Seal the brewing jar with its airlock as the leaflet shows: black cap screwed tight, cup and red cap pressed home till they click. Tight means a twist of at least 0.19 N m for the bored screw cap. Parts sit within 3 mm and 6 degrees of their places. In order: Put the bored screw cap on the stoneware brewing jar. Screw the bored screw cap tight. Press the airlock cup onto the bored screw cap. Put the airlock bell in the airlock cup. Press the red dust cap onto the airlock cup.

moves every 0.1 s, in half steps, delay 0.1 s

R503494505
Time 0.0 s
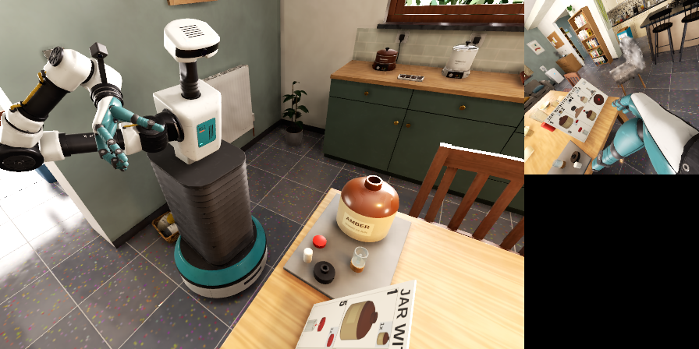C538 R428568363582550472462512408096t515488623i521606624m504606625r487607622l472604602e332580386

Rm500498500
Ri498500500m500481499r500489501l500498501
Ri496500500m500456485r500458494l502476507
Ri495500500m502446462r502437467l506446496
Rm502461457r503451448l507440468
Ri498500500m502484471l505464455
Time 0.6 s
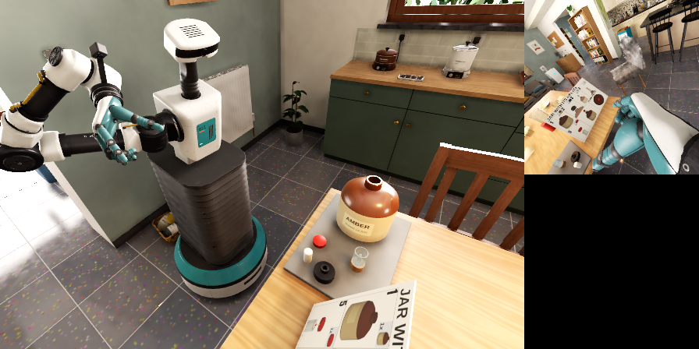C538 R428568363582550472462512408075t515488623i517605624m505552598r489548601l476560605e332580386

Rl501490466
Rm500499494l500501485
Rm500500495r500500498
R505490505r500501496l500501497e504500493
R502480507r500501496e501490496
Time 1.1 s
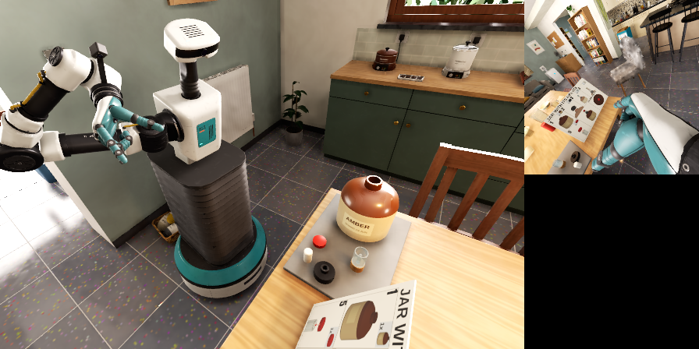C538 R428568363582550472462512408072t515488623i515606624m506544575r490539569l479539561e332579386

R500466506498500499500r500500498e499474498
R500452508r500500499e492456506
R502440507e485432525
R502436507e480418536
R505440505e483424531
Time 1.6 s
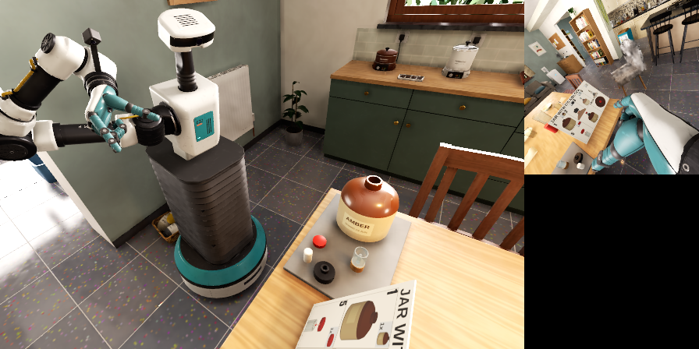C538 R427558363582549472462511408072t515488623i515606624m506544574r490540566l478539559e328565393

R505446505e489436516
R505448504e495444505
R506450502e496446501
R506450502e495444503
R505450504e495444505
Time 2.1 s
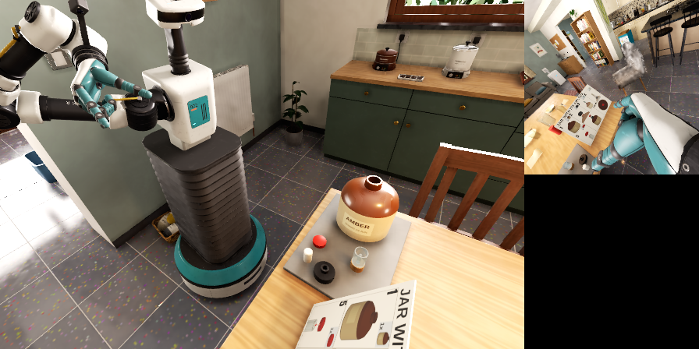C538 R427546364582549472462512408072t515488623i515606624m506544574r490540566l478539559e325548398

R505450504e495446503
R506452502e496448501
R506454502e496450499
R506452500e496444505
R506452502e497446503
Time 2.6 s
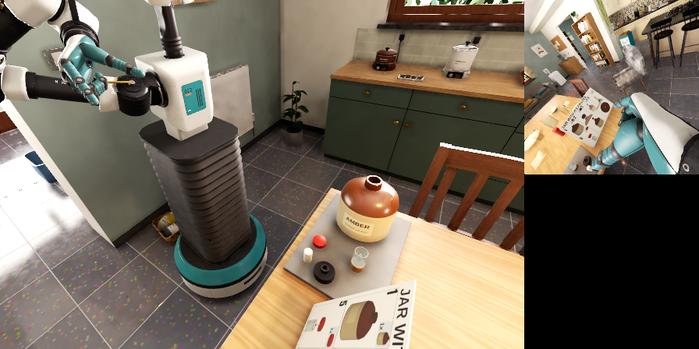C538 R427535364582549472462511408072t515488623i515606624m506544574r490540566l478539559e324533401

R508454502e498448501
R508456502e500454494
R506464500e502468478
R506476500502500501500e503484476
hold
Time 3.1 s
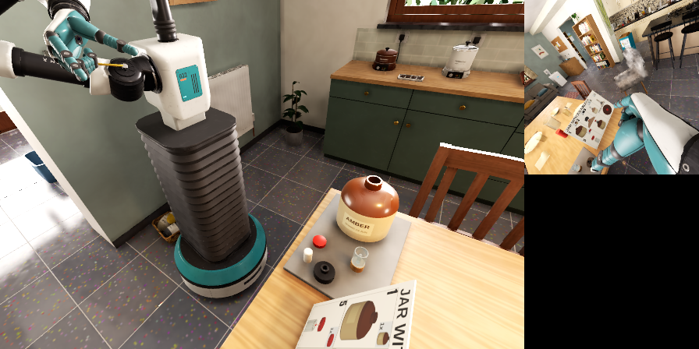C538 R427525364582549472462511408072t515488623i515606624m506544574r490540566l478539559e323521401

R508498500
hold
hold
hold
hold
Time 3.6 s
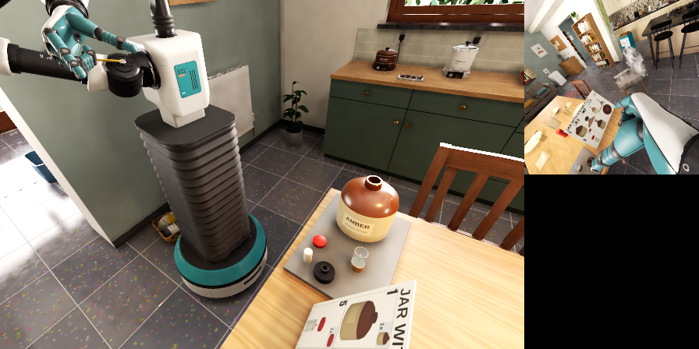C538 R428525363582550472462512408072t515488623i515606624m506544574r490540566l478539559e324521401

B502504507
B507512520
B513522537
B517532551
B521539563
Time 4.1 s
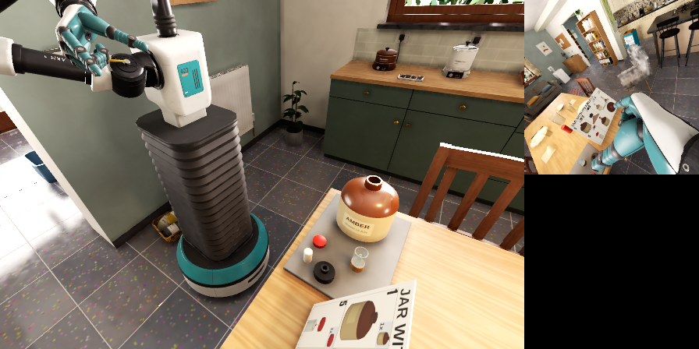C538 R441526366584549478469512406072t515488623i515606624m506544574r490540566l478539559e339519397

B523544570
B523544572
B521541567
B519536560
B516529549
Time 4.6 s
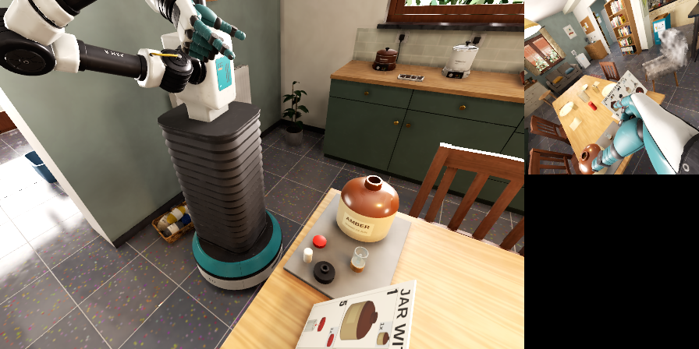C538 R492525385587550499492512401072t515488623i515606624m506544574r490540566l478539559e384521388

B511519532
B505509515
hold
hold
hold
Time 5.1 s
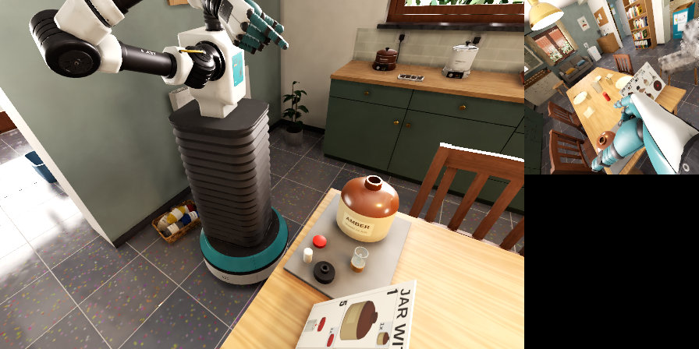C538 R505525393587549506500512401072t515488623i515606624m506544574r490540566l478539559e395522387

hold
hold
hold
hold
hold
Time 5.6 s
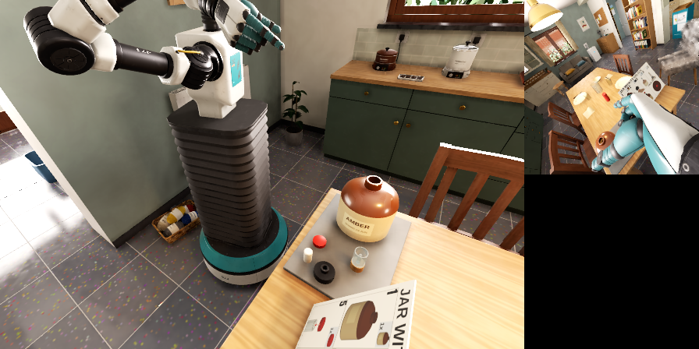C538 R505525393587550506500512401072t515488623i515606624m506544574r490540566l478539559e394521388

R511510497517506505500t500504501i500496501
R524526494539512509500t500506502i500493502
R544542491563516513500t500515503i500486503m500500499r500500499l501500499
R556552493579518514500t500506500i500494500m501500500r500501500l501500500
R566558487591522515500i500497499m500500501
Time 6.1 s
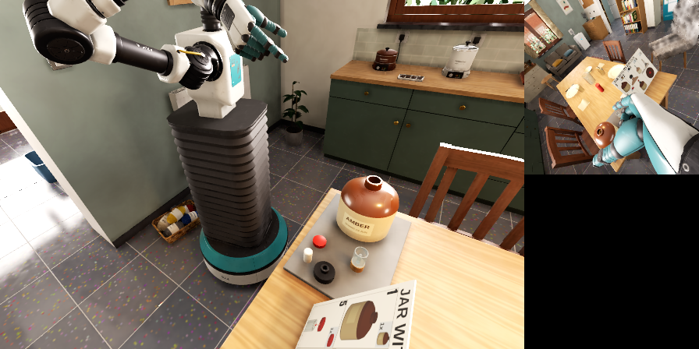C538 R510531392584552514491540409056t515498626i515594627m506544574r490540566l479539559e400512389

R567562483595524516500t500499499m500500501l500500501
R567562477595530518500t500512501i500488501m500500499r500500499l500500499
R563562476592534519500t500501500i499500500m500500499r500499500l500500501
R558564477588536520500i500503500l500500501
R557568481588538520500m500500501l500500501
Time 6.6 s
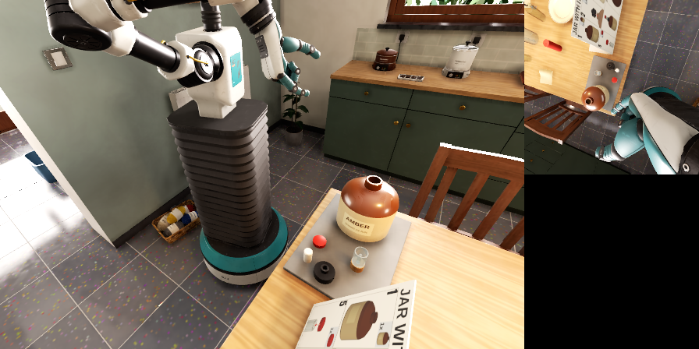C538 R525547387583545532465588469049t515503625i515590626m506544574r490540566l479539560e418509381

R556574486586538520500
R556578493586538518500
R552582500586540511500
R548582505586542505500
R540580505585548499500
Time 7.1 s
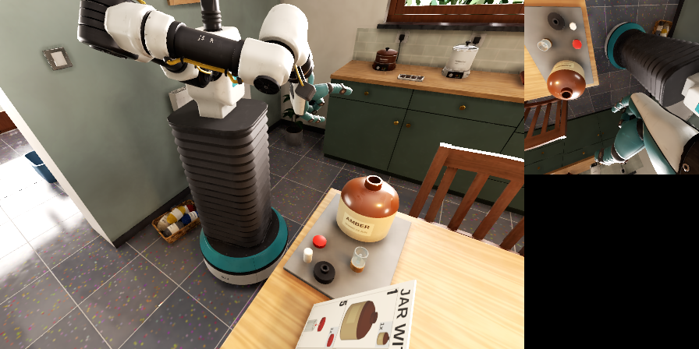C538 R539566385589533533455576546054t515499624i515594626m506544575r490540566l479539560e433518373

R531576502585554494500
R521572493581562493500
R511568482574568494500
R501566473569572496500
R495564467566576500500
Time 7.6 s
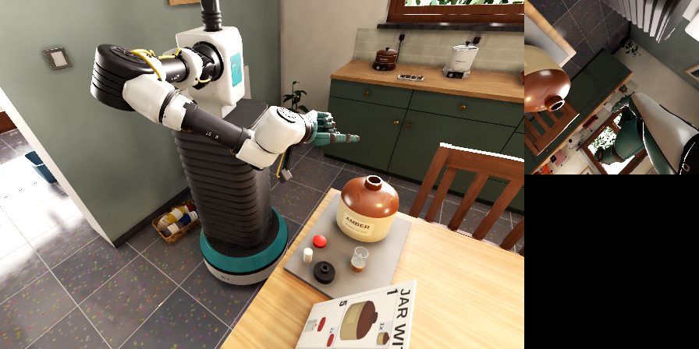C538 R545585380599516501495526596054t515499624i515594626m506544575r490540566l479539560e425543368

R489562464562574507500
R489560466559570512500
R493564467559566519500
R500564471560560525500
R507566469560552529500
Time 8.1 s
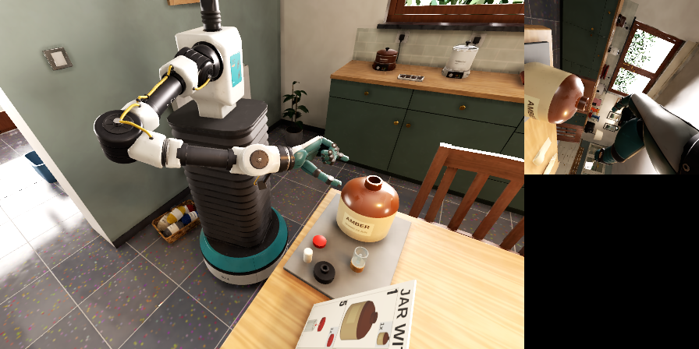C538 R542603368583538458552479583054t515499624i515594626m506544575r490540566l479539560e412579377

R513562466559546533500
R515564452560544537500
R516564442563546542500
R507562429563546542500
R497554420559548543500
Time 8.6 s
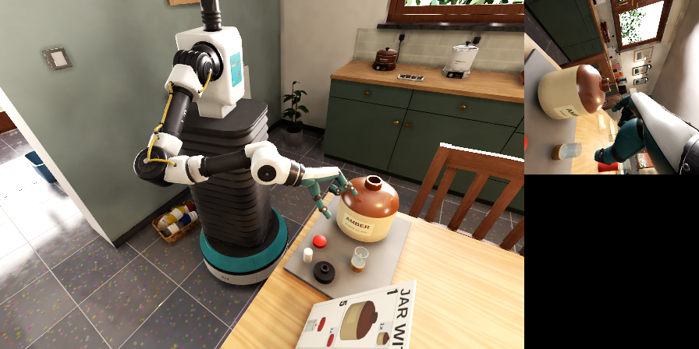C538 R543621357547580463586468540054t515499624i515594626m506544575r490540566l479539560e427604386

R481544418551546539500
R474534422546546536500
R465526432538542529500
R464518444530538525500
R467514464523530521500
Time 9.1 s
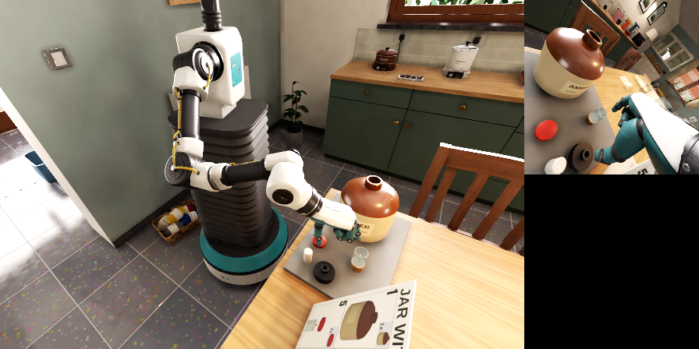C538 R537633339511599490599489495054t515499624i515594626m506544575r490540566l479539560e442603384

R477508479516524517500
R486504492507516510500
R494498498503508505500
hold
hold
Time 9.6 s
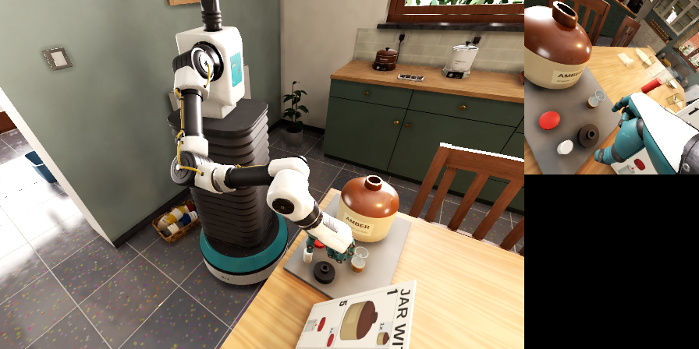C538 R532635335500600500598500480054t515499624i515594626m506544575r490540566l479539560e444603384

hold
hold
hold
R498494506
R498492506
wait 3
R497522503t500505500i500496500
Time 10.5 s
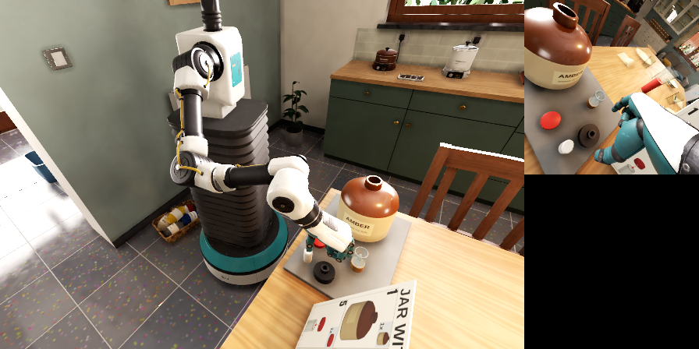C538 R532635335500600500598500480054t515499624i515594626m506544575r490540566l479539560e444603384

R497550503
R496576505t500505500i500496500
R499582504t500503500i500497500m500500499l500500499
R496578505t500511500i500490500m500500497r500501498l500500498
R496564505t500505500i500496500m500500499r500501500l500500499
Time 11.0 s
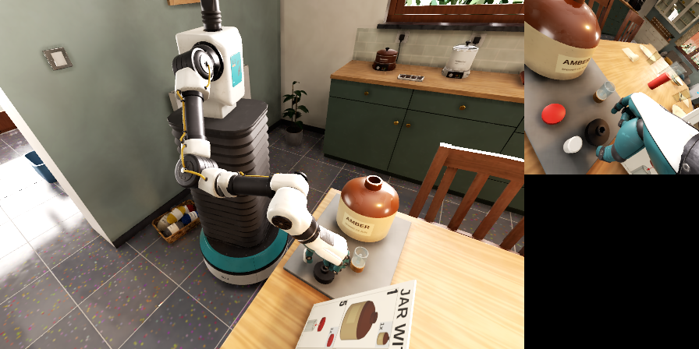C538 R532651336500600500598500480042t515508624i515586626m506544573r490540566l479539559e446608389

R497544503t500498500i500502500m500500501l500500501
R499528502t500503500i500496500r500500501
R499512502t500504500i500496500
R501506502t500504500
Rt500504500i500495500
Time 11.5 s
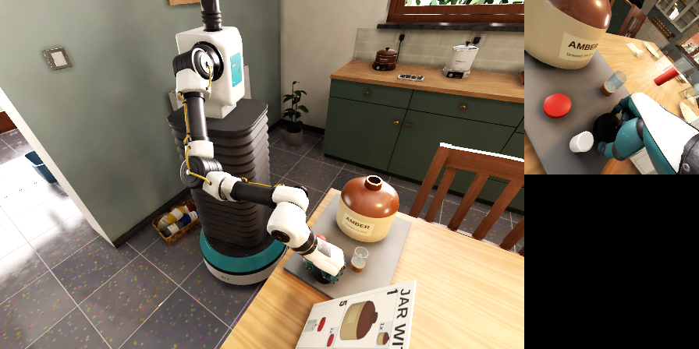C538 R531659336500600500598500480035t515512625i515581626m506544574r490541566l478539560e447611391

Rt500499500
Rt500502500i500497500
Rt501512499i501490499m500500498r500500498l501500498
Rt501522497i501482497m500500497r500500497
Rt501524496i502479496m500500497l501500497
Rt501525495i502476495m500500497r500500497
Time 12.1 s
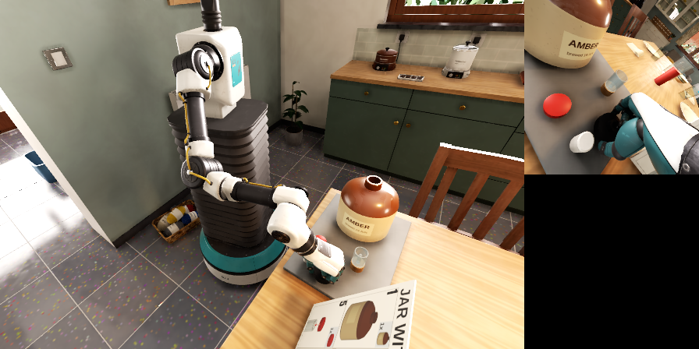C538 R532659336500600500598500480032t515514624i515579626m506544571r490540564l479539558e447611392

Rm500500497r500500497l500500497
Ri503475494m500500497
R499482504500498500500m500500497r500500497l500500498
R500460506500496500500m500500497l500501498
R510428515500486500500t502525495i502476495m500500497r499500497l500501498
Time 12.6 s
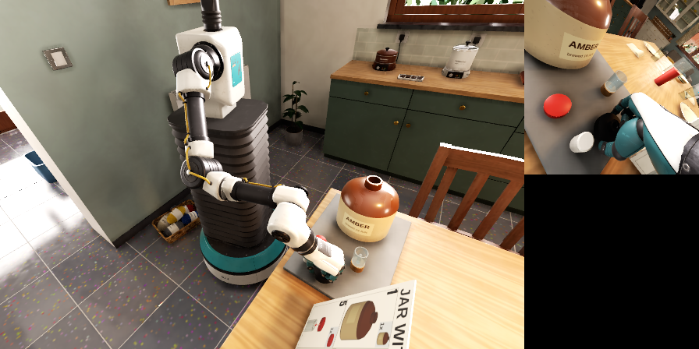C538 R532658336500600500598500480032t515514624i516578625m506544567r491540560l479539554e447611391

R523400529500470500500
R540382544500454500500m500501497r500501498l500501498
R550382558500442500500
R558392566501436498500
R561400571501432498500r500501499l500501499
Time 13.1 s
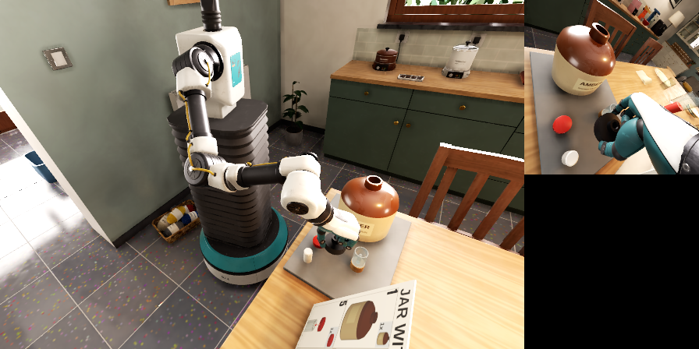C538 R540634345500600499599500513032t515514624i515578625m506545563r490541557l478541551e453605387

R563410572502432501500
R566414576502432501500
R571422580500434500500r499501499
R577426588500434500500
R577438590500440500500
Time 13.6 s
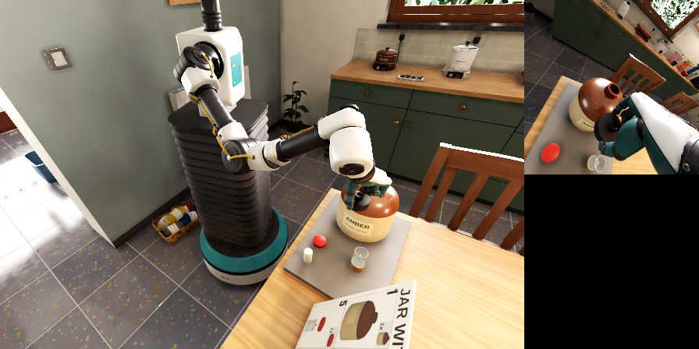C538 R558613364500600500573500568032t515514624i515578625m506545563r490542556l478542551e486593393

R573454587500450500500
R561476573500464500500
R545498554500478500500
R526510534500490500500
R512508518500496500500
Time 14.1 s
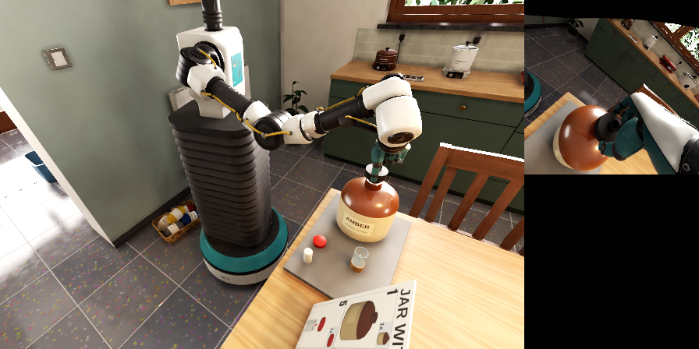C538 R572609380500600500551500586032t515514624i515578625m506545563r490543555l478542551e503584403

R504502507
hold
hold
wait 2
R497500503
R495502503
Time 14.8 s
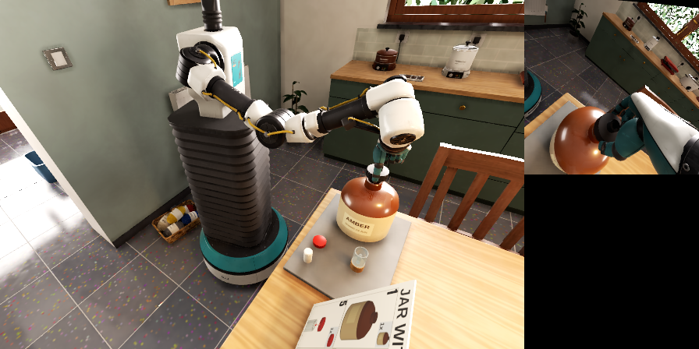C538 R573610381500600500551500586032t515514624i515578625m506545563r490543555l478542551e504584404

R495506503
R497508503
R497510503
R499508504
R499508504
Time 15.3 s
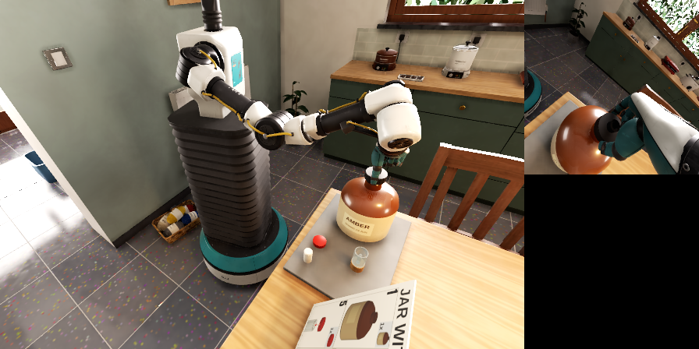C538 R572612380500600500551500586032t515514624i515578625m506545563r490543555l478542551e503585404

R499508504
R497510503
R498508501
R499510502
R499510502
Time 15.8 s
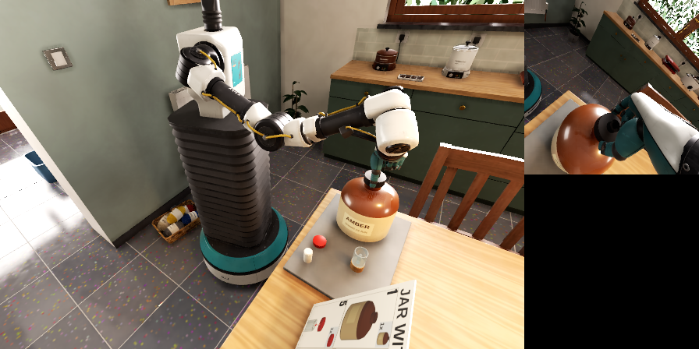C538 R572615380500600500551500586032t515514624i515578625m506545563r490543555l478542551e503586404

R499510504
R499496504
hold
hold
hold
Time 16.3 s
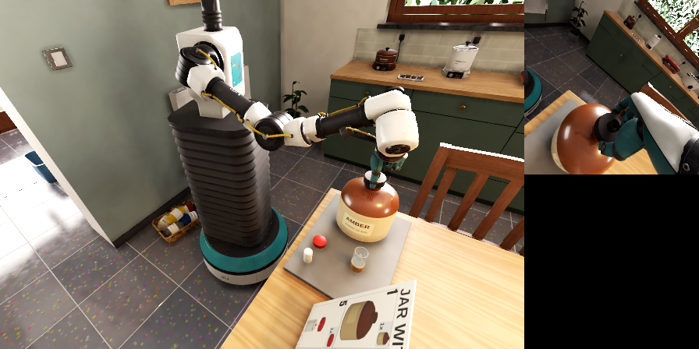C538 R572615380500600500551500586032t515514624i515578625m506545563r490543555l478542551e503586404

hold
hold
R499498504500534500500
R499498504500568500500
R497498503500594500500
R499500504500606500500
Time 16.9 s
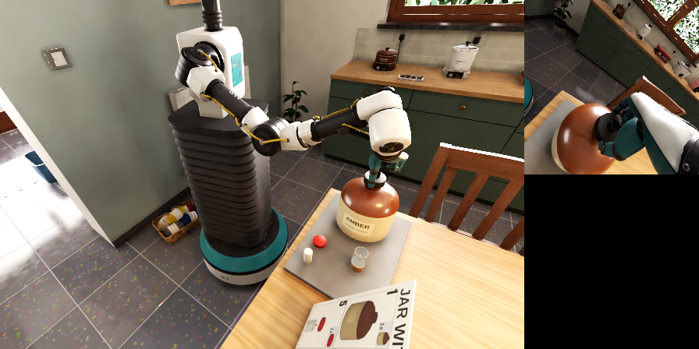C538 R572615380500600500573500569032t514514624i515578625m506545563r490543555l478542551e496596406

R499500504500614500500
R499500504500620500500
R499500504500620500500
R499500504498620499500
R499500504498620501500
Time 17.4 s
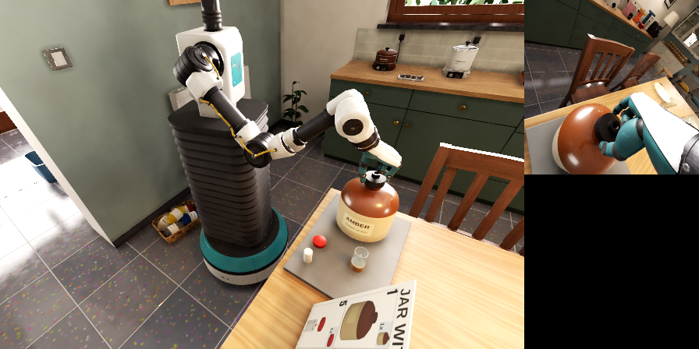C538 R572615380500600501599500490032t513514624i515578625m506545563r490543555l478542551e492609417

R499500504499622502500
R499500504499620502500t505525495r500501500
R499500504499620502500
R499500504499618504500
R499500504499620504500
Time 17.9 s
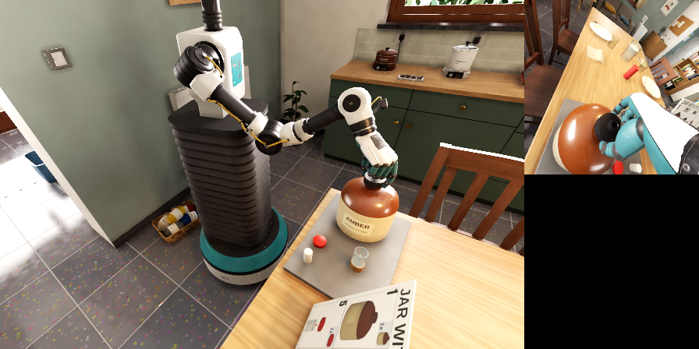C538 R572615380501600501537501407032t514515624i515579625m506545563r490543556l478542551e504605437

R499500504499618502500
R499500504498612501500
R498500506499598502500t503517497i502483497
R498500506499560502500t501505500i501495500
R499498504499518502500t500498500i500501500
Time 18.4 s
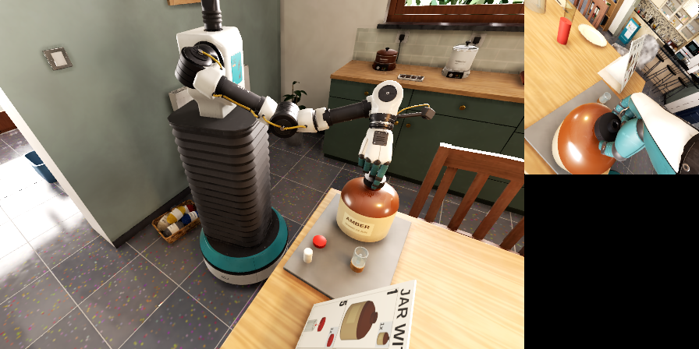C538 R572616380500600500450500413032t515515624i515580625m506545563r490543556l478542551e515588435

R499498504500492500500t500496500i500502500
R499498504500482500500t500494500i500504500m500500501
R499498504500474500500t500492500i500507500m500499505r500499502l500499501
R497496503500466500500t500495500i500506500m500498507r500498506l501498505
R498496501500462500500i500502500m500499507r500498504l500498504
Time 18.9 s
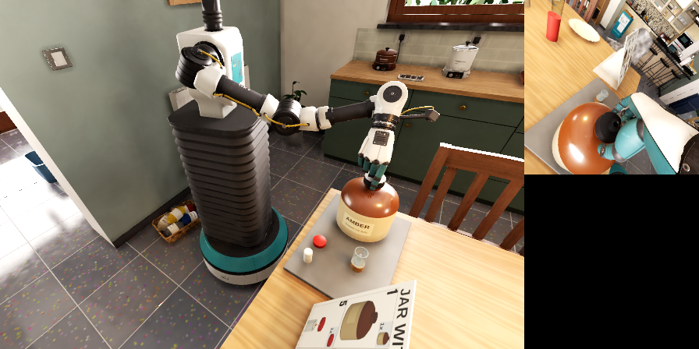C538 R572616381500600500456500410042t515508624i515585626m506544565r490543556l478542551e514591436

R498496501500462500500m500500506r500499506l501499505
R499496502500462500500r500499505l501499504
R499496504500462500500t500501500l501499504
R499496504500442500500m500500501r500500502l500500502
R499498504500412500500r500500501l500500501
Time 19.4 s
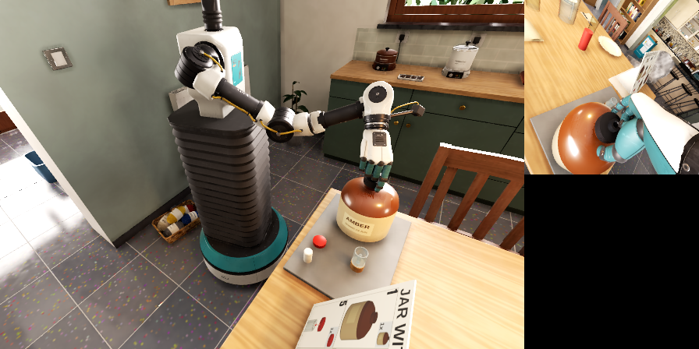C538 R572616381500600500491500400044t515506624i515587626m506543573r490540565l479539559e508600438

R498498501501390498500m500500501
R498496501499382498500
R498494499498380499500
R499496502498380499500
R499496502500382500500
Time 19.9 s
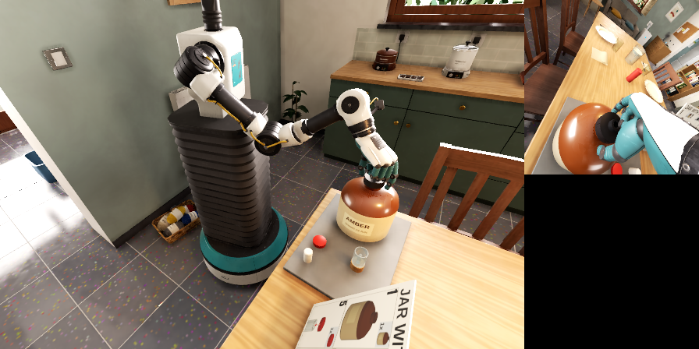C538 R572616380499600500574500433044t515507624i515587626m506543574r490540566l479539559e497611430

R499496504502380499500
R498496501502380499500
R498496501502380499500
R498496501502380501500
R497494503502380501500t500502500i500498500
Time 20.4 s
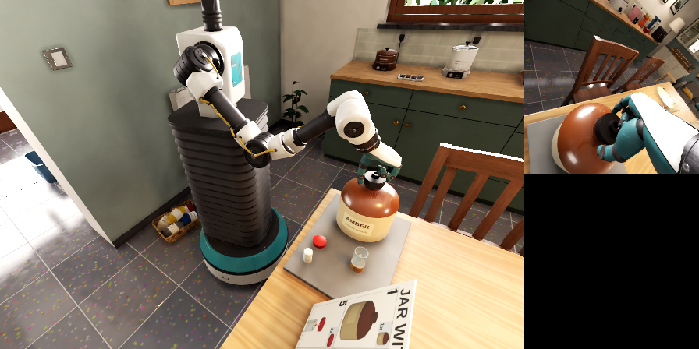C538 R572616381500600499597501526044t515507624i515587626m506543574r490540566l479539559e493603409

R497494503502392499500t500505500i500496500
R498494501502406499500i500496500
R499494502500418500500t500505500i500496500
R499494504500440500500t500504500i500496500
R498494506500468500500i500495500
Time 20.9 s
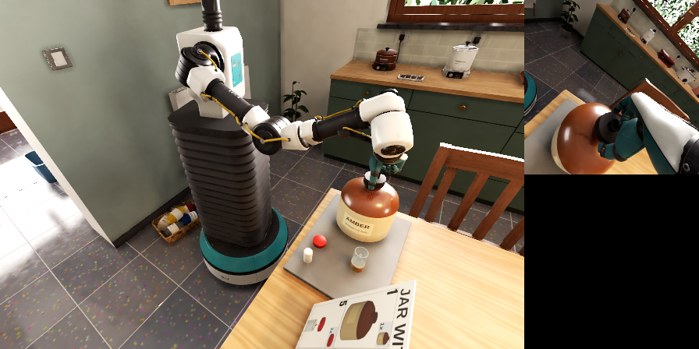C538 R572616380500600500552500586037t515511624i515583626m506543574r490540566l479539559e502587405

R497496503500488500500t500499500i500495500
Rt499500500i500499500
Rt500510499i501491499m500500499r500500499l500500499
Rt501520497i502483497m500500497r500500497l501500497
Rt502525496i503478495
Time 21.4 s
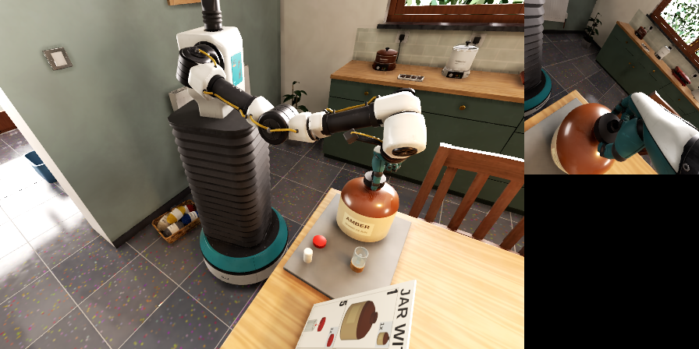C538 R572616381500600500538500592034t515512624i515578625m506543574r490540565l478539559e506581405

Rm500500497r500500497l501501497
Rt502525496i502477495m500500497r500500497
Rm500500497l500500498
R495496505m500500497r500500497l500500498
hold
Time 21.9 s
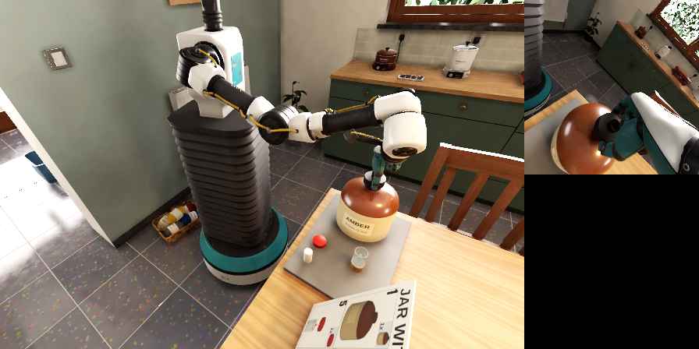C538 R572616380500600500538500592032t515513624i515578625m506544569r490540561l479540555e506581405

Rm500500497r500501497l500501498
hold
Rm500500497r500501498l500501498
R497496503500508500500
R497496503500534500500
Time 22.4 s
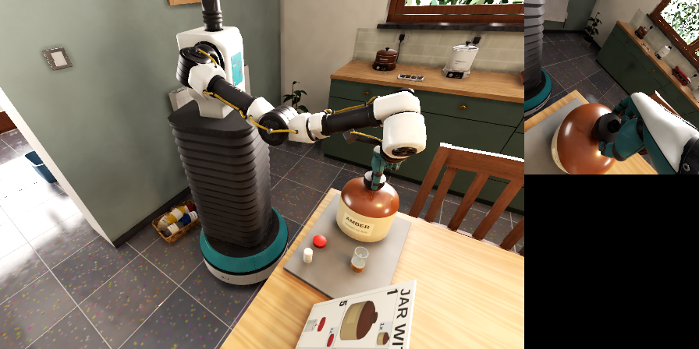C538 R572616381500600500538500592032t514513624i515578625m506544564r490541557l478541552e505582405

R497496503500562500500t504525495m500501499r500501499l500501499
R497496503500578500500
R497496503500596500500
R497496503500612500500
R497496503500624500500
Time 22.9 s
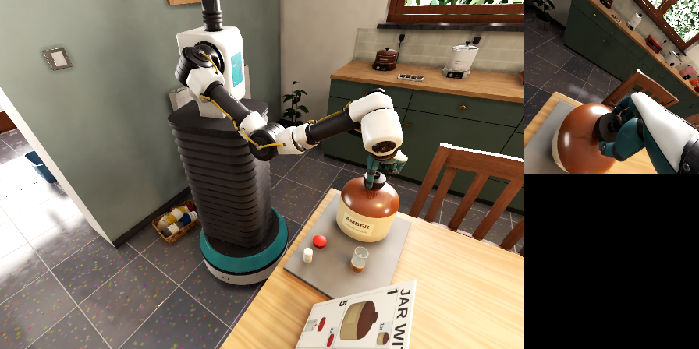C538 R572616380499600500583501555032t514514624i515578625m506545563r490542556l478542551e493601407

R499496504500624500500
R499498504498624499500
R499498504498626499500
R499498504499628502500
R499498504499624502500
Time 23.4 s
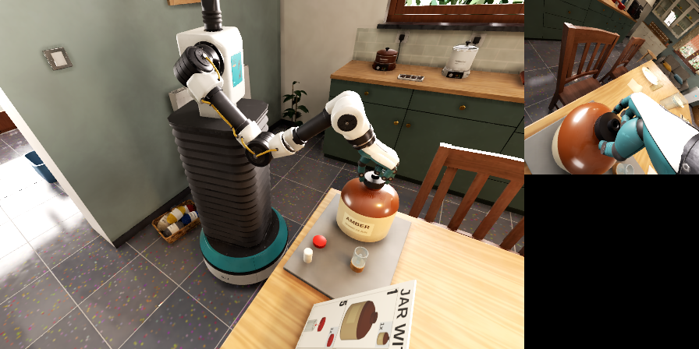C538 R572616380501600501590500456032t515515624i515579625m506545563r490542556l478542551e495611427

R499498504499624504500
R499498504497624503500
R501498504499626504500
R501498504499624502500
R499496504499618502500
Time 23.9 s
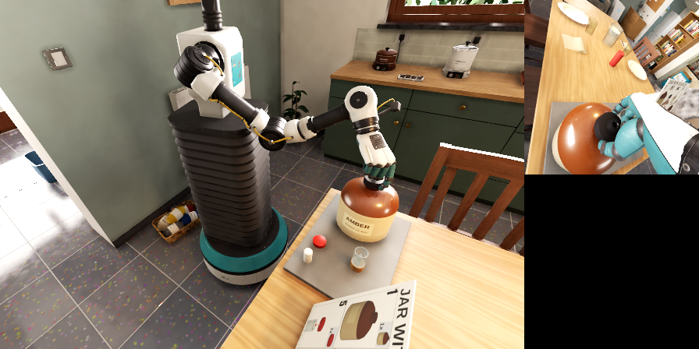C538 R572616380500600501508501400032t516515624i515579625m506545563r490542556l478542551e507601438

R499498504499608502500
R499496504499580502500t501512499i501487499
Rt500499500i500499500
R499496504499504502500t500498500i500502500
R499496504500486500500t500496500i500504500
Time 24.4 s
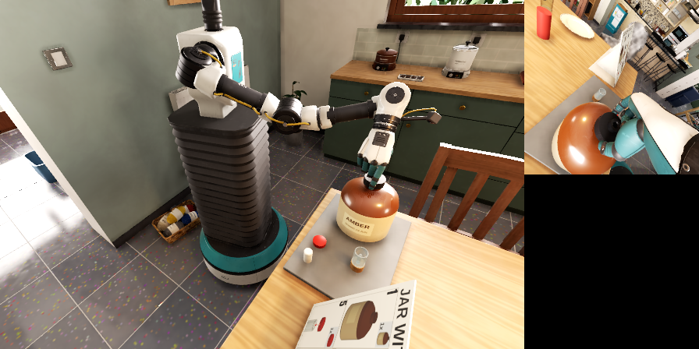C538 R572617380500600500447500415034t515513624i515580625m506545563r490542556l478542551e515588435

R499496504500476500500t500492500i500508500m500499503r500499502l500499501
R498496501500470500500t500494500m500500506r500499506l501498505
R498496501500464500500i500503500m500499507r500499505l500499504
R499496502500464500500m500500506l501498504
R499496504500462500500i500499500m500500505r500500502l500499504
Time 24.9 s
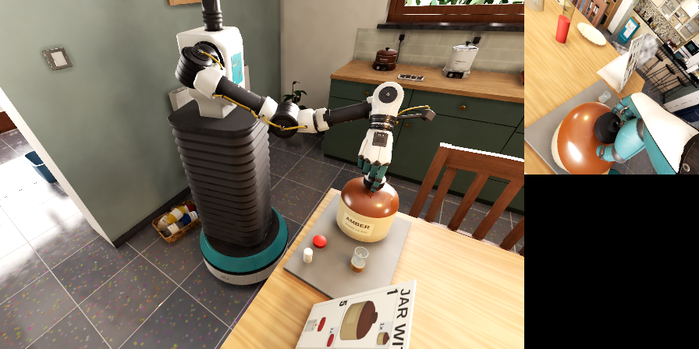C538 R572616380500600500467500405045t516506624i515588625m506543570r490541561l478540555e511595437

R499498504500462500500t499501500l501499504
R499498504500456500500r500500502l500500502
R499496502500430500500m500500501r500500502l500500502
R499496502501402498500l500500501
R498496501499384498500r500500502
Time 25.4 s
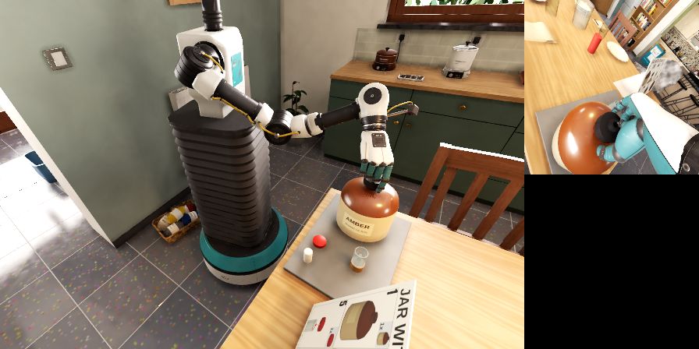C538 R572617381499600501511501401044t515506624i515587625m506544574r490541564l478539559e504605438

R498496501499380498500
R498496501498382499500
R499496502500382500500
R499496502500380500500
R497496503501380498500
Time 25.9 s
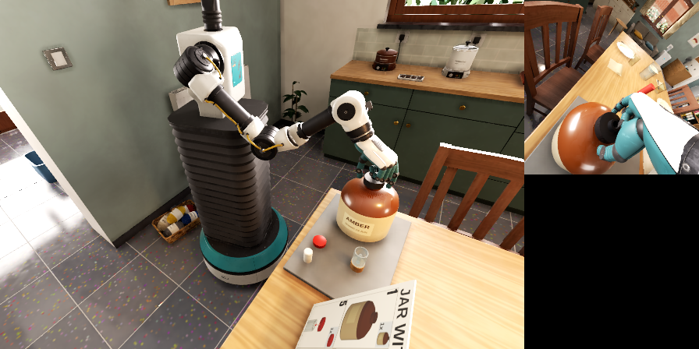C538 R572617380499600500589500455044t515507624i515587625m506544574r490541566l478539560e494611424

R497496503502380499500
R497494503502378501500
R499494502502380501500
R499494502502384499500t500505500i500495500
R498496501502398499500
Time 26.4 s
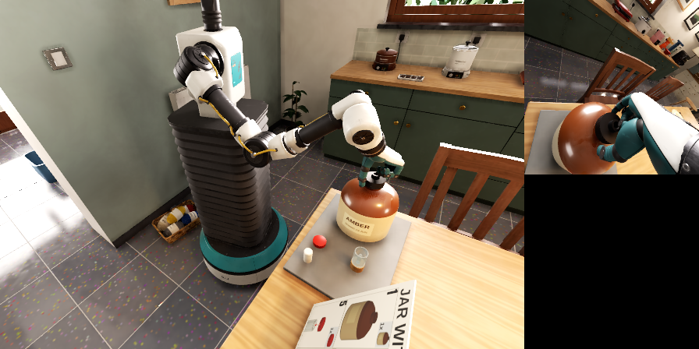C538 R572617380500600499586501552044t515507624i515587625m506544574r490541566l478539560e495598407

R498494501502410499500t500505500i500495500
R497494503502426501500t500504500i500495500
R499494504500452500500i500495500
R496496505500478500500t500504500i500495500
Rt500506500i501495500
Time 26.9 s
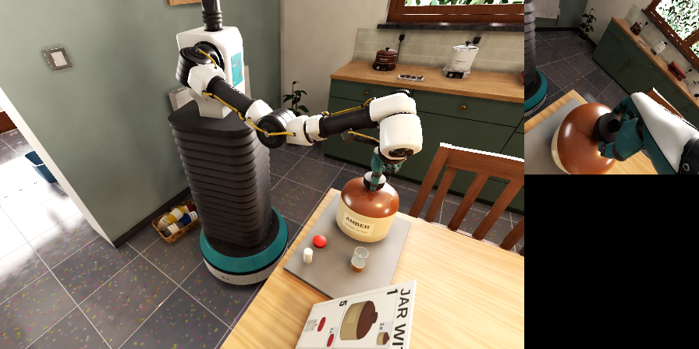C538 R572617380500600500540500592034t515512624i514580625m506544574r490541566l478539560e505582405

R497496503500498500500t500515498i502487498m500500497r500500498l501501498
R498496501t501523496i503479496r500500497
Rt501523496i502478496m500500497l501500497
Rt501524495i502476495m500500497r499500497l500500498
R497496503500518500500m500500497l500500498
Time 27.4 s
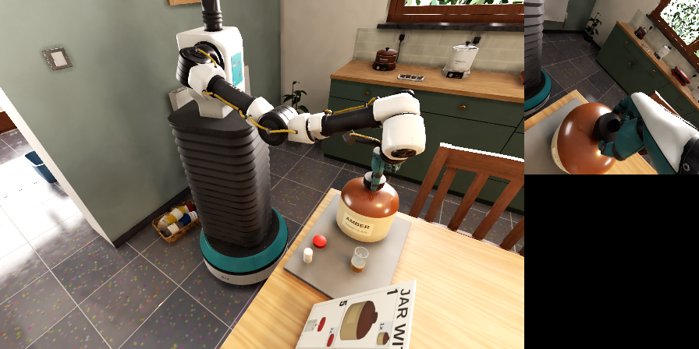C538 R572617380500600500538500592032t515514624i515578625m506544571r491541563l479539557e505581405

R499496504500546500500i503476495m500500497r500500497l500500498
R497496503500568500500m500500497l500501498
R497496503500584500500t502524496m500500497r500501497l500501498
R499498504499602502500
R499498502499616502500m500500497r500501498l500501498
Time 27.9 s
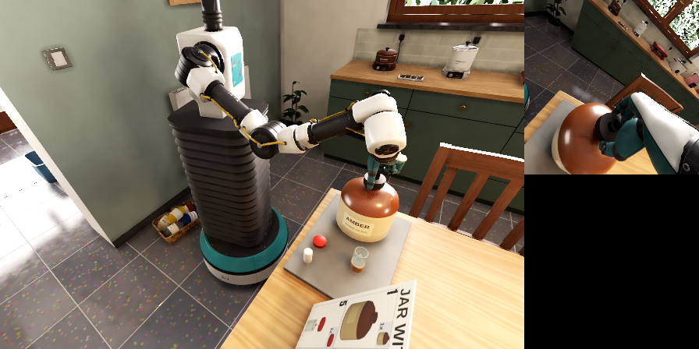C538 R572617380500600500577500564031t514515624i515579625m506544566r490541559l478541554e495599406

R499498504500622500500
R499498504500624500500m500501498r500501498l500501498
R499498504500626500500
R499498504499624502500
R499498504499624502500
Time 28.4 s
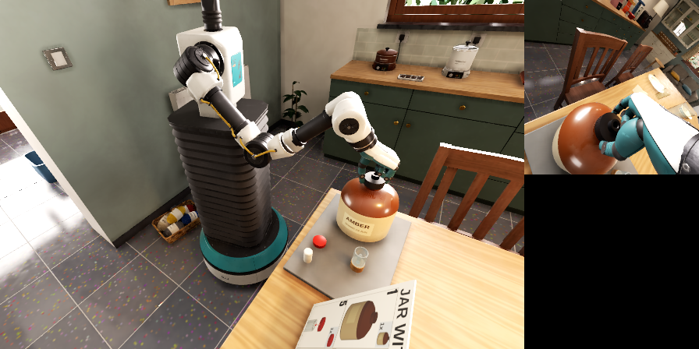C538 R572617380501600501595500467032t514515624i515579625m506545563r490542556l478542551e494611425

R499498504499624504500
R499498504499624504500
R499498504499624504500
R499498504499624504500
R499498504499622504500
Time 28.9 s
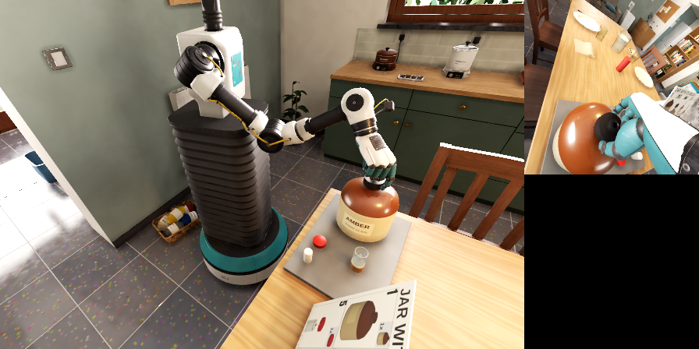C538 R572617380501600501520501402032t515515624i515578625m506545563r490542556l478542551e505604438

R499498504499614502500
R499498504500598500500t502519497i502480497
R497498503500562500500t501507499i501492499
R497498503500524500500t500499500i500501500
R497498503502494501500t500497500i500503500
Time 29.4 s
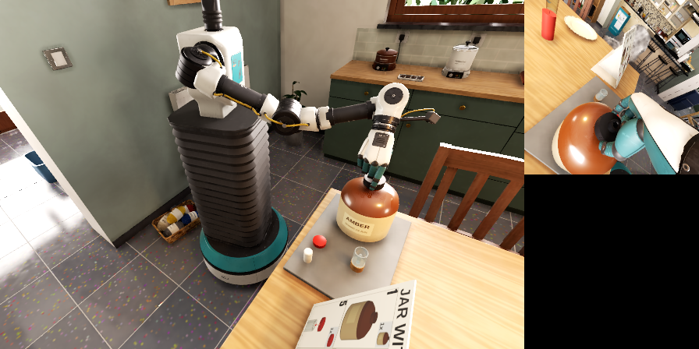C538 R572617380500600500447500415033t514514624i515579625m506545563r490542556l478542551e515588435

R497496503502482501500t500496500i500505500
R499496504500474500500t501492500i500508500m500499505r500498503l500500502
R499496504500468500500t501494500i500505500m500499506r500498506l501498505
R499496502498462499500m500500506l500499503
R499496502498462499500t499500500m500500506l501498505
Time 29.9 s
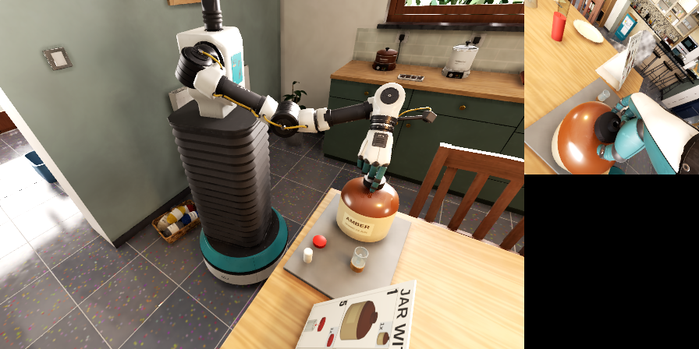C538 R572617381500600501463500407044t515506624i515587625m506544568r490540560l478541554e512594436

R499496502500462500500t500501500m500500505r500500502
R499496504500464500500r500500502
R499496502500446500500r500500502l500500502
R499498504500418500500m500500501r500500502
R498496501501392498500r500500502
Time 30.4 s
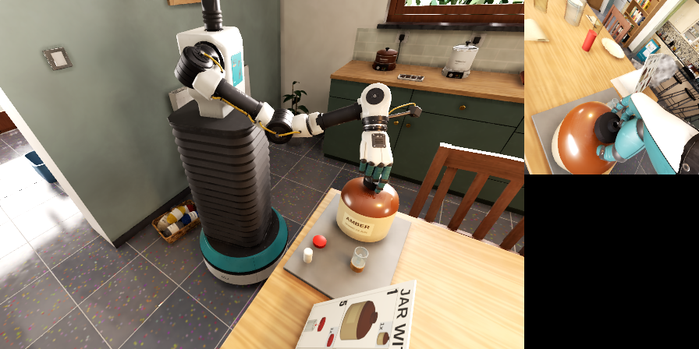C538 R572617380499600500501500400044t515507624i515587625m506544574r490540564l479539559e506603438

R498496501501382498500
R498496501499382498500
R499496502498380499500
R499496502500382500500
R498496501500380500500
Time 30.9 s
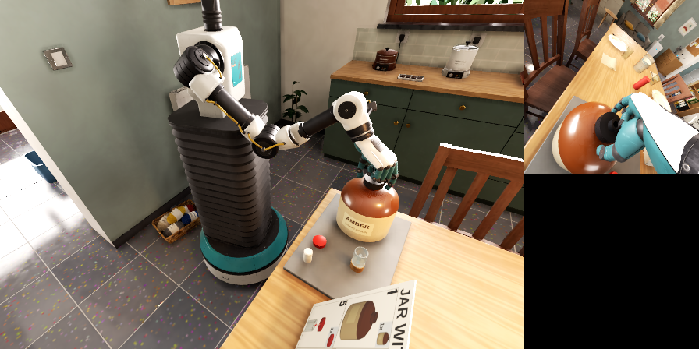C538 R572617380499600500584500445044t515507624i515587625m506544574r490540566l479539559e495611427

R497496503502380499500
R497496503502380499500
R498496501502380501500
R498496501502380501500
R499494502502388499500t500504500i500495500
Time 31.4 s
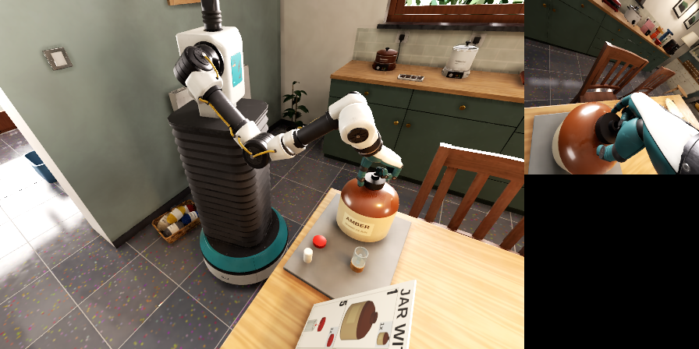C538 R572617380499600499591501541044t515507624i515587625m506544574r490540566l479539559e494601408

R499494502502402499500
R499494502502414499500t500504500i500495500
R497494503500436500500t500504500i500495500
R496494505500462500500t500504500i500495500
Ri500495500
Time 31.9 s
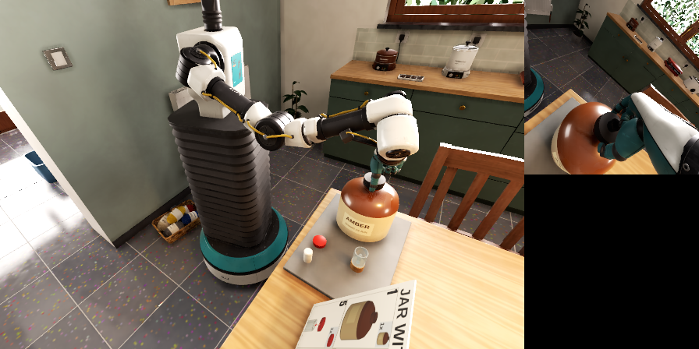C538 R572617380500600500541500591035t515512624i515580625m506544574r490540566l479539559e505582405

Rt499504500
Rt500513499i501487499m500500497r500500498l500500498
Rt501522497i502479496r500500497l501500497
Rt501522496i503477495m500500497
R497496503500504500500t501524495i503475494m500500497r500500497l501501497
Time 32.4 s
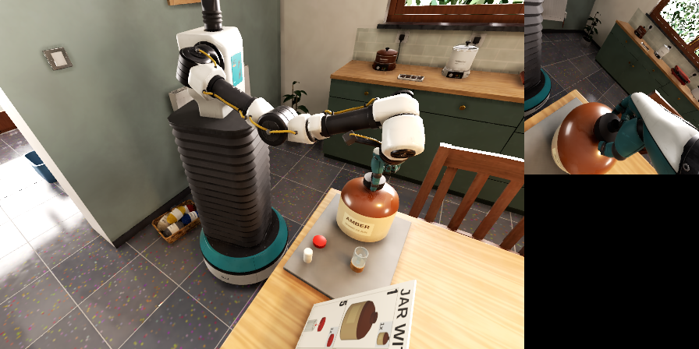C538 R572617380500600500539500592032t515514625i515578625m506544572r490540563l479539557e505582405

R498496501500528500500i503475495m500500497r500500497
R498496501500554500500m500500497r500500497l500500498
R498496501498574499500i502476495m500500497r500500497l500500498
R497498503500592500500
R497498503500608500500m500500497r500501498l500501498
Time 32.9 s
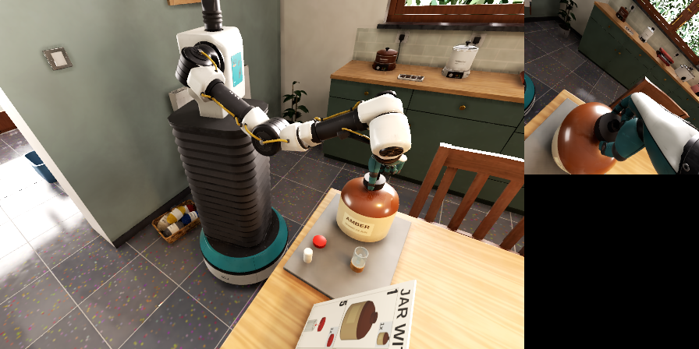C538 R572617380500600500570500572032t514514624i515578625m506544567r491540559l479540554e496597406

R499498504500616500500
R499498504499618502500
R499498504499620502500t503523496m500501498r499501499l500501499
R499498502499622502500
R497498503499620502500
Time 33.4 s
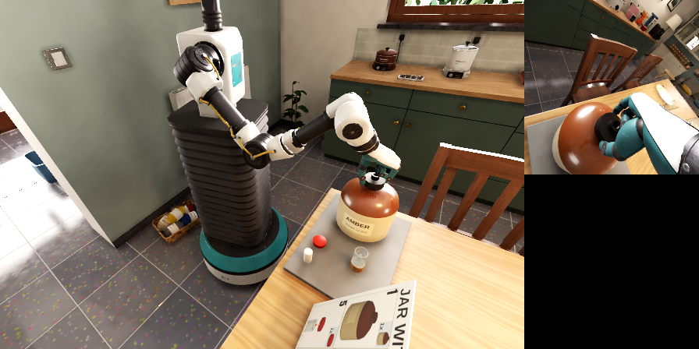C538 R572617380500600501598500483032t514514624i515579625m506545563r490541557l478541552e492611421

R497498503498618501500r500501499l500500499
R499498504497602503500
R499498504499582504500
R499498504499568502500
R499498504499564502500
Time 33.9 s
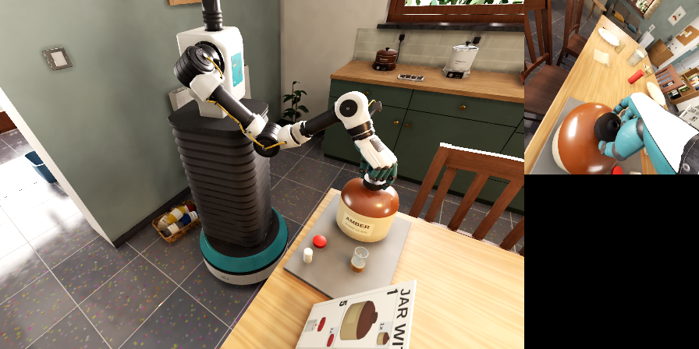C538 R572617380501600500557500418032t515514624i515579625m506545563r490542556l478542551e499610435

R499498504499562502500
R499498504499564502500
R499498504499564502500
R497498503501564502500
R497498503502550501500
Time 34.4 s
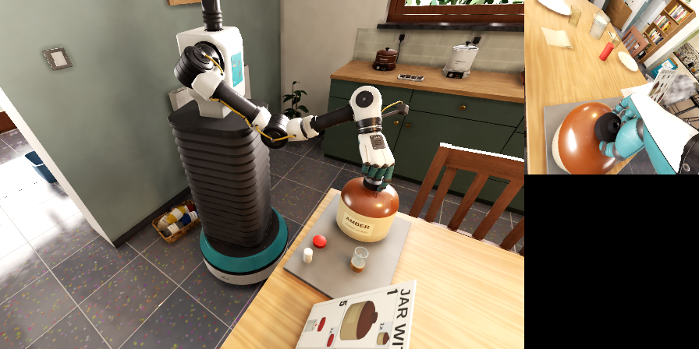C538 R572617380500600500502500400032t512515624i516579626m506545563r490542556l478542551e507601438

R497496503500488500500t507523496r500501500
R497496503
R497496503
hold
hold
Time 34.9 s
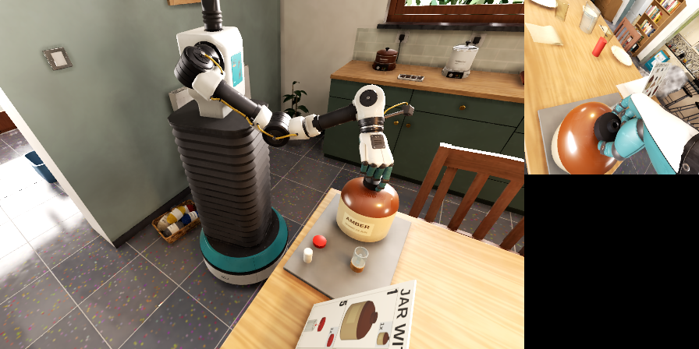C538 R572617380500600500502500400033t516514624i515578625m506545563r490543556l478542551e506602438

R501496504500504500500
R499496504500506500500
R499496504500508500500
R499496504500506500500
R499496504500508500500
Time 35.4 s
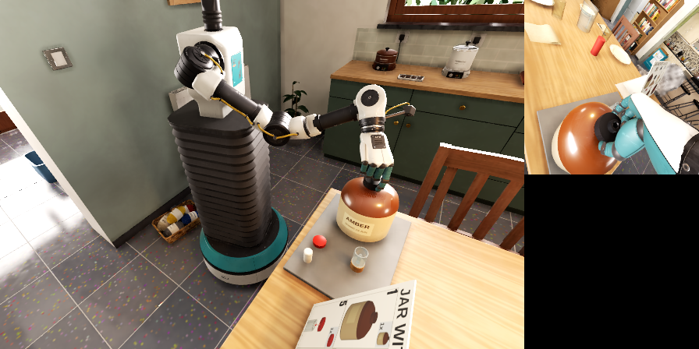C538 R572617380500600500498500400032t515514624i515578625m506545563r490543556l478542551e507602438

R499496504501508498500
hold
hold
hold
R499496504500498500500t503512499i501487499
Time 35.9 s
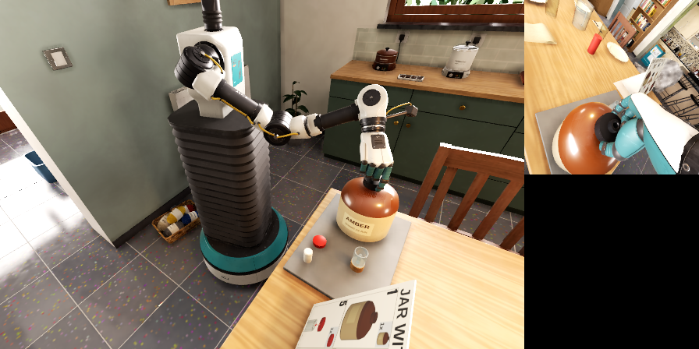C538 R572617380500600500495500400032t513514624i515578625m506545563r490543556l478542551e507601438

R499496504500494500500t499500500i500499500
R499496502500490500500t500498500i500502500
R496494499500490500500t500496500i500504500
R487474488501494496500t501490500i500509500m500499503r500499502l500499501
R473452470500500492500t501490500i500509500m500499507r500500504l501498505
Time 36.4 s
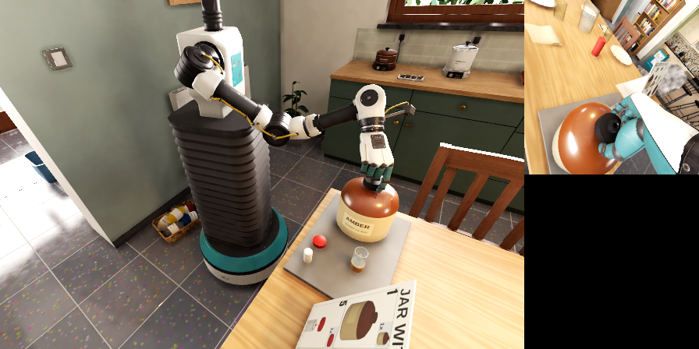C538 R572616380501600500502500400041t514509624i515585626m506545564r490543556l478541551e506602438

R450442440499506481500t501495500i500505500m500498507r500499503l500499504
R430452416500510469500t501505500i500497500m500500508r500498508l501499507
R413490401499512458500t501506500i500497500
R412530399497512451500t500505500i500497500
R419570409495512451500t500504500i500497500
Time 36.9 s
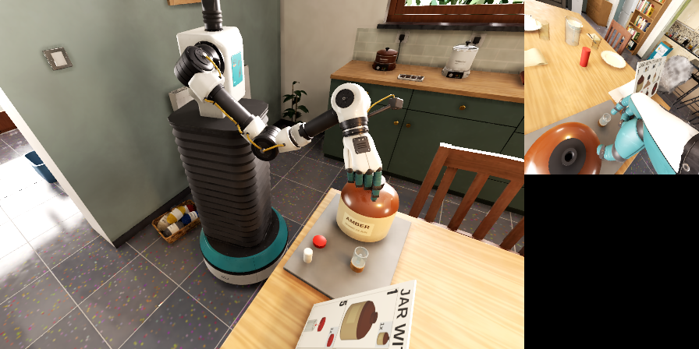C538 R556611359528596498494500400042t515508624i515587626m506544574r490540566l479539559e490612421

R430590422495514451500
R444604439495512457500i500497500
R457602453496510463500t500502500
R476588468497506474500t501509499i501491499m500500498r500500498l500500499
R489572480499504483500t500503500i500497500m499500500r499500500l500499500
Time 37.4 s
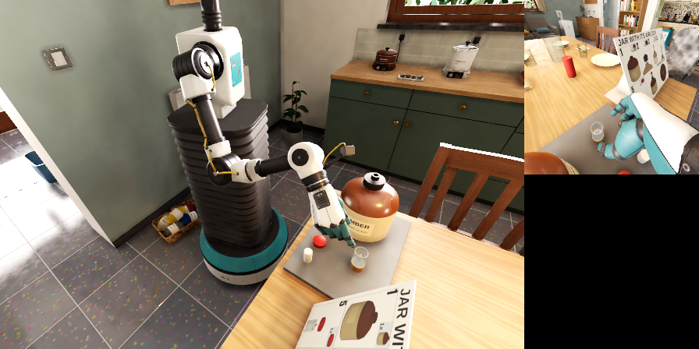C538 R545634344557582492486500401033t515514624i515581626m506544574r490540566l479539559e456624412

R498542491498502491500t500498500i500501500m500500501r500500501l500500501
R499520498r500500501l500500501
hold
hold
hold
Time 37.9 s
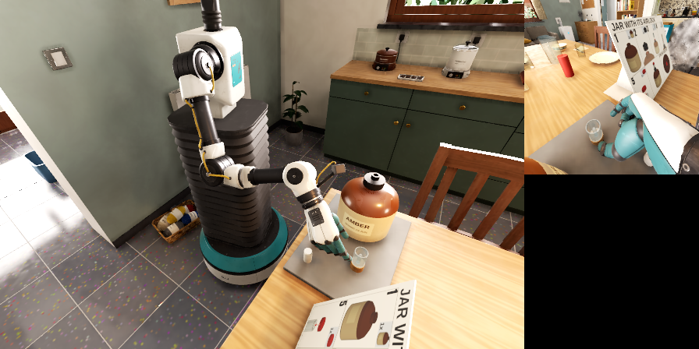C538 R545640343560579491485500401036t515512624i515581626m506544575r490540566l478539560e453625413

hold
hold
R499496502
R502496501
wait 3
R513512499t500504500i500496500
R528526497t500506500i500495500m500500499l500500499
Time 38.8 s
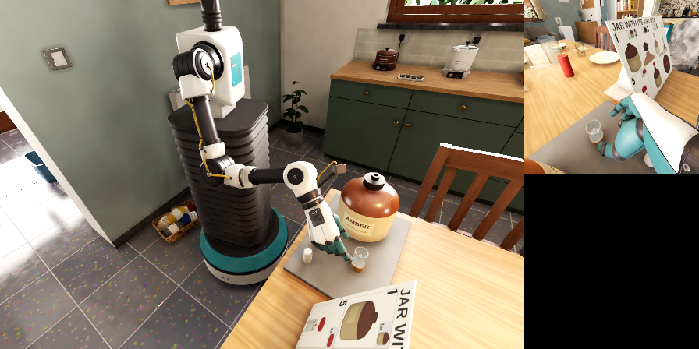C538 R546641342560579491485500401034t515513624i515581626m506544575r490540566l478539560e455625413

R538536496t500503500i500497500m499500500
R538534498t500506499i500495499m500500499r500500499
R530526498t500499500i499500500m500499500r500499500l501500500
R519516499t500503500i500495500r500500501
R508506500t500503500i500496500m500500501
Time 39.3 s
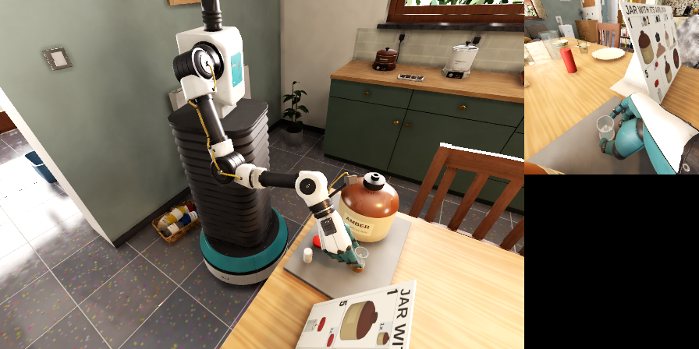C538 R554649341560579491485500401027t515518624i515576625m506543574r490540566l479539559e462624416

R504502501t500504500i500495500
Rt500504500i500495500
R501498502t500503500r500500499
Rt500503500i500495500
Ri500496499m500500499
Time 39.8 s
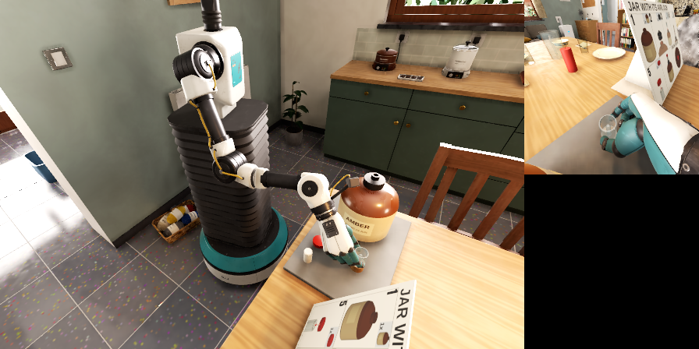C538 R555650341560579491485500401019t515522624i515569626m506543575r490540566l479539559e464624416

Rt500509498i501490497m500500497r500500498l500500498
Rt501515496i502485495r500500497
Rt501517496i502485496m500500497r500500497l501500497
Rt501517496i502485496m500500497r500500497
Rm500500497r500500497l501501498
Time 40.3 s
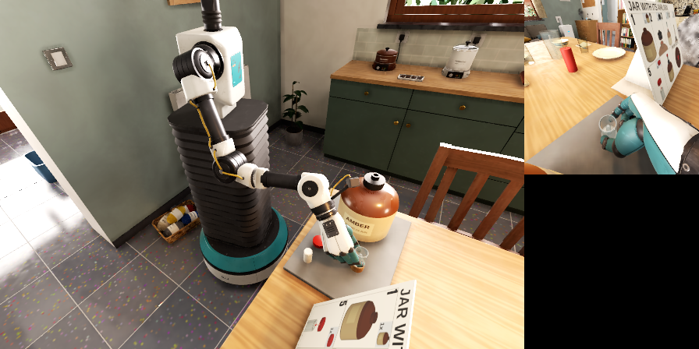C538 R555650341560579491485500401017t515523624i515567625m506544571r490540563l479539556e464624416

R499488502m500500497r500500497l500500498
R499474502i502484496m500500497r500500497l500500498
R499450502
R499430504m500500497r500501497l500501498
R504406514500496500500
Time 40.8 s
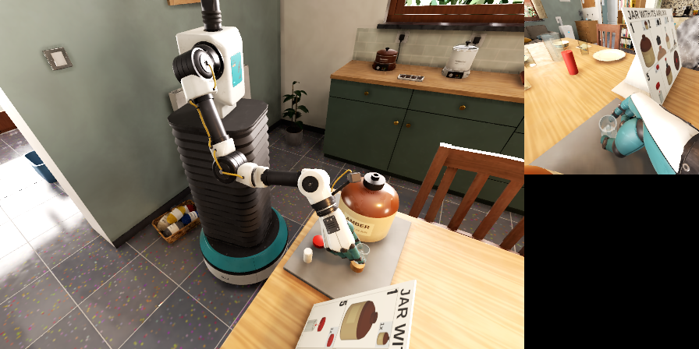C538 R555643341560579491485500401017t515524624i515567625m507544566r491540558l479540553e464623415

R509388527500490500500
R519374545500484500500m500501498r499501499l500501499
R524372563500482500500
R530378577500480500500
R534390586500478500500r500502499l500501499
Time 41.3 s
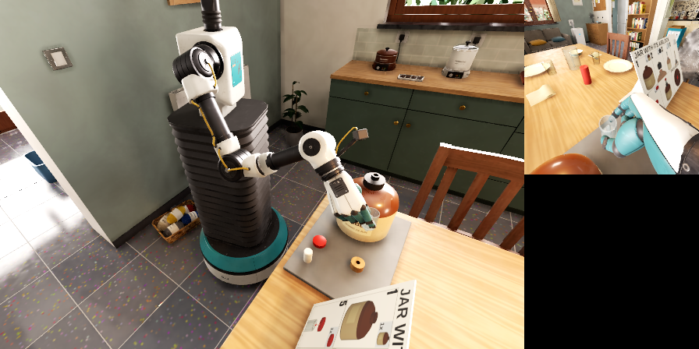C538 R559615352561579498496500400017t515524624i515567625m507545563r490541557l478541551e473620415

R536406587500480500500
R535422584500484500500
R533440582500486500500
R529456575500488500500
R525472565500492500500
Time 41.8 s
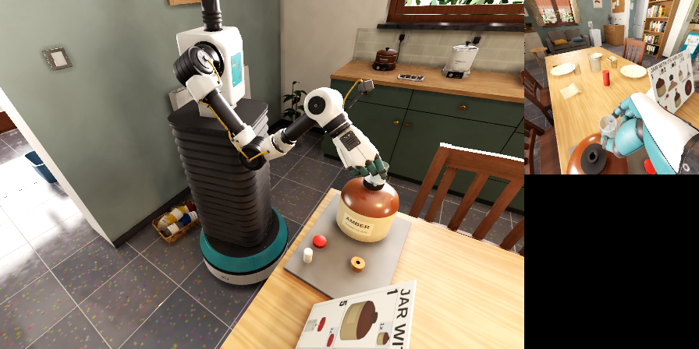C538 R568598372561579506510500400017t515524624i515567625m507545563r490543556l478542551e489616427

R520488553500496500500
R514500539
R506500522500498500500
R502498509
hold
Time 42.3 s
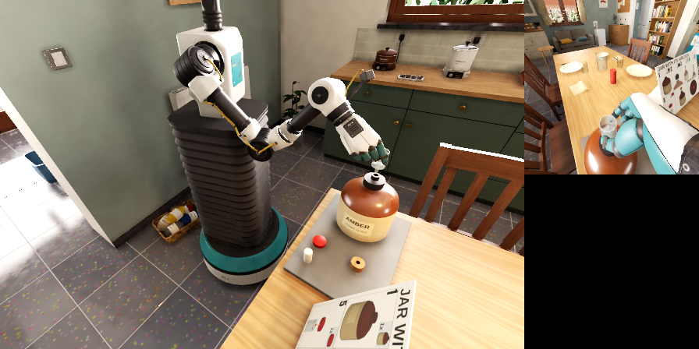C538 R571597380560579507512500401017t515524624i515567625m507545563r490543556l478542551e493615435

hold
R499498504t503526492i504475491l500499501
R499500502502500499500t504537486i506466485
R499504502t504537485i506465484
R499508502t504538485i507463483l501500500
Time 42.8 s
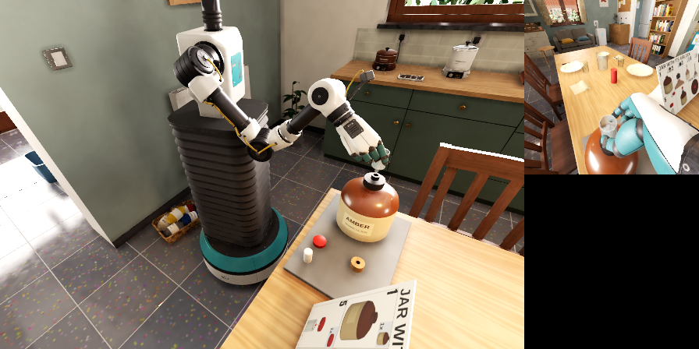C538 R571598380561579508512501401016t515525624i516567625m507545563r490543556l478541551e492616435

R499510502
R499510502
R498508501
R497508503
R499508504
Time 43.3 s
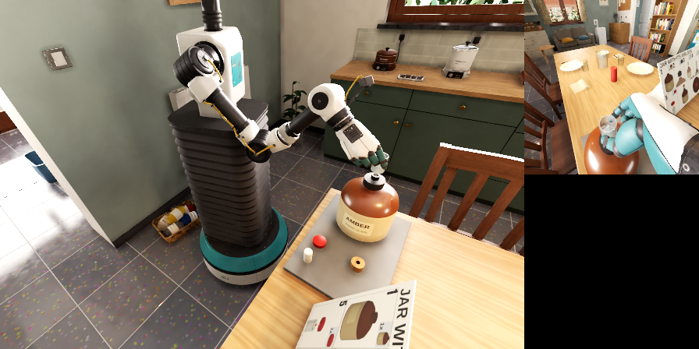C538 R571601380561579508512501401016t514524624i515567625m507545563r490543556l478541551e490617435

R499508504
R499510502
R499510502
R499510502t506538484
R499508504
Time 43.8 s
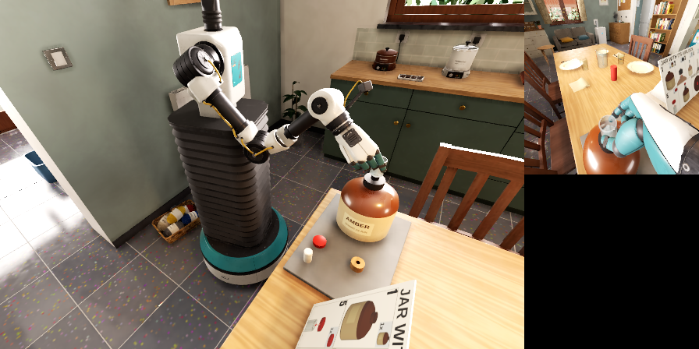C538 R571604380561579508512501401016t515524624i515567625m507545563r490543556l478541551e489618436

R499508504
R499510504
R499514504
R499518502
R499522502
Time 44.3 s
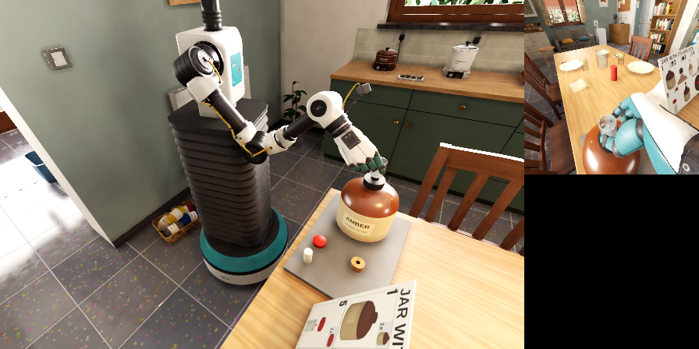C538 R571605380562578508512500401016t517525624i515567625m507545563r490543556l478541551e488619436

R501526502
R501528504t500537484
R501498502500500500500
R503496503501500502500t500537485
R504498501
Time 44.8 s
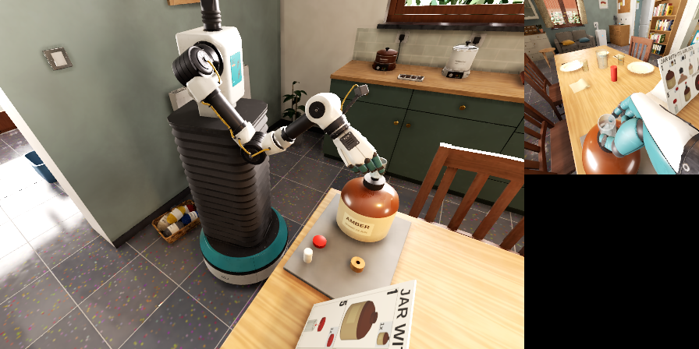C538 R571605380562578507512500401016t517525624i515567625m507545563r490543556l478541551e487620436

hold
hold
hold
R501494502501500502500t503538484
R501490504
hold
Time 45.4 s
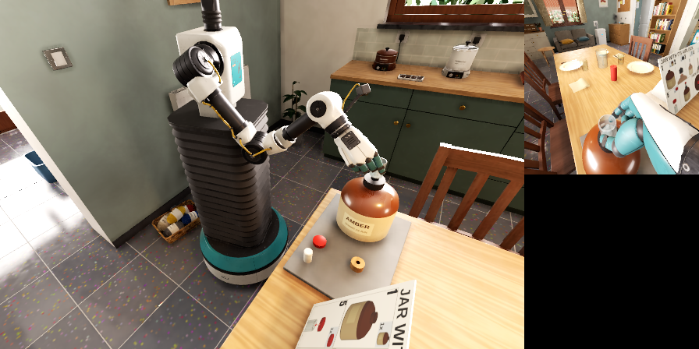C538 R571605380561579508512501401016t517525624i515567625m507545563r490543556l478541551e488619436

hold
Rt503529490i505471489
R499494502498500499500t501510498i502490498
R501496502t500499500i499501500
R498496501t499497500i497503500
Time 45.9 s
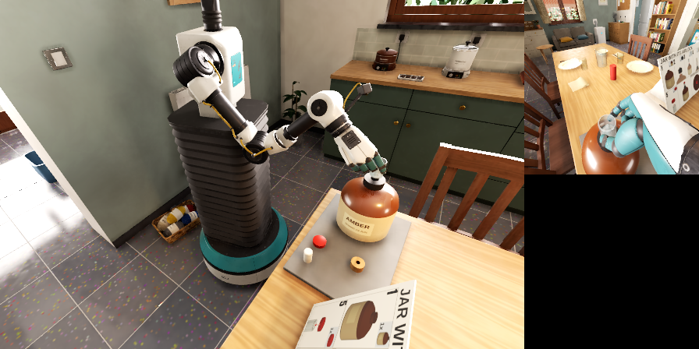C538 R571605380561579507511500401018t517523624i517568626m507545563r490543556l478541551e488619437

R474496495t500496500i499505500
R447498483500504500500t499489499i499512499m500499505r500498503l500499501
R413508470499510502500t499492500i500509500m500498507r500497504l500498505
R393524460499514502500t499498500i500502500m500499507r500499505l500499504
R380542452499520504500t499503500m500500506r500499503
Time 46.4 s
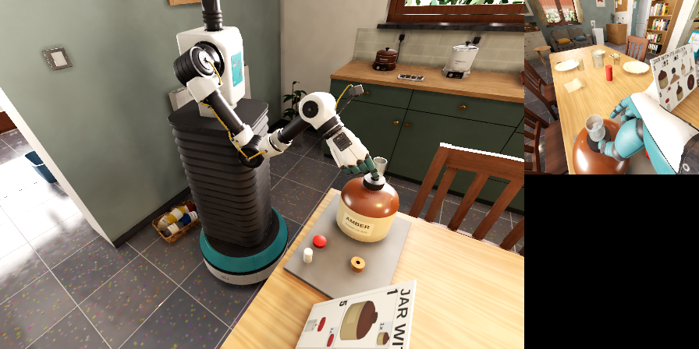C538 R560606375561579505508500400033t516513624i515579625m507543569r490541559l478540554e477624430

R382552448501524504500r500500502l501500502
R387558450500526506500m500501503r500500502
R389564451500526506500r500500502l500500502
R393572452500526506500r500500502l500500502
R397576451501526504500r500500502
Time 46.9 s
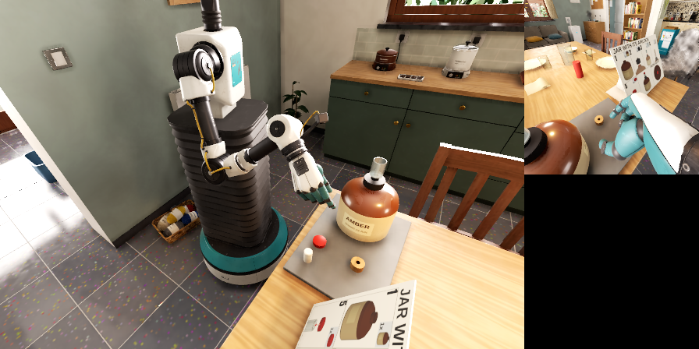C538 R532620362558581493487500401029t515517624i515577625m507544574r490541563l478540557e442627415

R411576454499522504500r500500502
R424576460499518504500r500500502l501500501
R448570471499512502500
R470560481501508502500
R488536490
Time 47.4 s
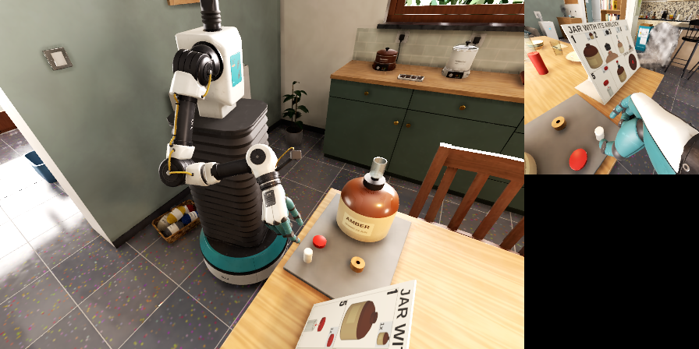C538 R513639352554583485473500404029t515517624i515577625m507544574r490541566l479540559e420620409

R497516497500502500500
hold
hold
hold
hold
hold
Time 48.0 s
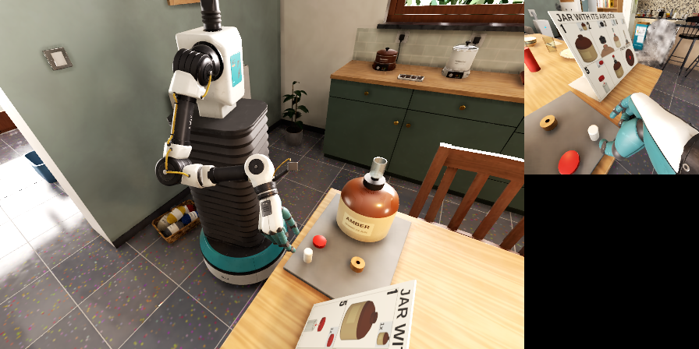C538 R512643351554583484471500404029t515517624i515577625m507544574r490541566l479540559e419621410

hold
R503498503
hold
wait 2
R514514496t500504500i500496500
R529528492
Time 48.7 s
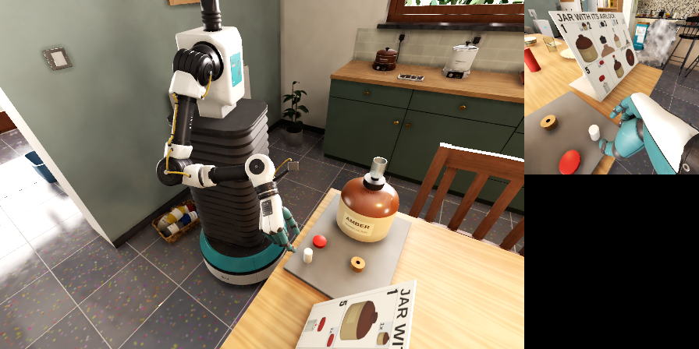C538 R513644351554583484471500404027t515517624i515576625m507544574r490541566l479540559e420621411

R540540490t500500501i500499500
R540536492t500504500i500495499m500500499r500500499l500500499
R529528493t500502500i500499500m500499500r500499500l500499500
R519518497t500504499i500496499m500500499r500500499
R511508499t500504500i500497500m500500501r500500501l500500501
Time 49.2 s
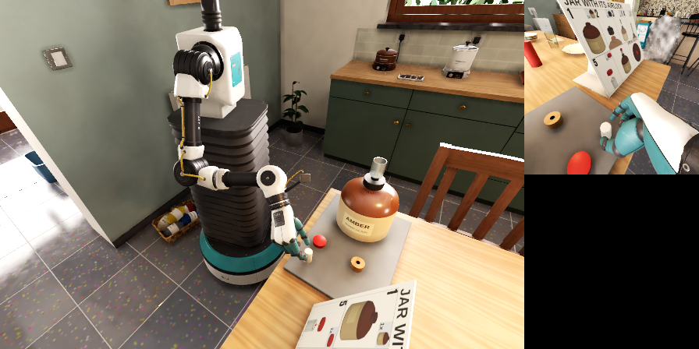C538 R521652348554583484471500404020t515522624i515571625m507543574r490540566l479539559e431627417

R506504500
Rt500503501i500498501
Rt500504500i500497500
Rt500505500i500496500
Rt500505500i500495500
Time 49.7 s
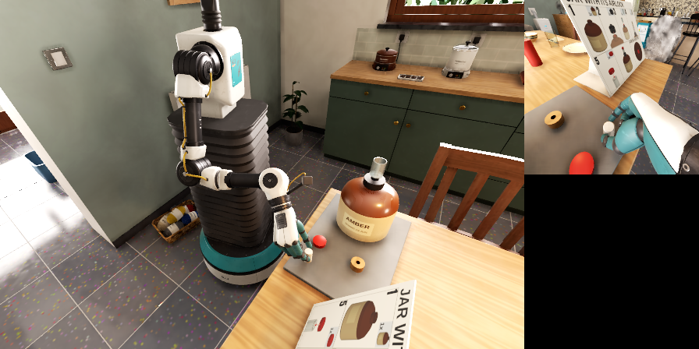C538 R522653348554583484471500404012t515528624i515566625m507544574r490540566l479539560e432627417

Rt500504500i500496500
Rt500501500i500499500
Rt500505498i500495498m500500498r500500498l500500498
Rt500507498i501493498m500500497r500500497
Rt500508498i501492498m500500497r500500497l501500497
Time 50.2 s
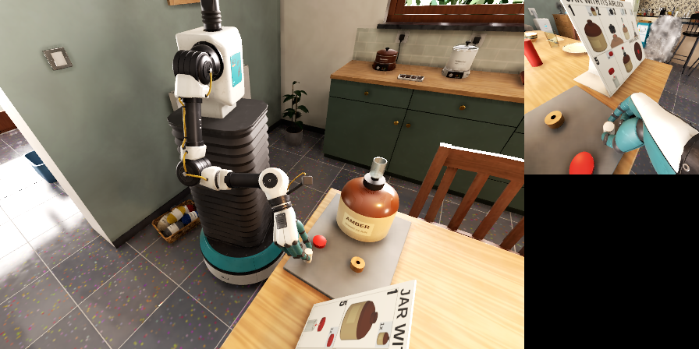C538 R521653348554583484471500404009t515530624i515564625m507544573r490540565l478539558e432627417

R501484502m500500497r500500497
R501458502m500500497r500500497l501501497
R510420507500496500500t501508498m500500497r500500497
R521386514500492500500
R535370522500488500500m500500497r500501497l500500498
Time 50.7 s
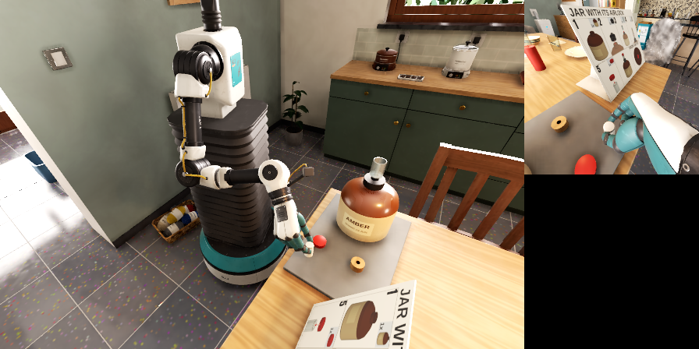C538 R523640349554583485473500404009t515530624i515564625m507544568r490540560l479540555e434625413

R547362532499486502500
R562364540499482502500m500500497l500501498
R570370546500482500500
R577380551500482500500r499501499l500501499
R586384555500480500500
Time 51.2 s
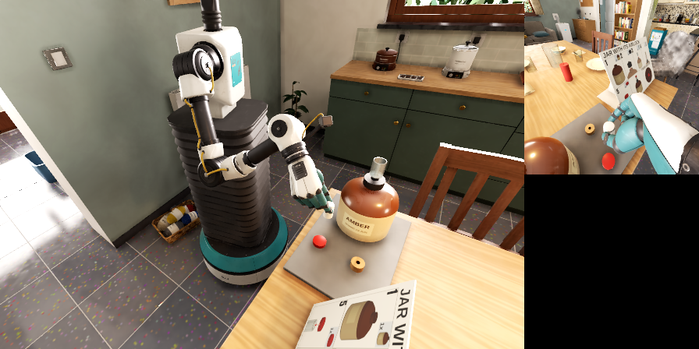C538 R536612357555583492485500401009t515530624i515564625m507544565r490541558l479541552e453624411

R593394561500480500500
R598406565500482500500
R600422567500486500500
R596440564499488498500
R582464556499490498500
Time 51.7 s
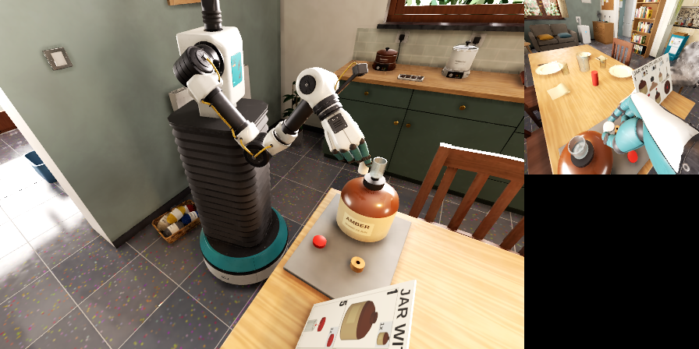C538 R561589374556583500500500400009t515530624i515564625m507544565r490542557l478541552e495612429

R564484545
R541496530500496500500
R520500518
R506498508
hold
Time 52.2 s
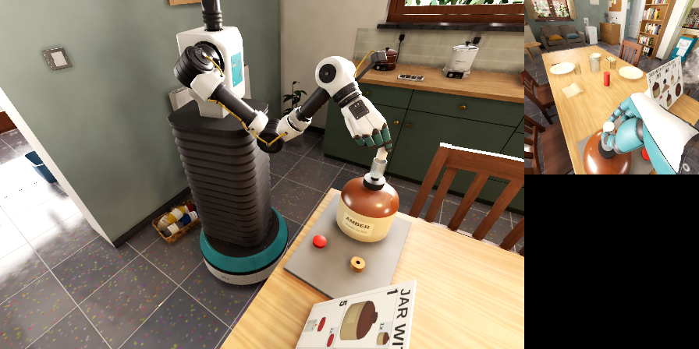C538 R571587380556583502504500400009t515530624i515564625m507544565r490542557l478541552e501608436

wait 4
R497496503
hold
hold
hold
R497504503t501506499i501495499
R497514503t501504499i501496499m499500501r500500501l500499501
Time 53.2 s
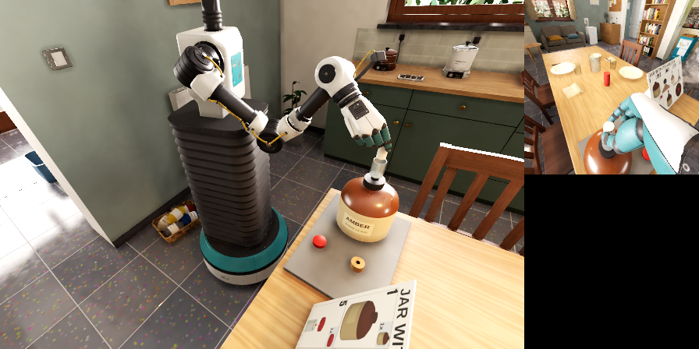C538 R571587380556583502504500400009t515530624i515564625m507544565r490542557l478541552e501608436

R497522503i500497499m499500502r500500502l500499502
R499522504t500503499m500500503r500500503l501499503
R499522504m500500503r500499503
R499522504t500502500i501497500m500500503l501499502
R499522504m500500503r500499502
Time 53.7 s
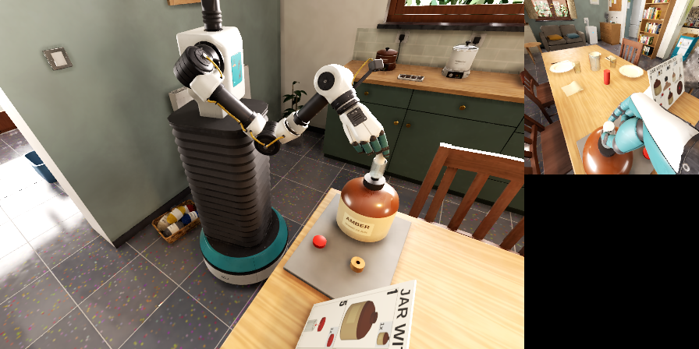C538 R571592380556583502504500400009t515530624i515565625m506544568r490541561l479540555e499611437

R499516502l500500501
R499508502i500498499m500500502l500500501
Rr500500501l500500501
hold
Rr500500501
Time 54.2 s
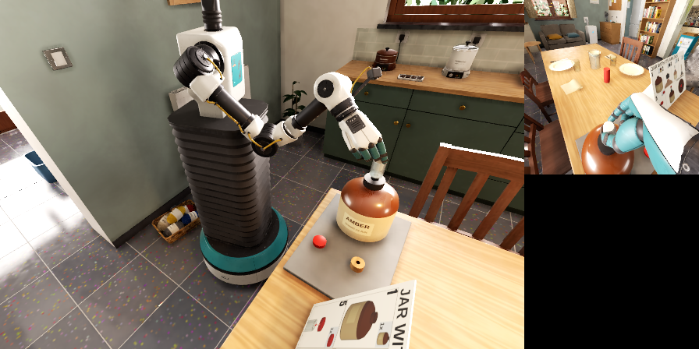C538 R571597380556583502504500400010t515529625i515565625m506543571r490540563l478539557e496613438

hold
Rm500500501
Rl501500501
R499496504t500501500i500499500
Rt500499500i500499500m500500499l500500499
Rt500498500i500502500l500500499
Rt500496500i500504500
Rt500491500i500509500m500500501l500500501
Rt500493500i500506500m500500502r500500501l500500502
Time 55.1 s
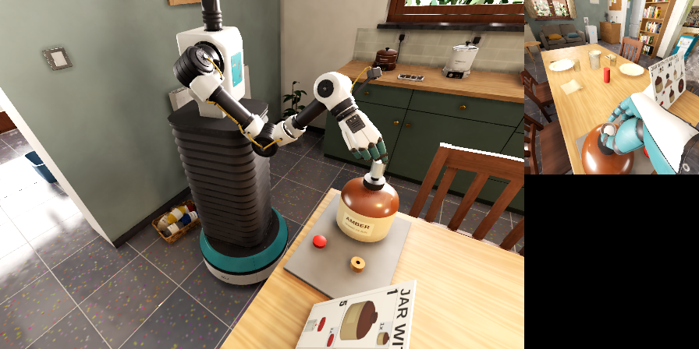C538 R571596380556583502504500400017t515524625i516570625m507543571r490540564l478539557e497613438

Rr500500502
Rm500500502
hold
Rl501500501
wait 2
R474498497500502500500t500489500i500512500
R447504489
R416528481500504500500
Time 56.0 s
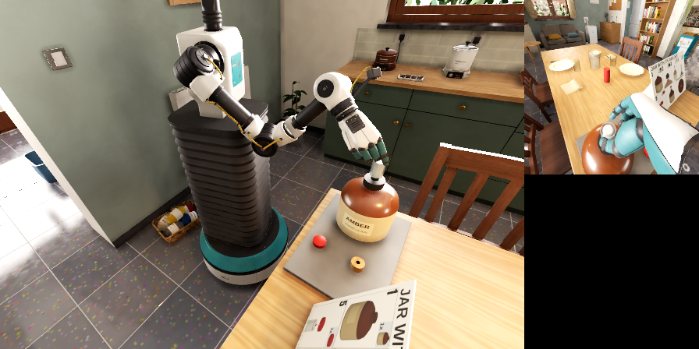C538 R568597380556583502503500400032t515515625i515580626m507543574r490540566l479539560e494615437

R401554475500506500500
R398576472500510500500
R402586471500512500500
R408594472499512502500
R412598473499512502500
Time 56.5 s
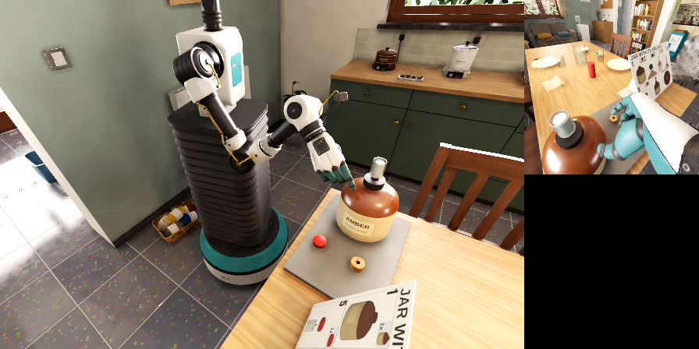C538 R546613373556583498496500400040t515509625i515585625m507543574r490540566l479539560e466628430

R416602473499512502500
R420604474500512500500
R432604475500510500500
R446596479500508500500
R464582486500506500500
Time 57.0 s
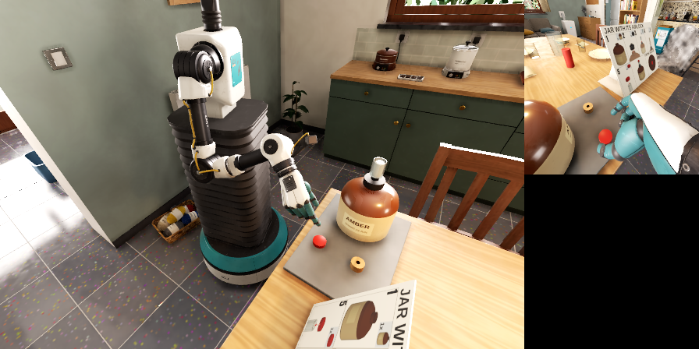C538 R528636366555583493488500401040t515509625i515585625m507543574r490540566l479539560e438631426

R481564493500504500500
R495538496
R498518499
hold
hold
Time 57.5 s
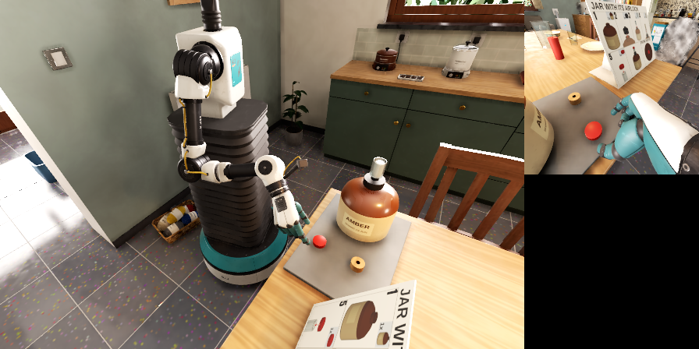C538 R523650364555583492485500401040t515509625i515585625m507543574r490540566l479539560e429630427

hold
hold
hold
R504498501
hold
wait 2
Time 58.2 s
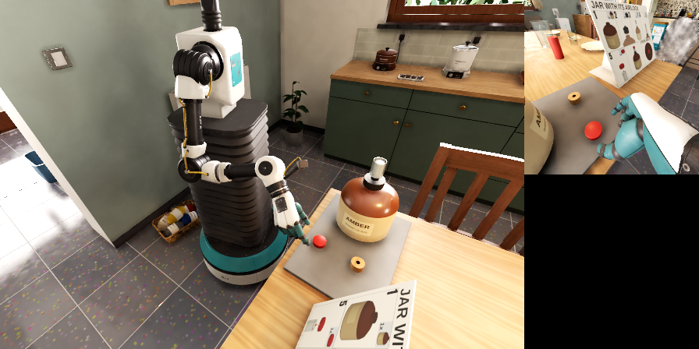C538 R523651363555583492485500401040t515509625i515585625m507543574r490540566l479539560e430630427

R517510499t500504500i499495500
R534524497i500495500l500500499
R543534495l500499500
R540534497t500505500i500495500l500500499
R528528497t500501500i499500500l500500501
R517520499t500504499i500494499m500500499l500500499
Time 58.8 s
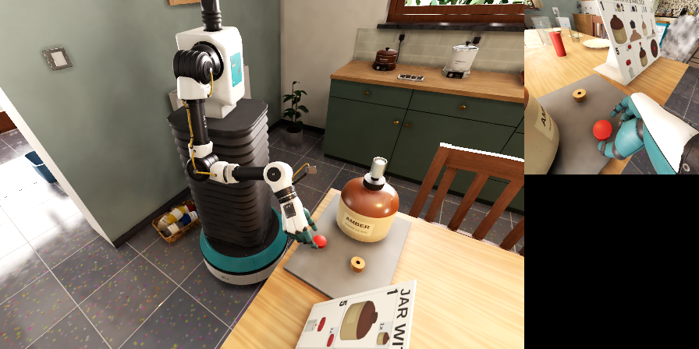C538 R531657362555583492485500401031t515515625i515578625m507543574r490540566l479539559e439632430

R508510500t500504500i500495500m499500500l500500501
R506504502t500504500
Rt500504500i500496500m500500501
Rt500504500i500495500l501500500
Rt500505500
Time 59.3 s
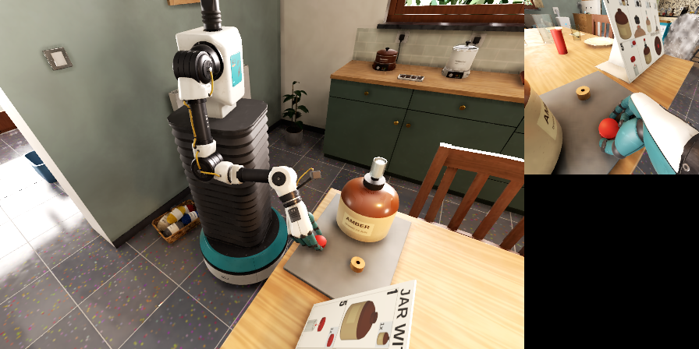C538 R533660362555583492485500401024t515519625i515573625m506543574r490540566l478539560e441632431

Rt500503500i500498500
Rt500509498i501492498m500500498r500500498l500500498
Rt501516496i502485496m500500497r500500497l500500497
Rt500517496i502484496m500500497r500500497l501500497
Rt500518496i502484496m500500497r500500497l501501497
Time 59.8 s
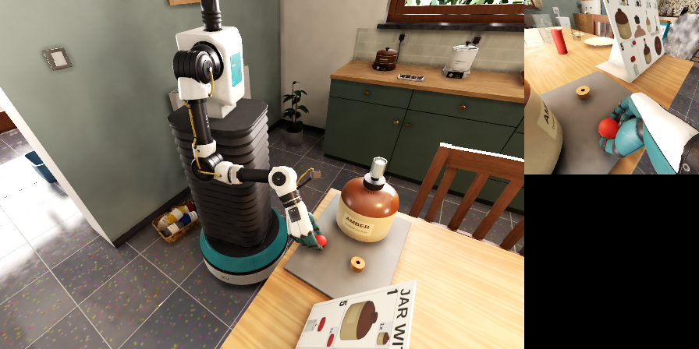C538 R533660362555583492485500401021t516521624i515571625m506543572r490540563l479539558e441632431

Rm500500497r500500497
R502486501m500500497r500500497l500500498
R501464502m500500497r500500497l500500498
R506428502500498500500t500515497i501486497m500500497l500500498
R511396505500494500500t501509499i501491499m500500497r500501497l500501498
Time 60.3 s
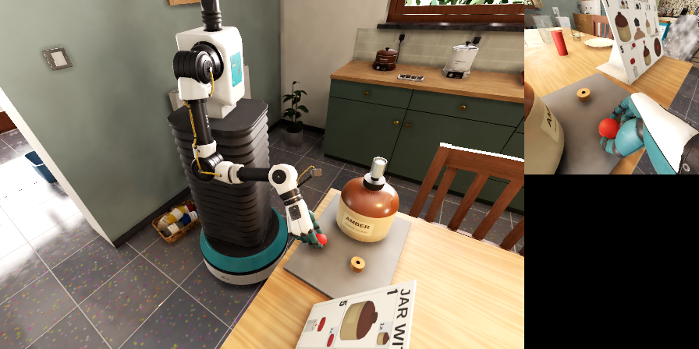C538 R533654362555583492485500401021t515521624i515571625m506543567r490540559l479540553e441632429

R520374510500490500500t501508499i501492499m500500497l500501498
R527364514498488499500m500501498
R536362518500486500500t501510498i501490498r499502499l500501499
R544364522500484500500t501509498i501491498m500501499
R553366525500482500500t501508499i501492499
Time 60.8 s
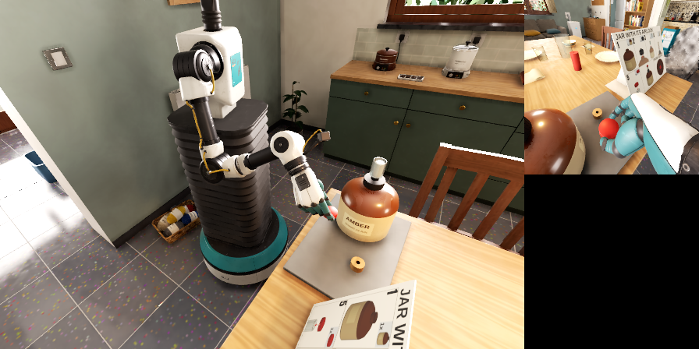C538 R540623365556583497495500400022t515521624i515571625m506544564r490542556l478541551e456629423

R560376529500484500500
R569380534500484500500
R580390541500484500500
R586410543500486500500
R588438543500490500500
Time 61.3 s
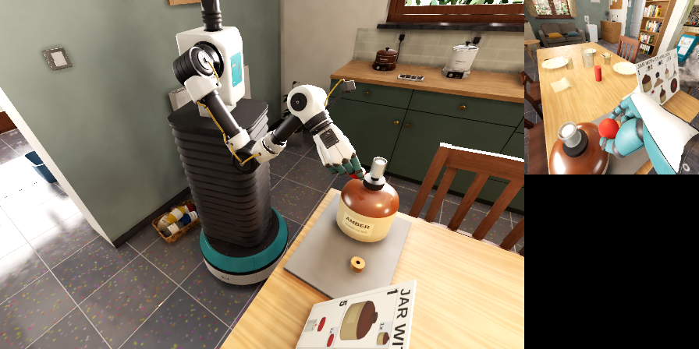C538 R556598372556583504508500400023t515520624i515571626m506545563r490543556l478542551e480620424

R576472540500494500500
R559496533498496499500
R538506521
R518506511
R505500505501500498500
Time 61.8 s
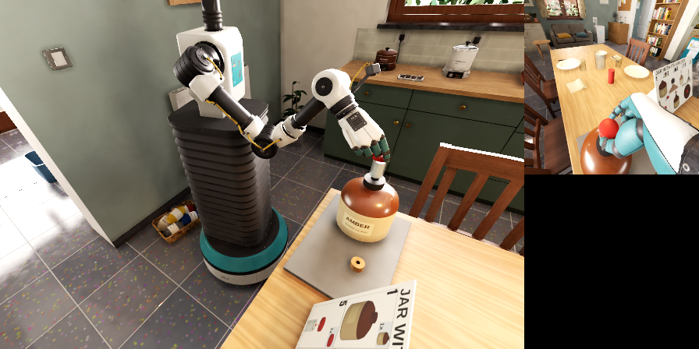C538 R571594380555583506512500401023t515520624i515571626m506545563r490543556l478542551e497612435

R501498504
hold
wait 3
R497496503
hold
hold
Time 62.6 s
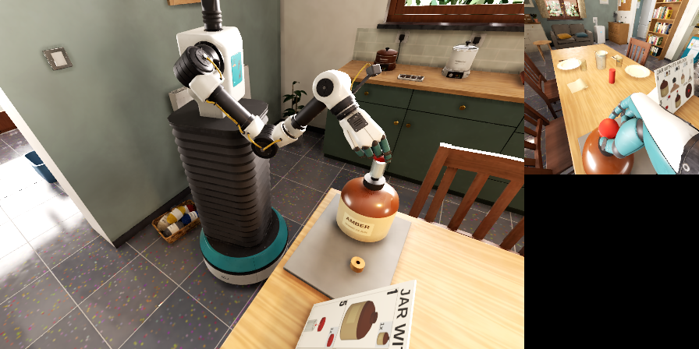C538 R571594380555583507512500401023t515520624i515571626m506545563r490543556l478542551e496612435

hold
R498498501t501512498i501487497m500500501r500500501l501500501
R498500501t502518496i502482495
R498504501
R499508502t502520496i502481495m500500499r500501499l500500499
R499510504
R499510504
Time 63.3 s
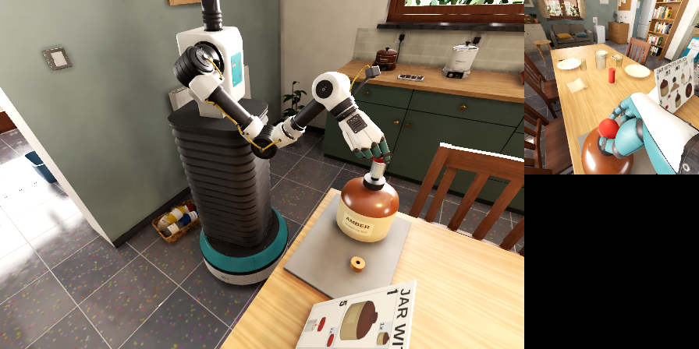C538 R571596380555583507512500401022t516521625i515570625m506545563r490543557l478542551e495613435

R499508504
R499508502
R499510502
R499510502
R497510503t500520495
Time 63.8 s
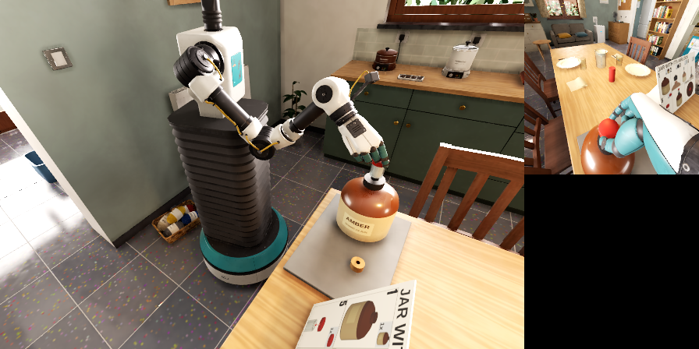C538 R571599380556583507512500401022t517521625i514570625m506545563r490543556l478542551e494614436

R497514503t500524493i504477493
R499518504t500528492i505474491
R499520502t499531490i504470489
R501522502t499534488i504467487
R499496502499500502500t500540485i507462484
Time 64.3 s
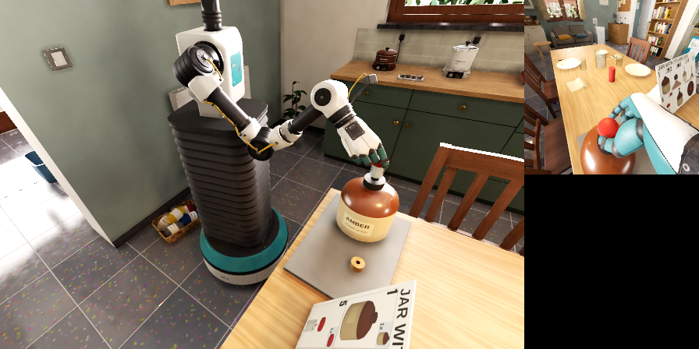C538 R571600380557582506512499401021t518521624i514570625m506545563r490543556l478542551e493615436

hold
R499496502501500502500
Rt500540484
hold
hold
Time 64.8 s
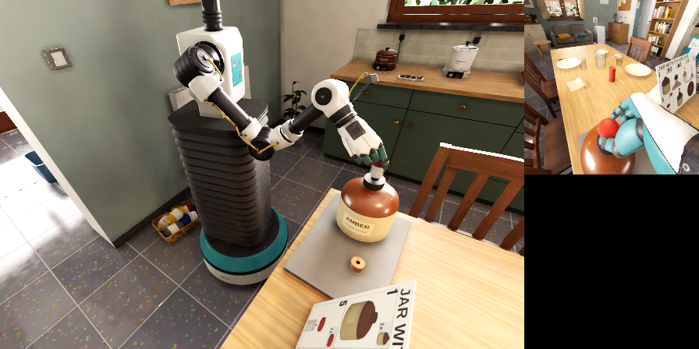C538 R571600380556583507512500401021t517521625i514570625m506545563r490543556l478542551e493615436

R499494504
R499490504
hold
Rt500536487i506465485
Rt501539485i507462483
hold
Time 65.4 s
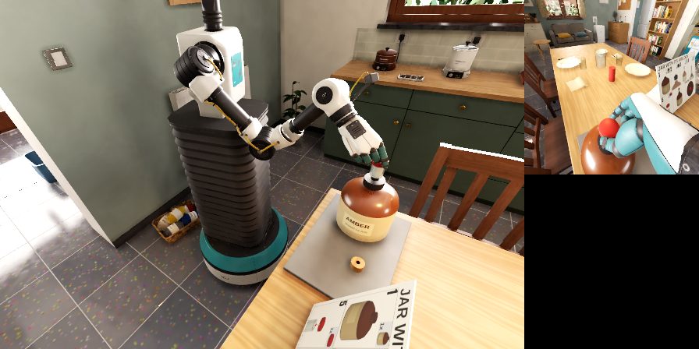C538 R571599380555583507512500401021t515522625i516570625m506545563r490543556l478542551e494614436

R498492501
Rt501521495i503479494
R498494501t501500500i501500500
R498496501t501498500i501502500
R497498503t500497500i500504500
R489492503t500500499i500501500
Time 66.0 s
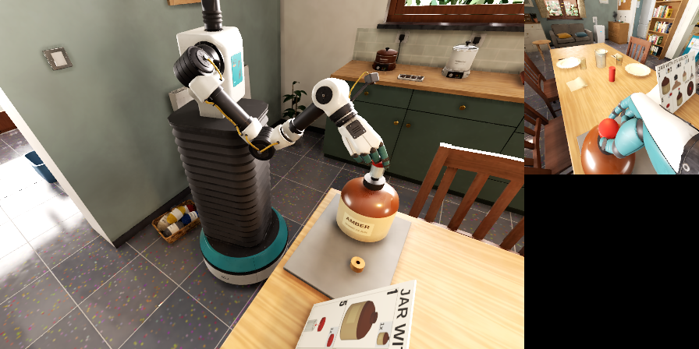C538 R571599380556583507512500401025t515519625i516572626m506545563r490543556l478542551e494615436

R472476503501498498500t500498500i500503500
R445460505501498496500t500487500i500514500m500499505r500498503l500499504
R412454511500500494500t500477500i500524500m500498507r500499503l500499503
R395456519500500494500t500481500i499518500m500499507r500498506l501498506
R394466522502500494500t500490499m500500506r500499504
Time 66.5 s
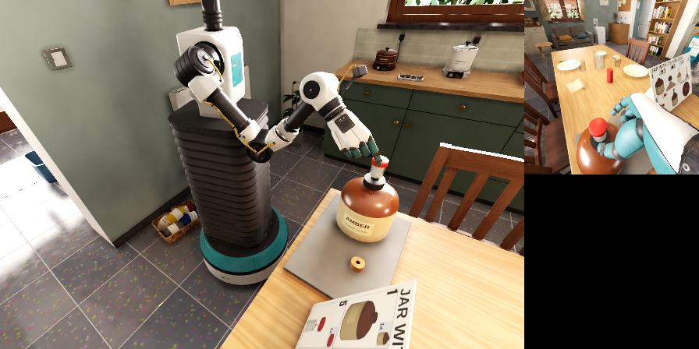C538 R559592381558581507512500401051t515502625i516593626m506543569r490542559l478540554e489618433

R407476522501500496500l500500503
R426486519501500498500m500501503r500500502l500500502
R450492515r500500502
R475496510t500501500m500500501r500500502
R492496506r500500502l501500501
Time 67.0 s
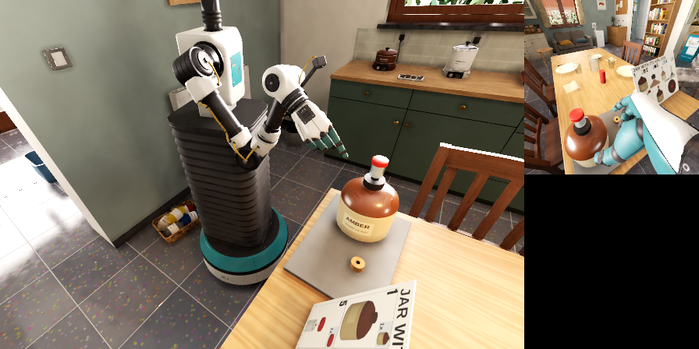C538 R541588385561579507512500401059t515496624i515596626m506544574r490541564l478539559e481622430

hold
Rr500499501
hold
hold
hold
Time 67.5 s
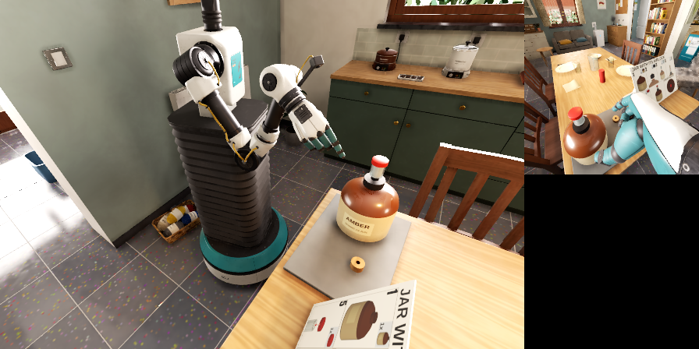C538 R540588385561579507512500401058t515497624i515596626m506543574r490540566l479539560e481622430

hold
hold
hold
hold
hold
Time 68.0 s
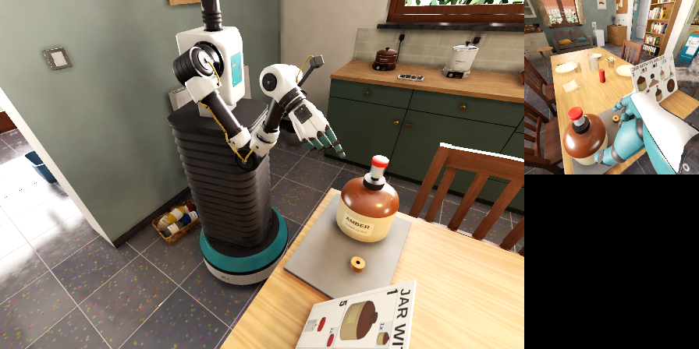C538 R540588385561579507512500401058t515497624i515596626m506543574r490540566l479539560e481622430

done
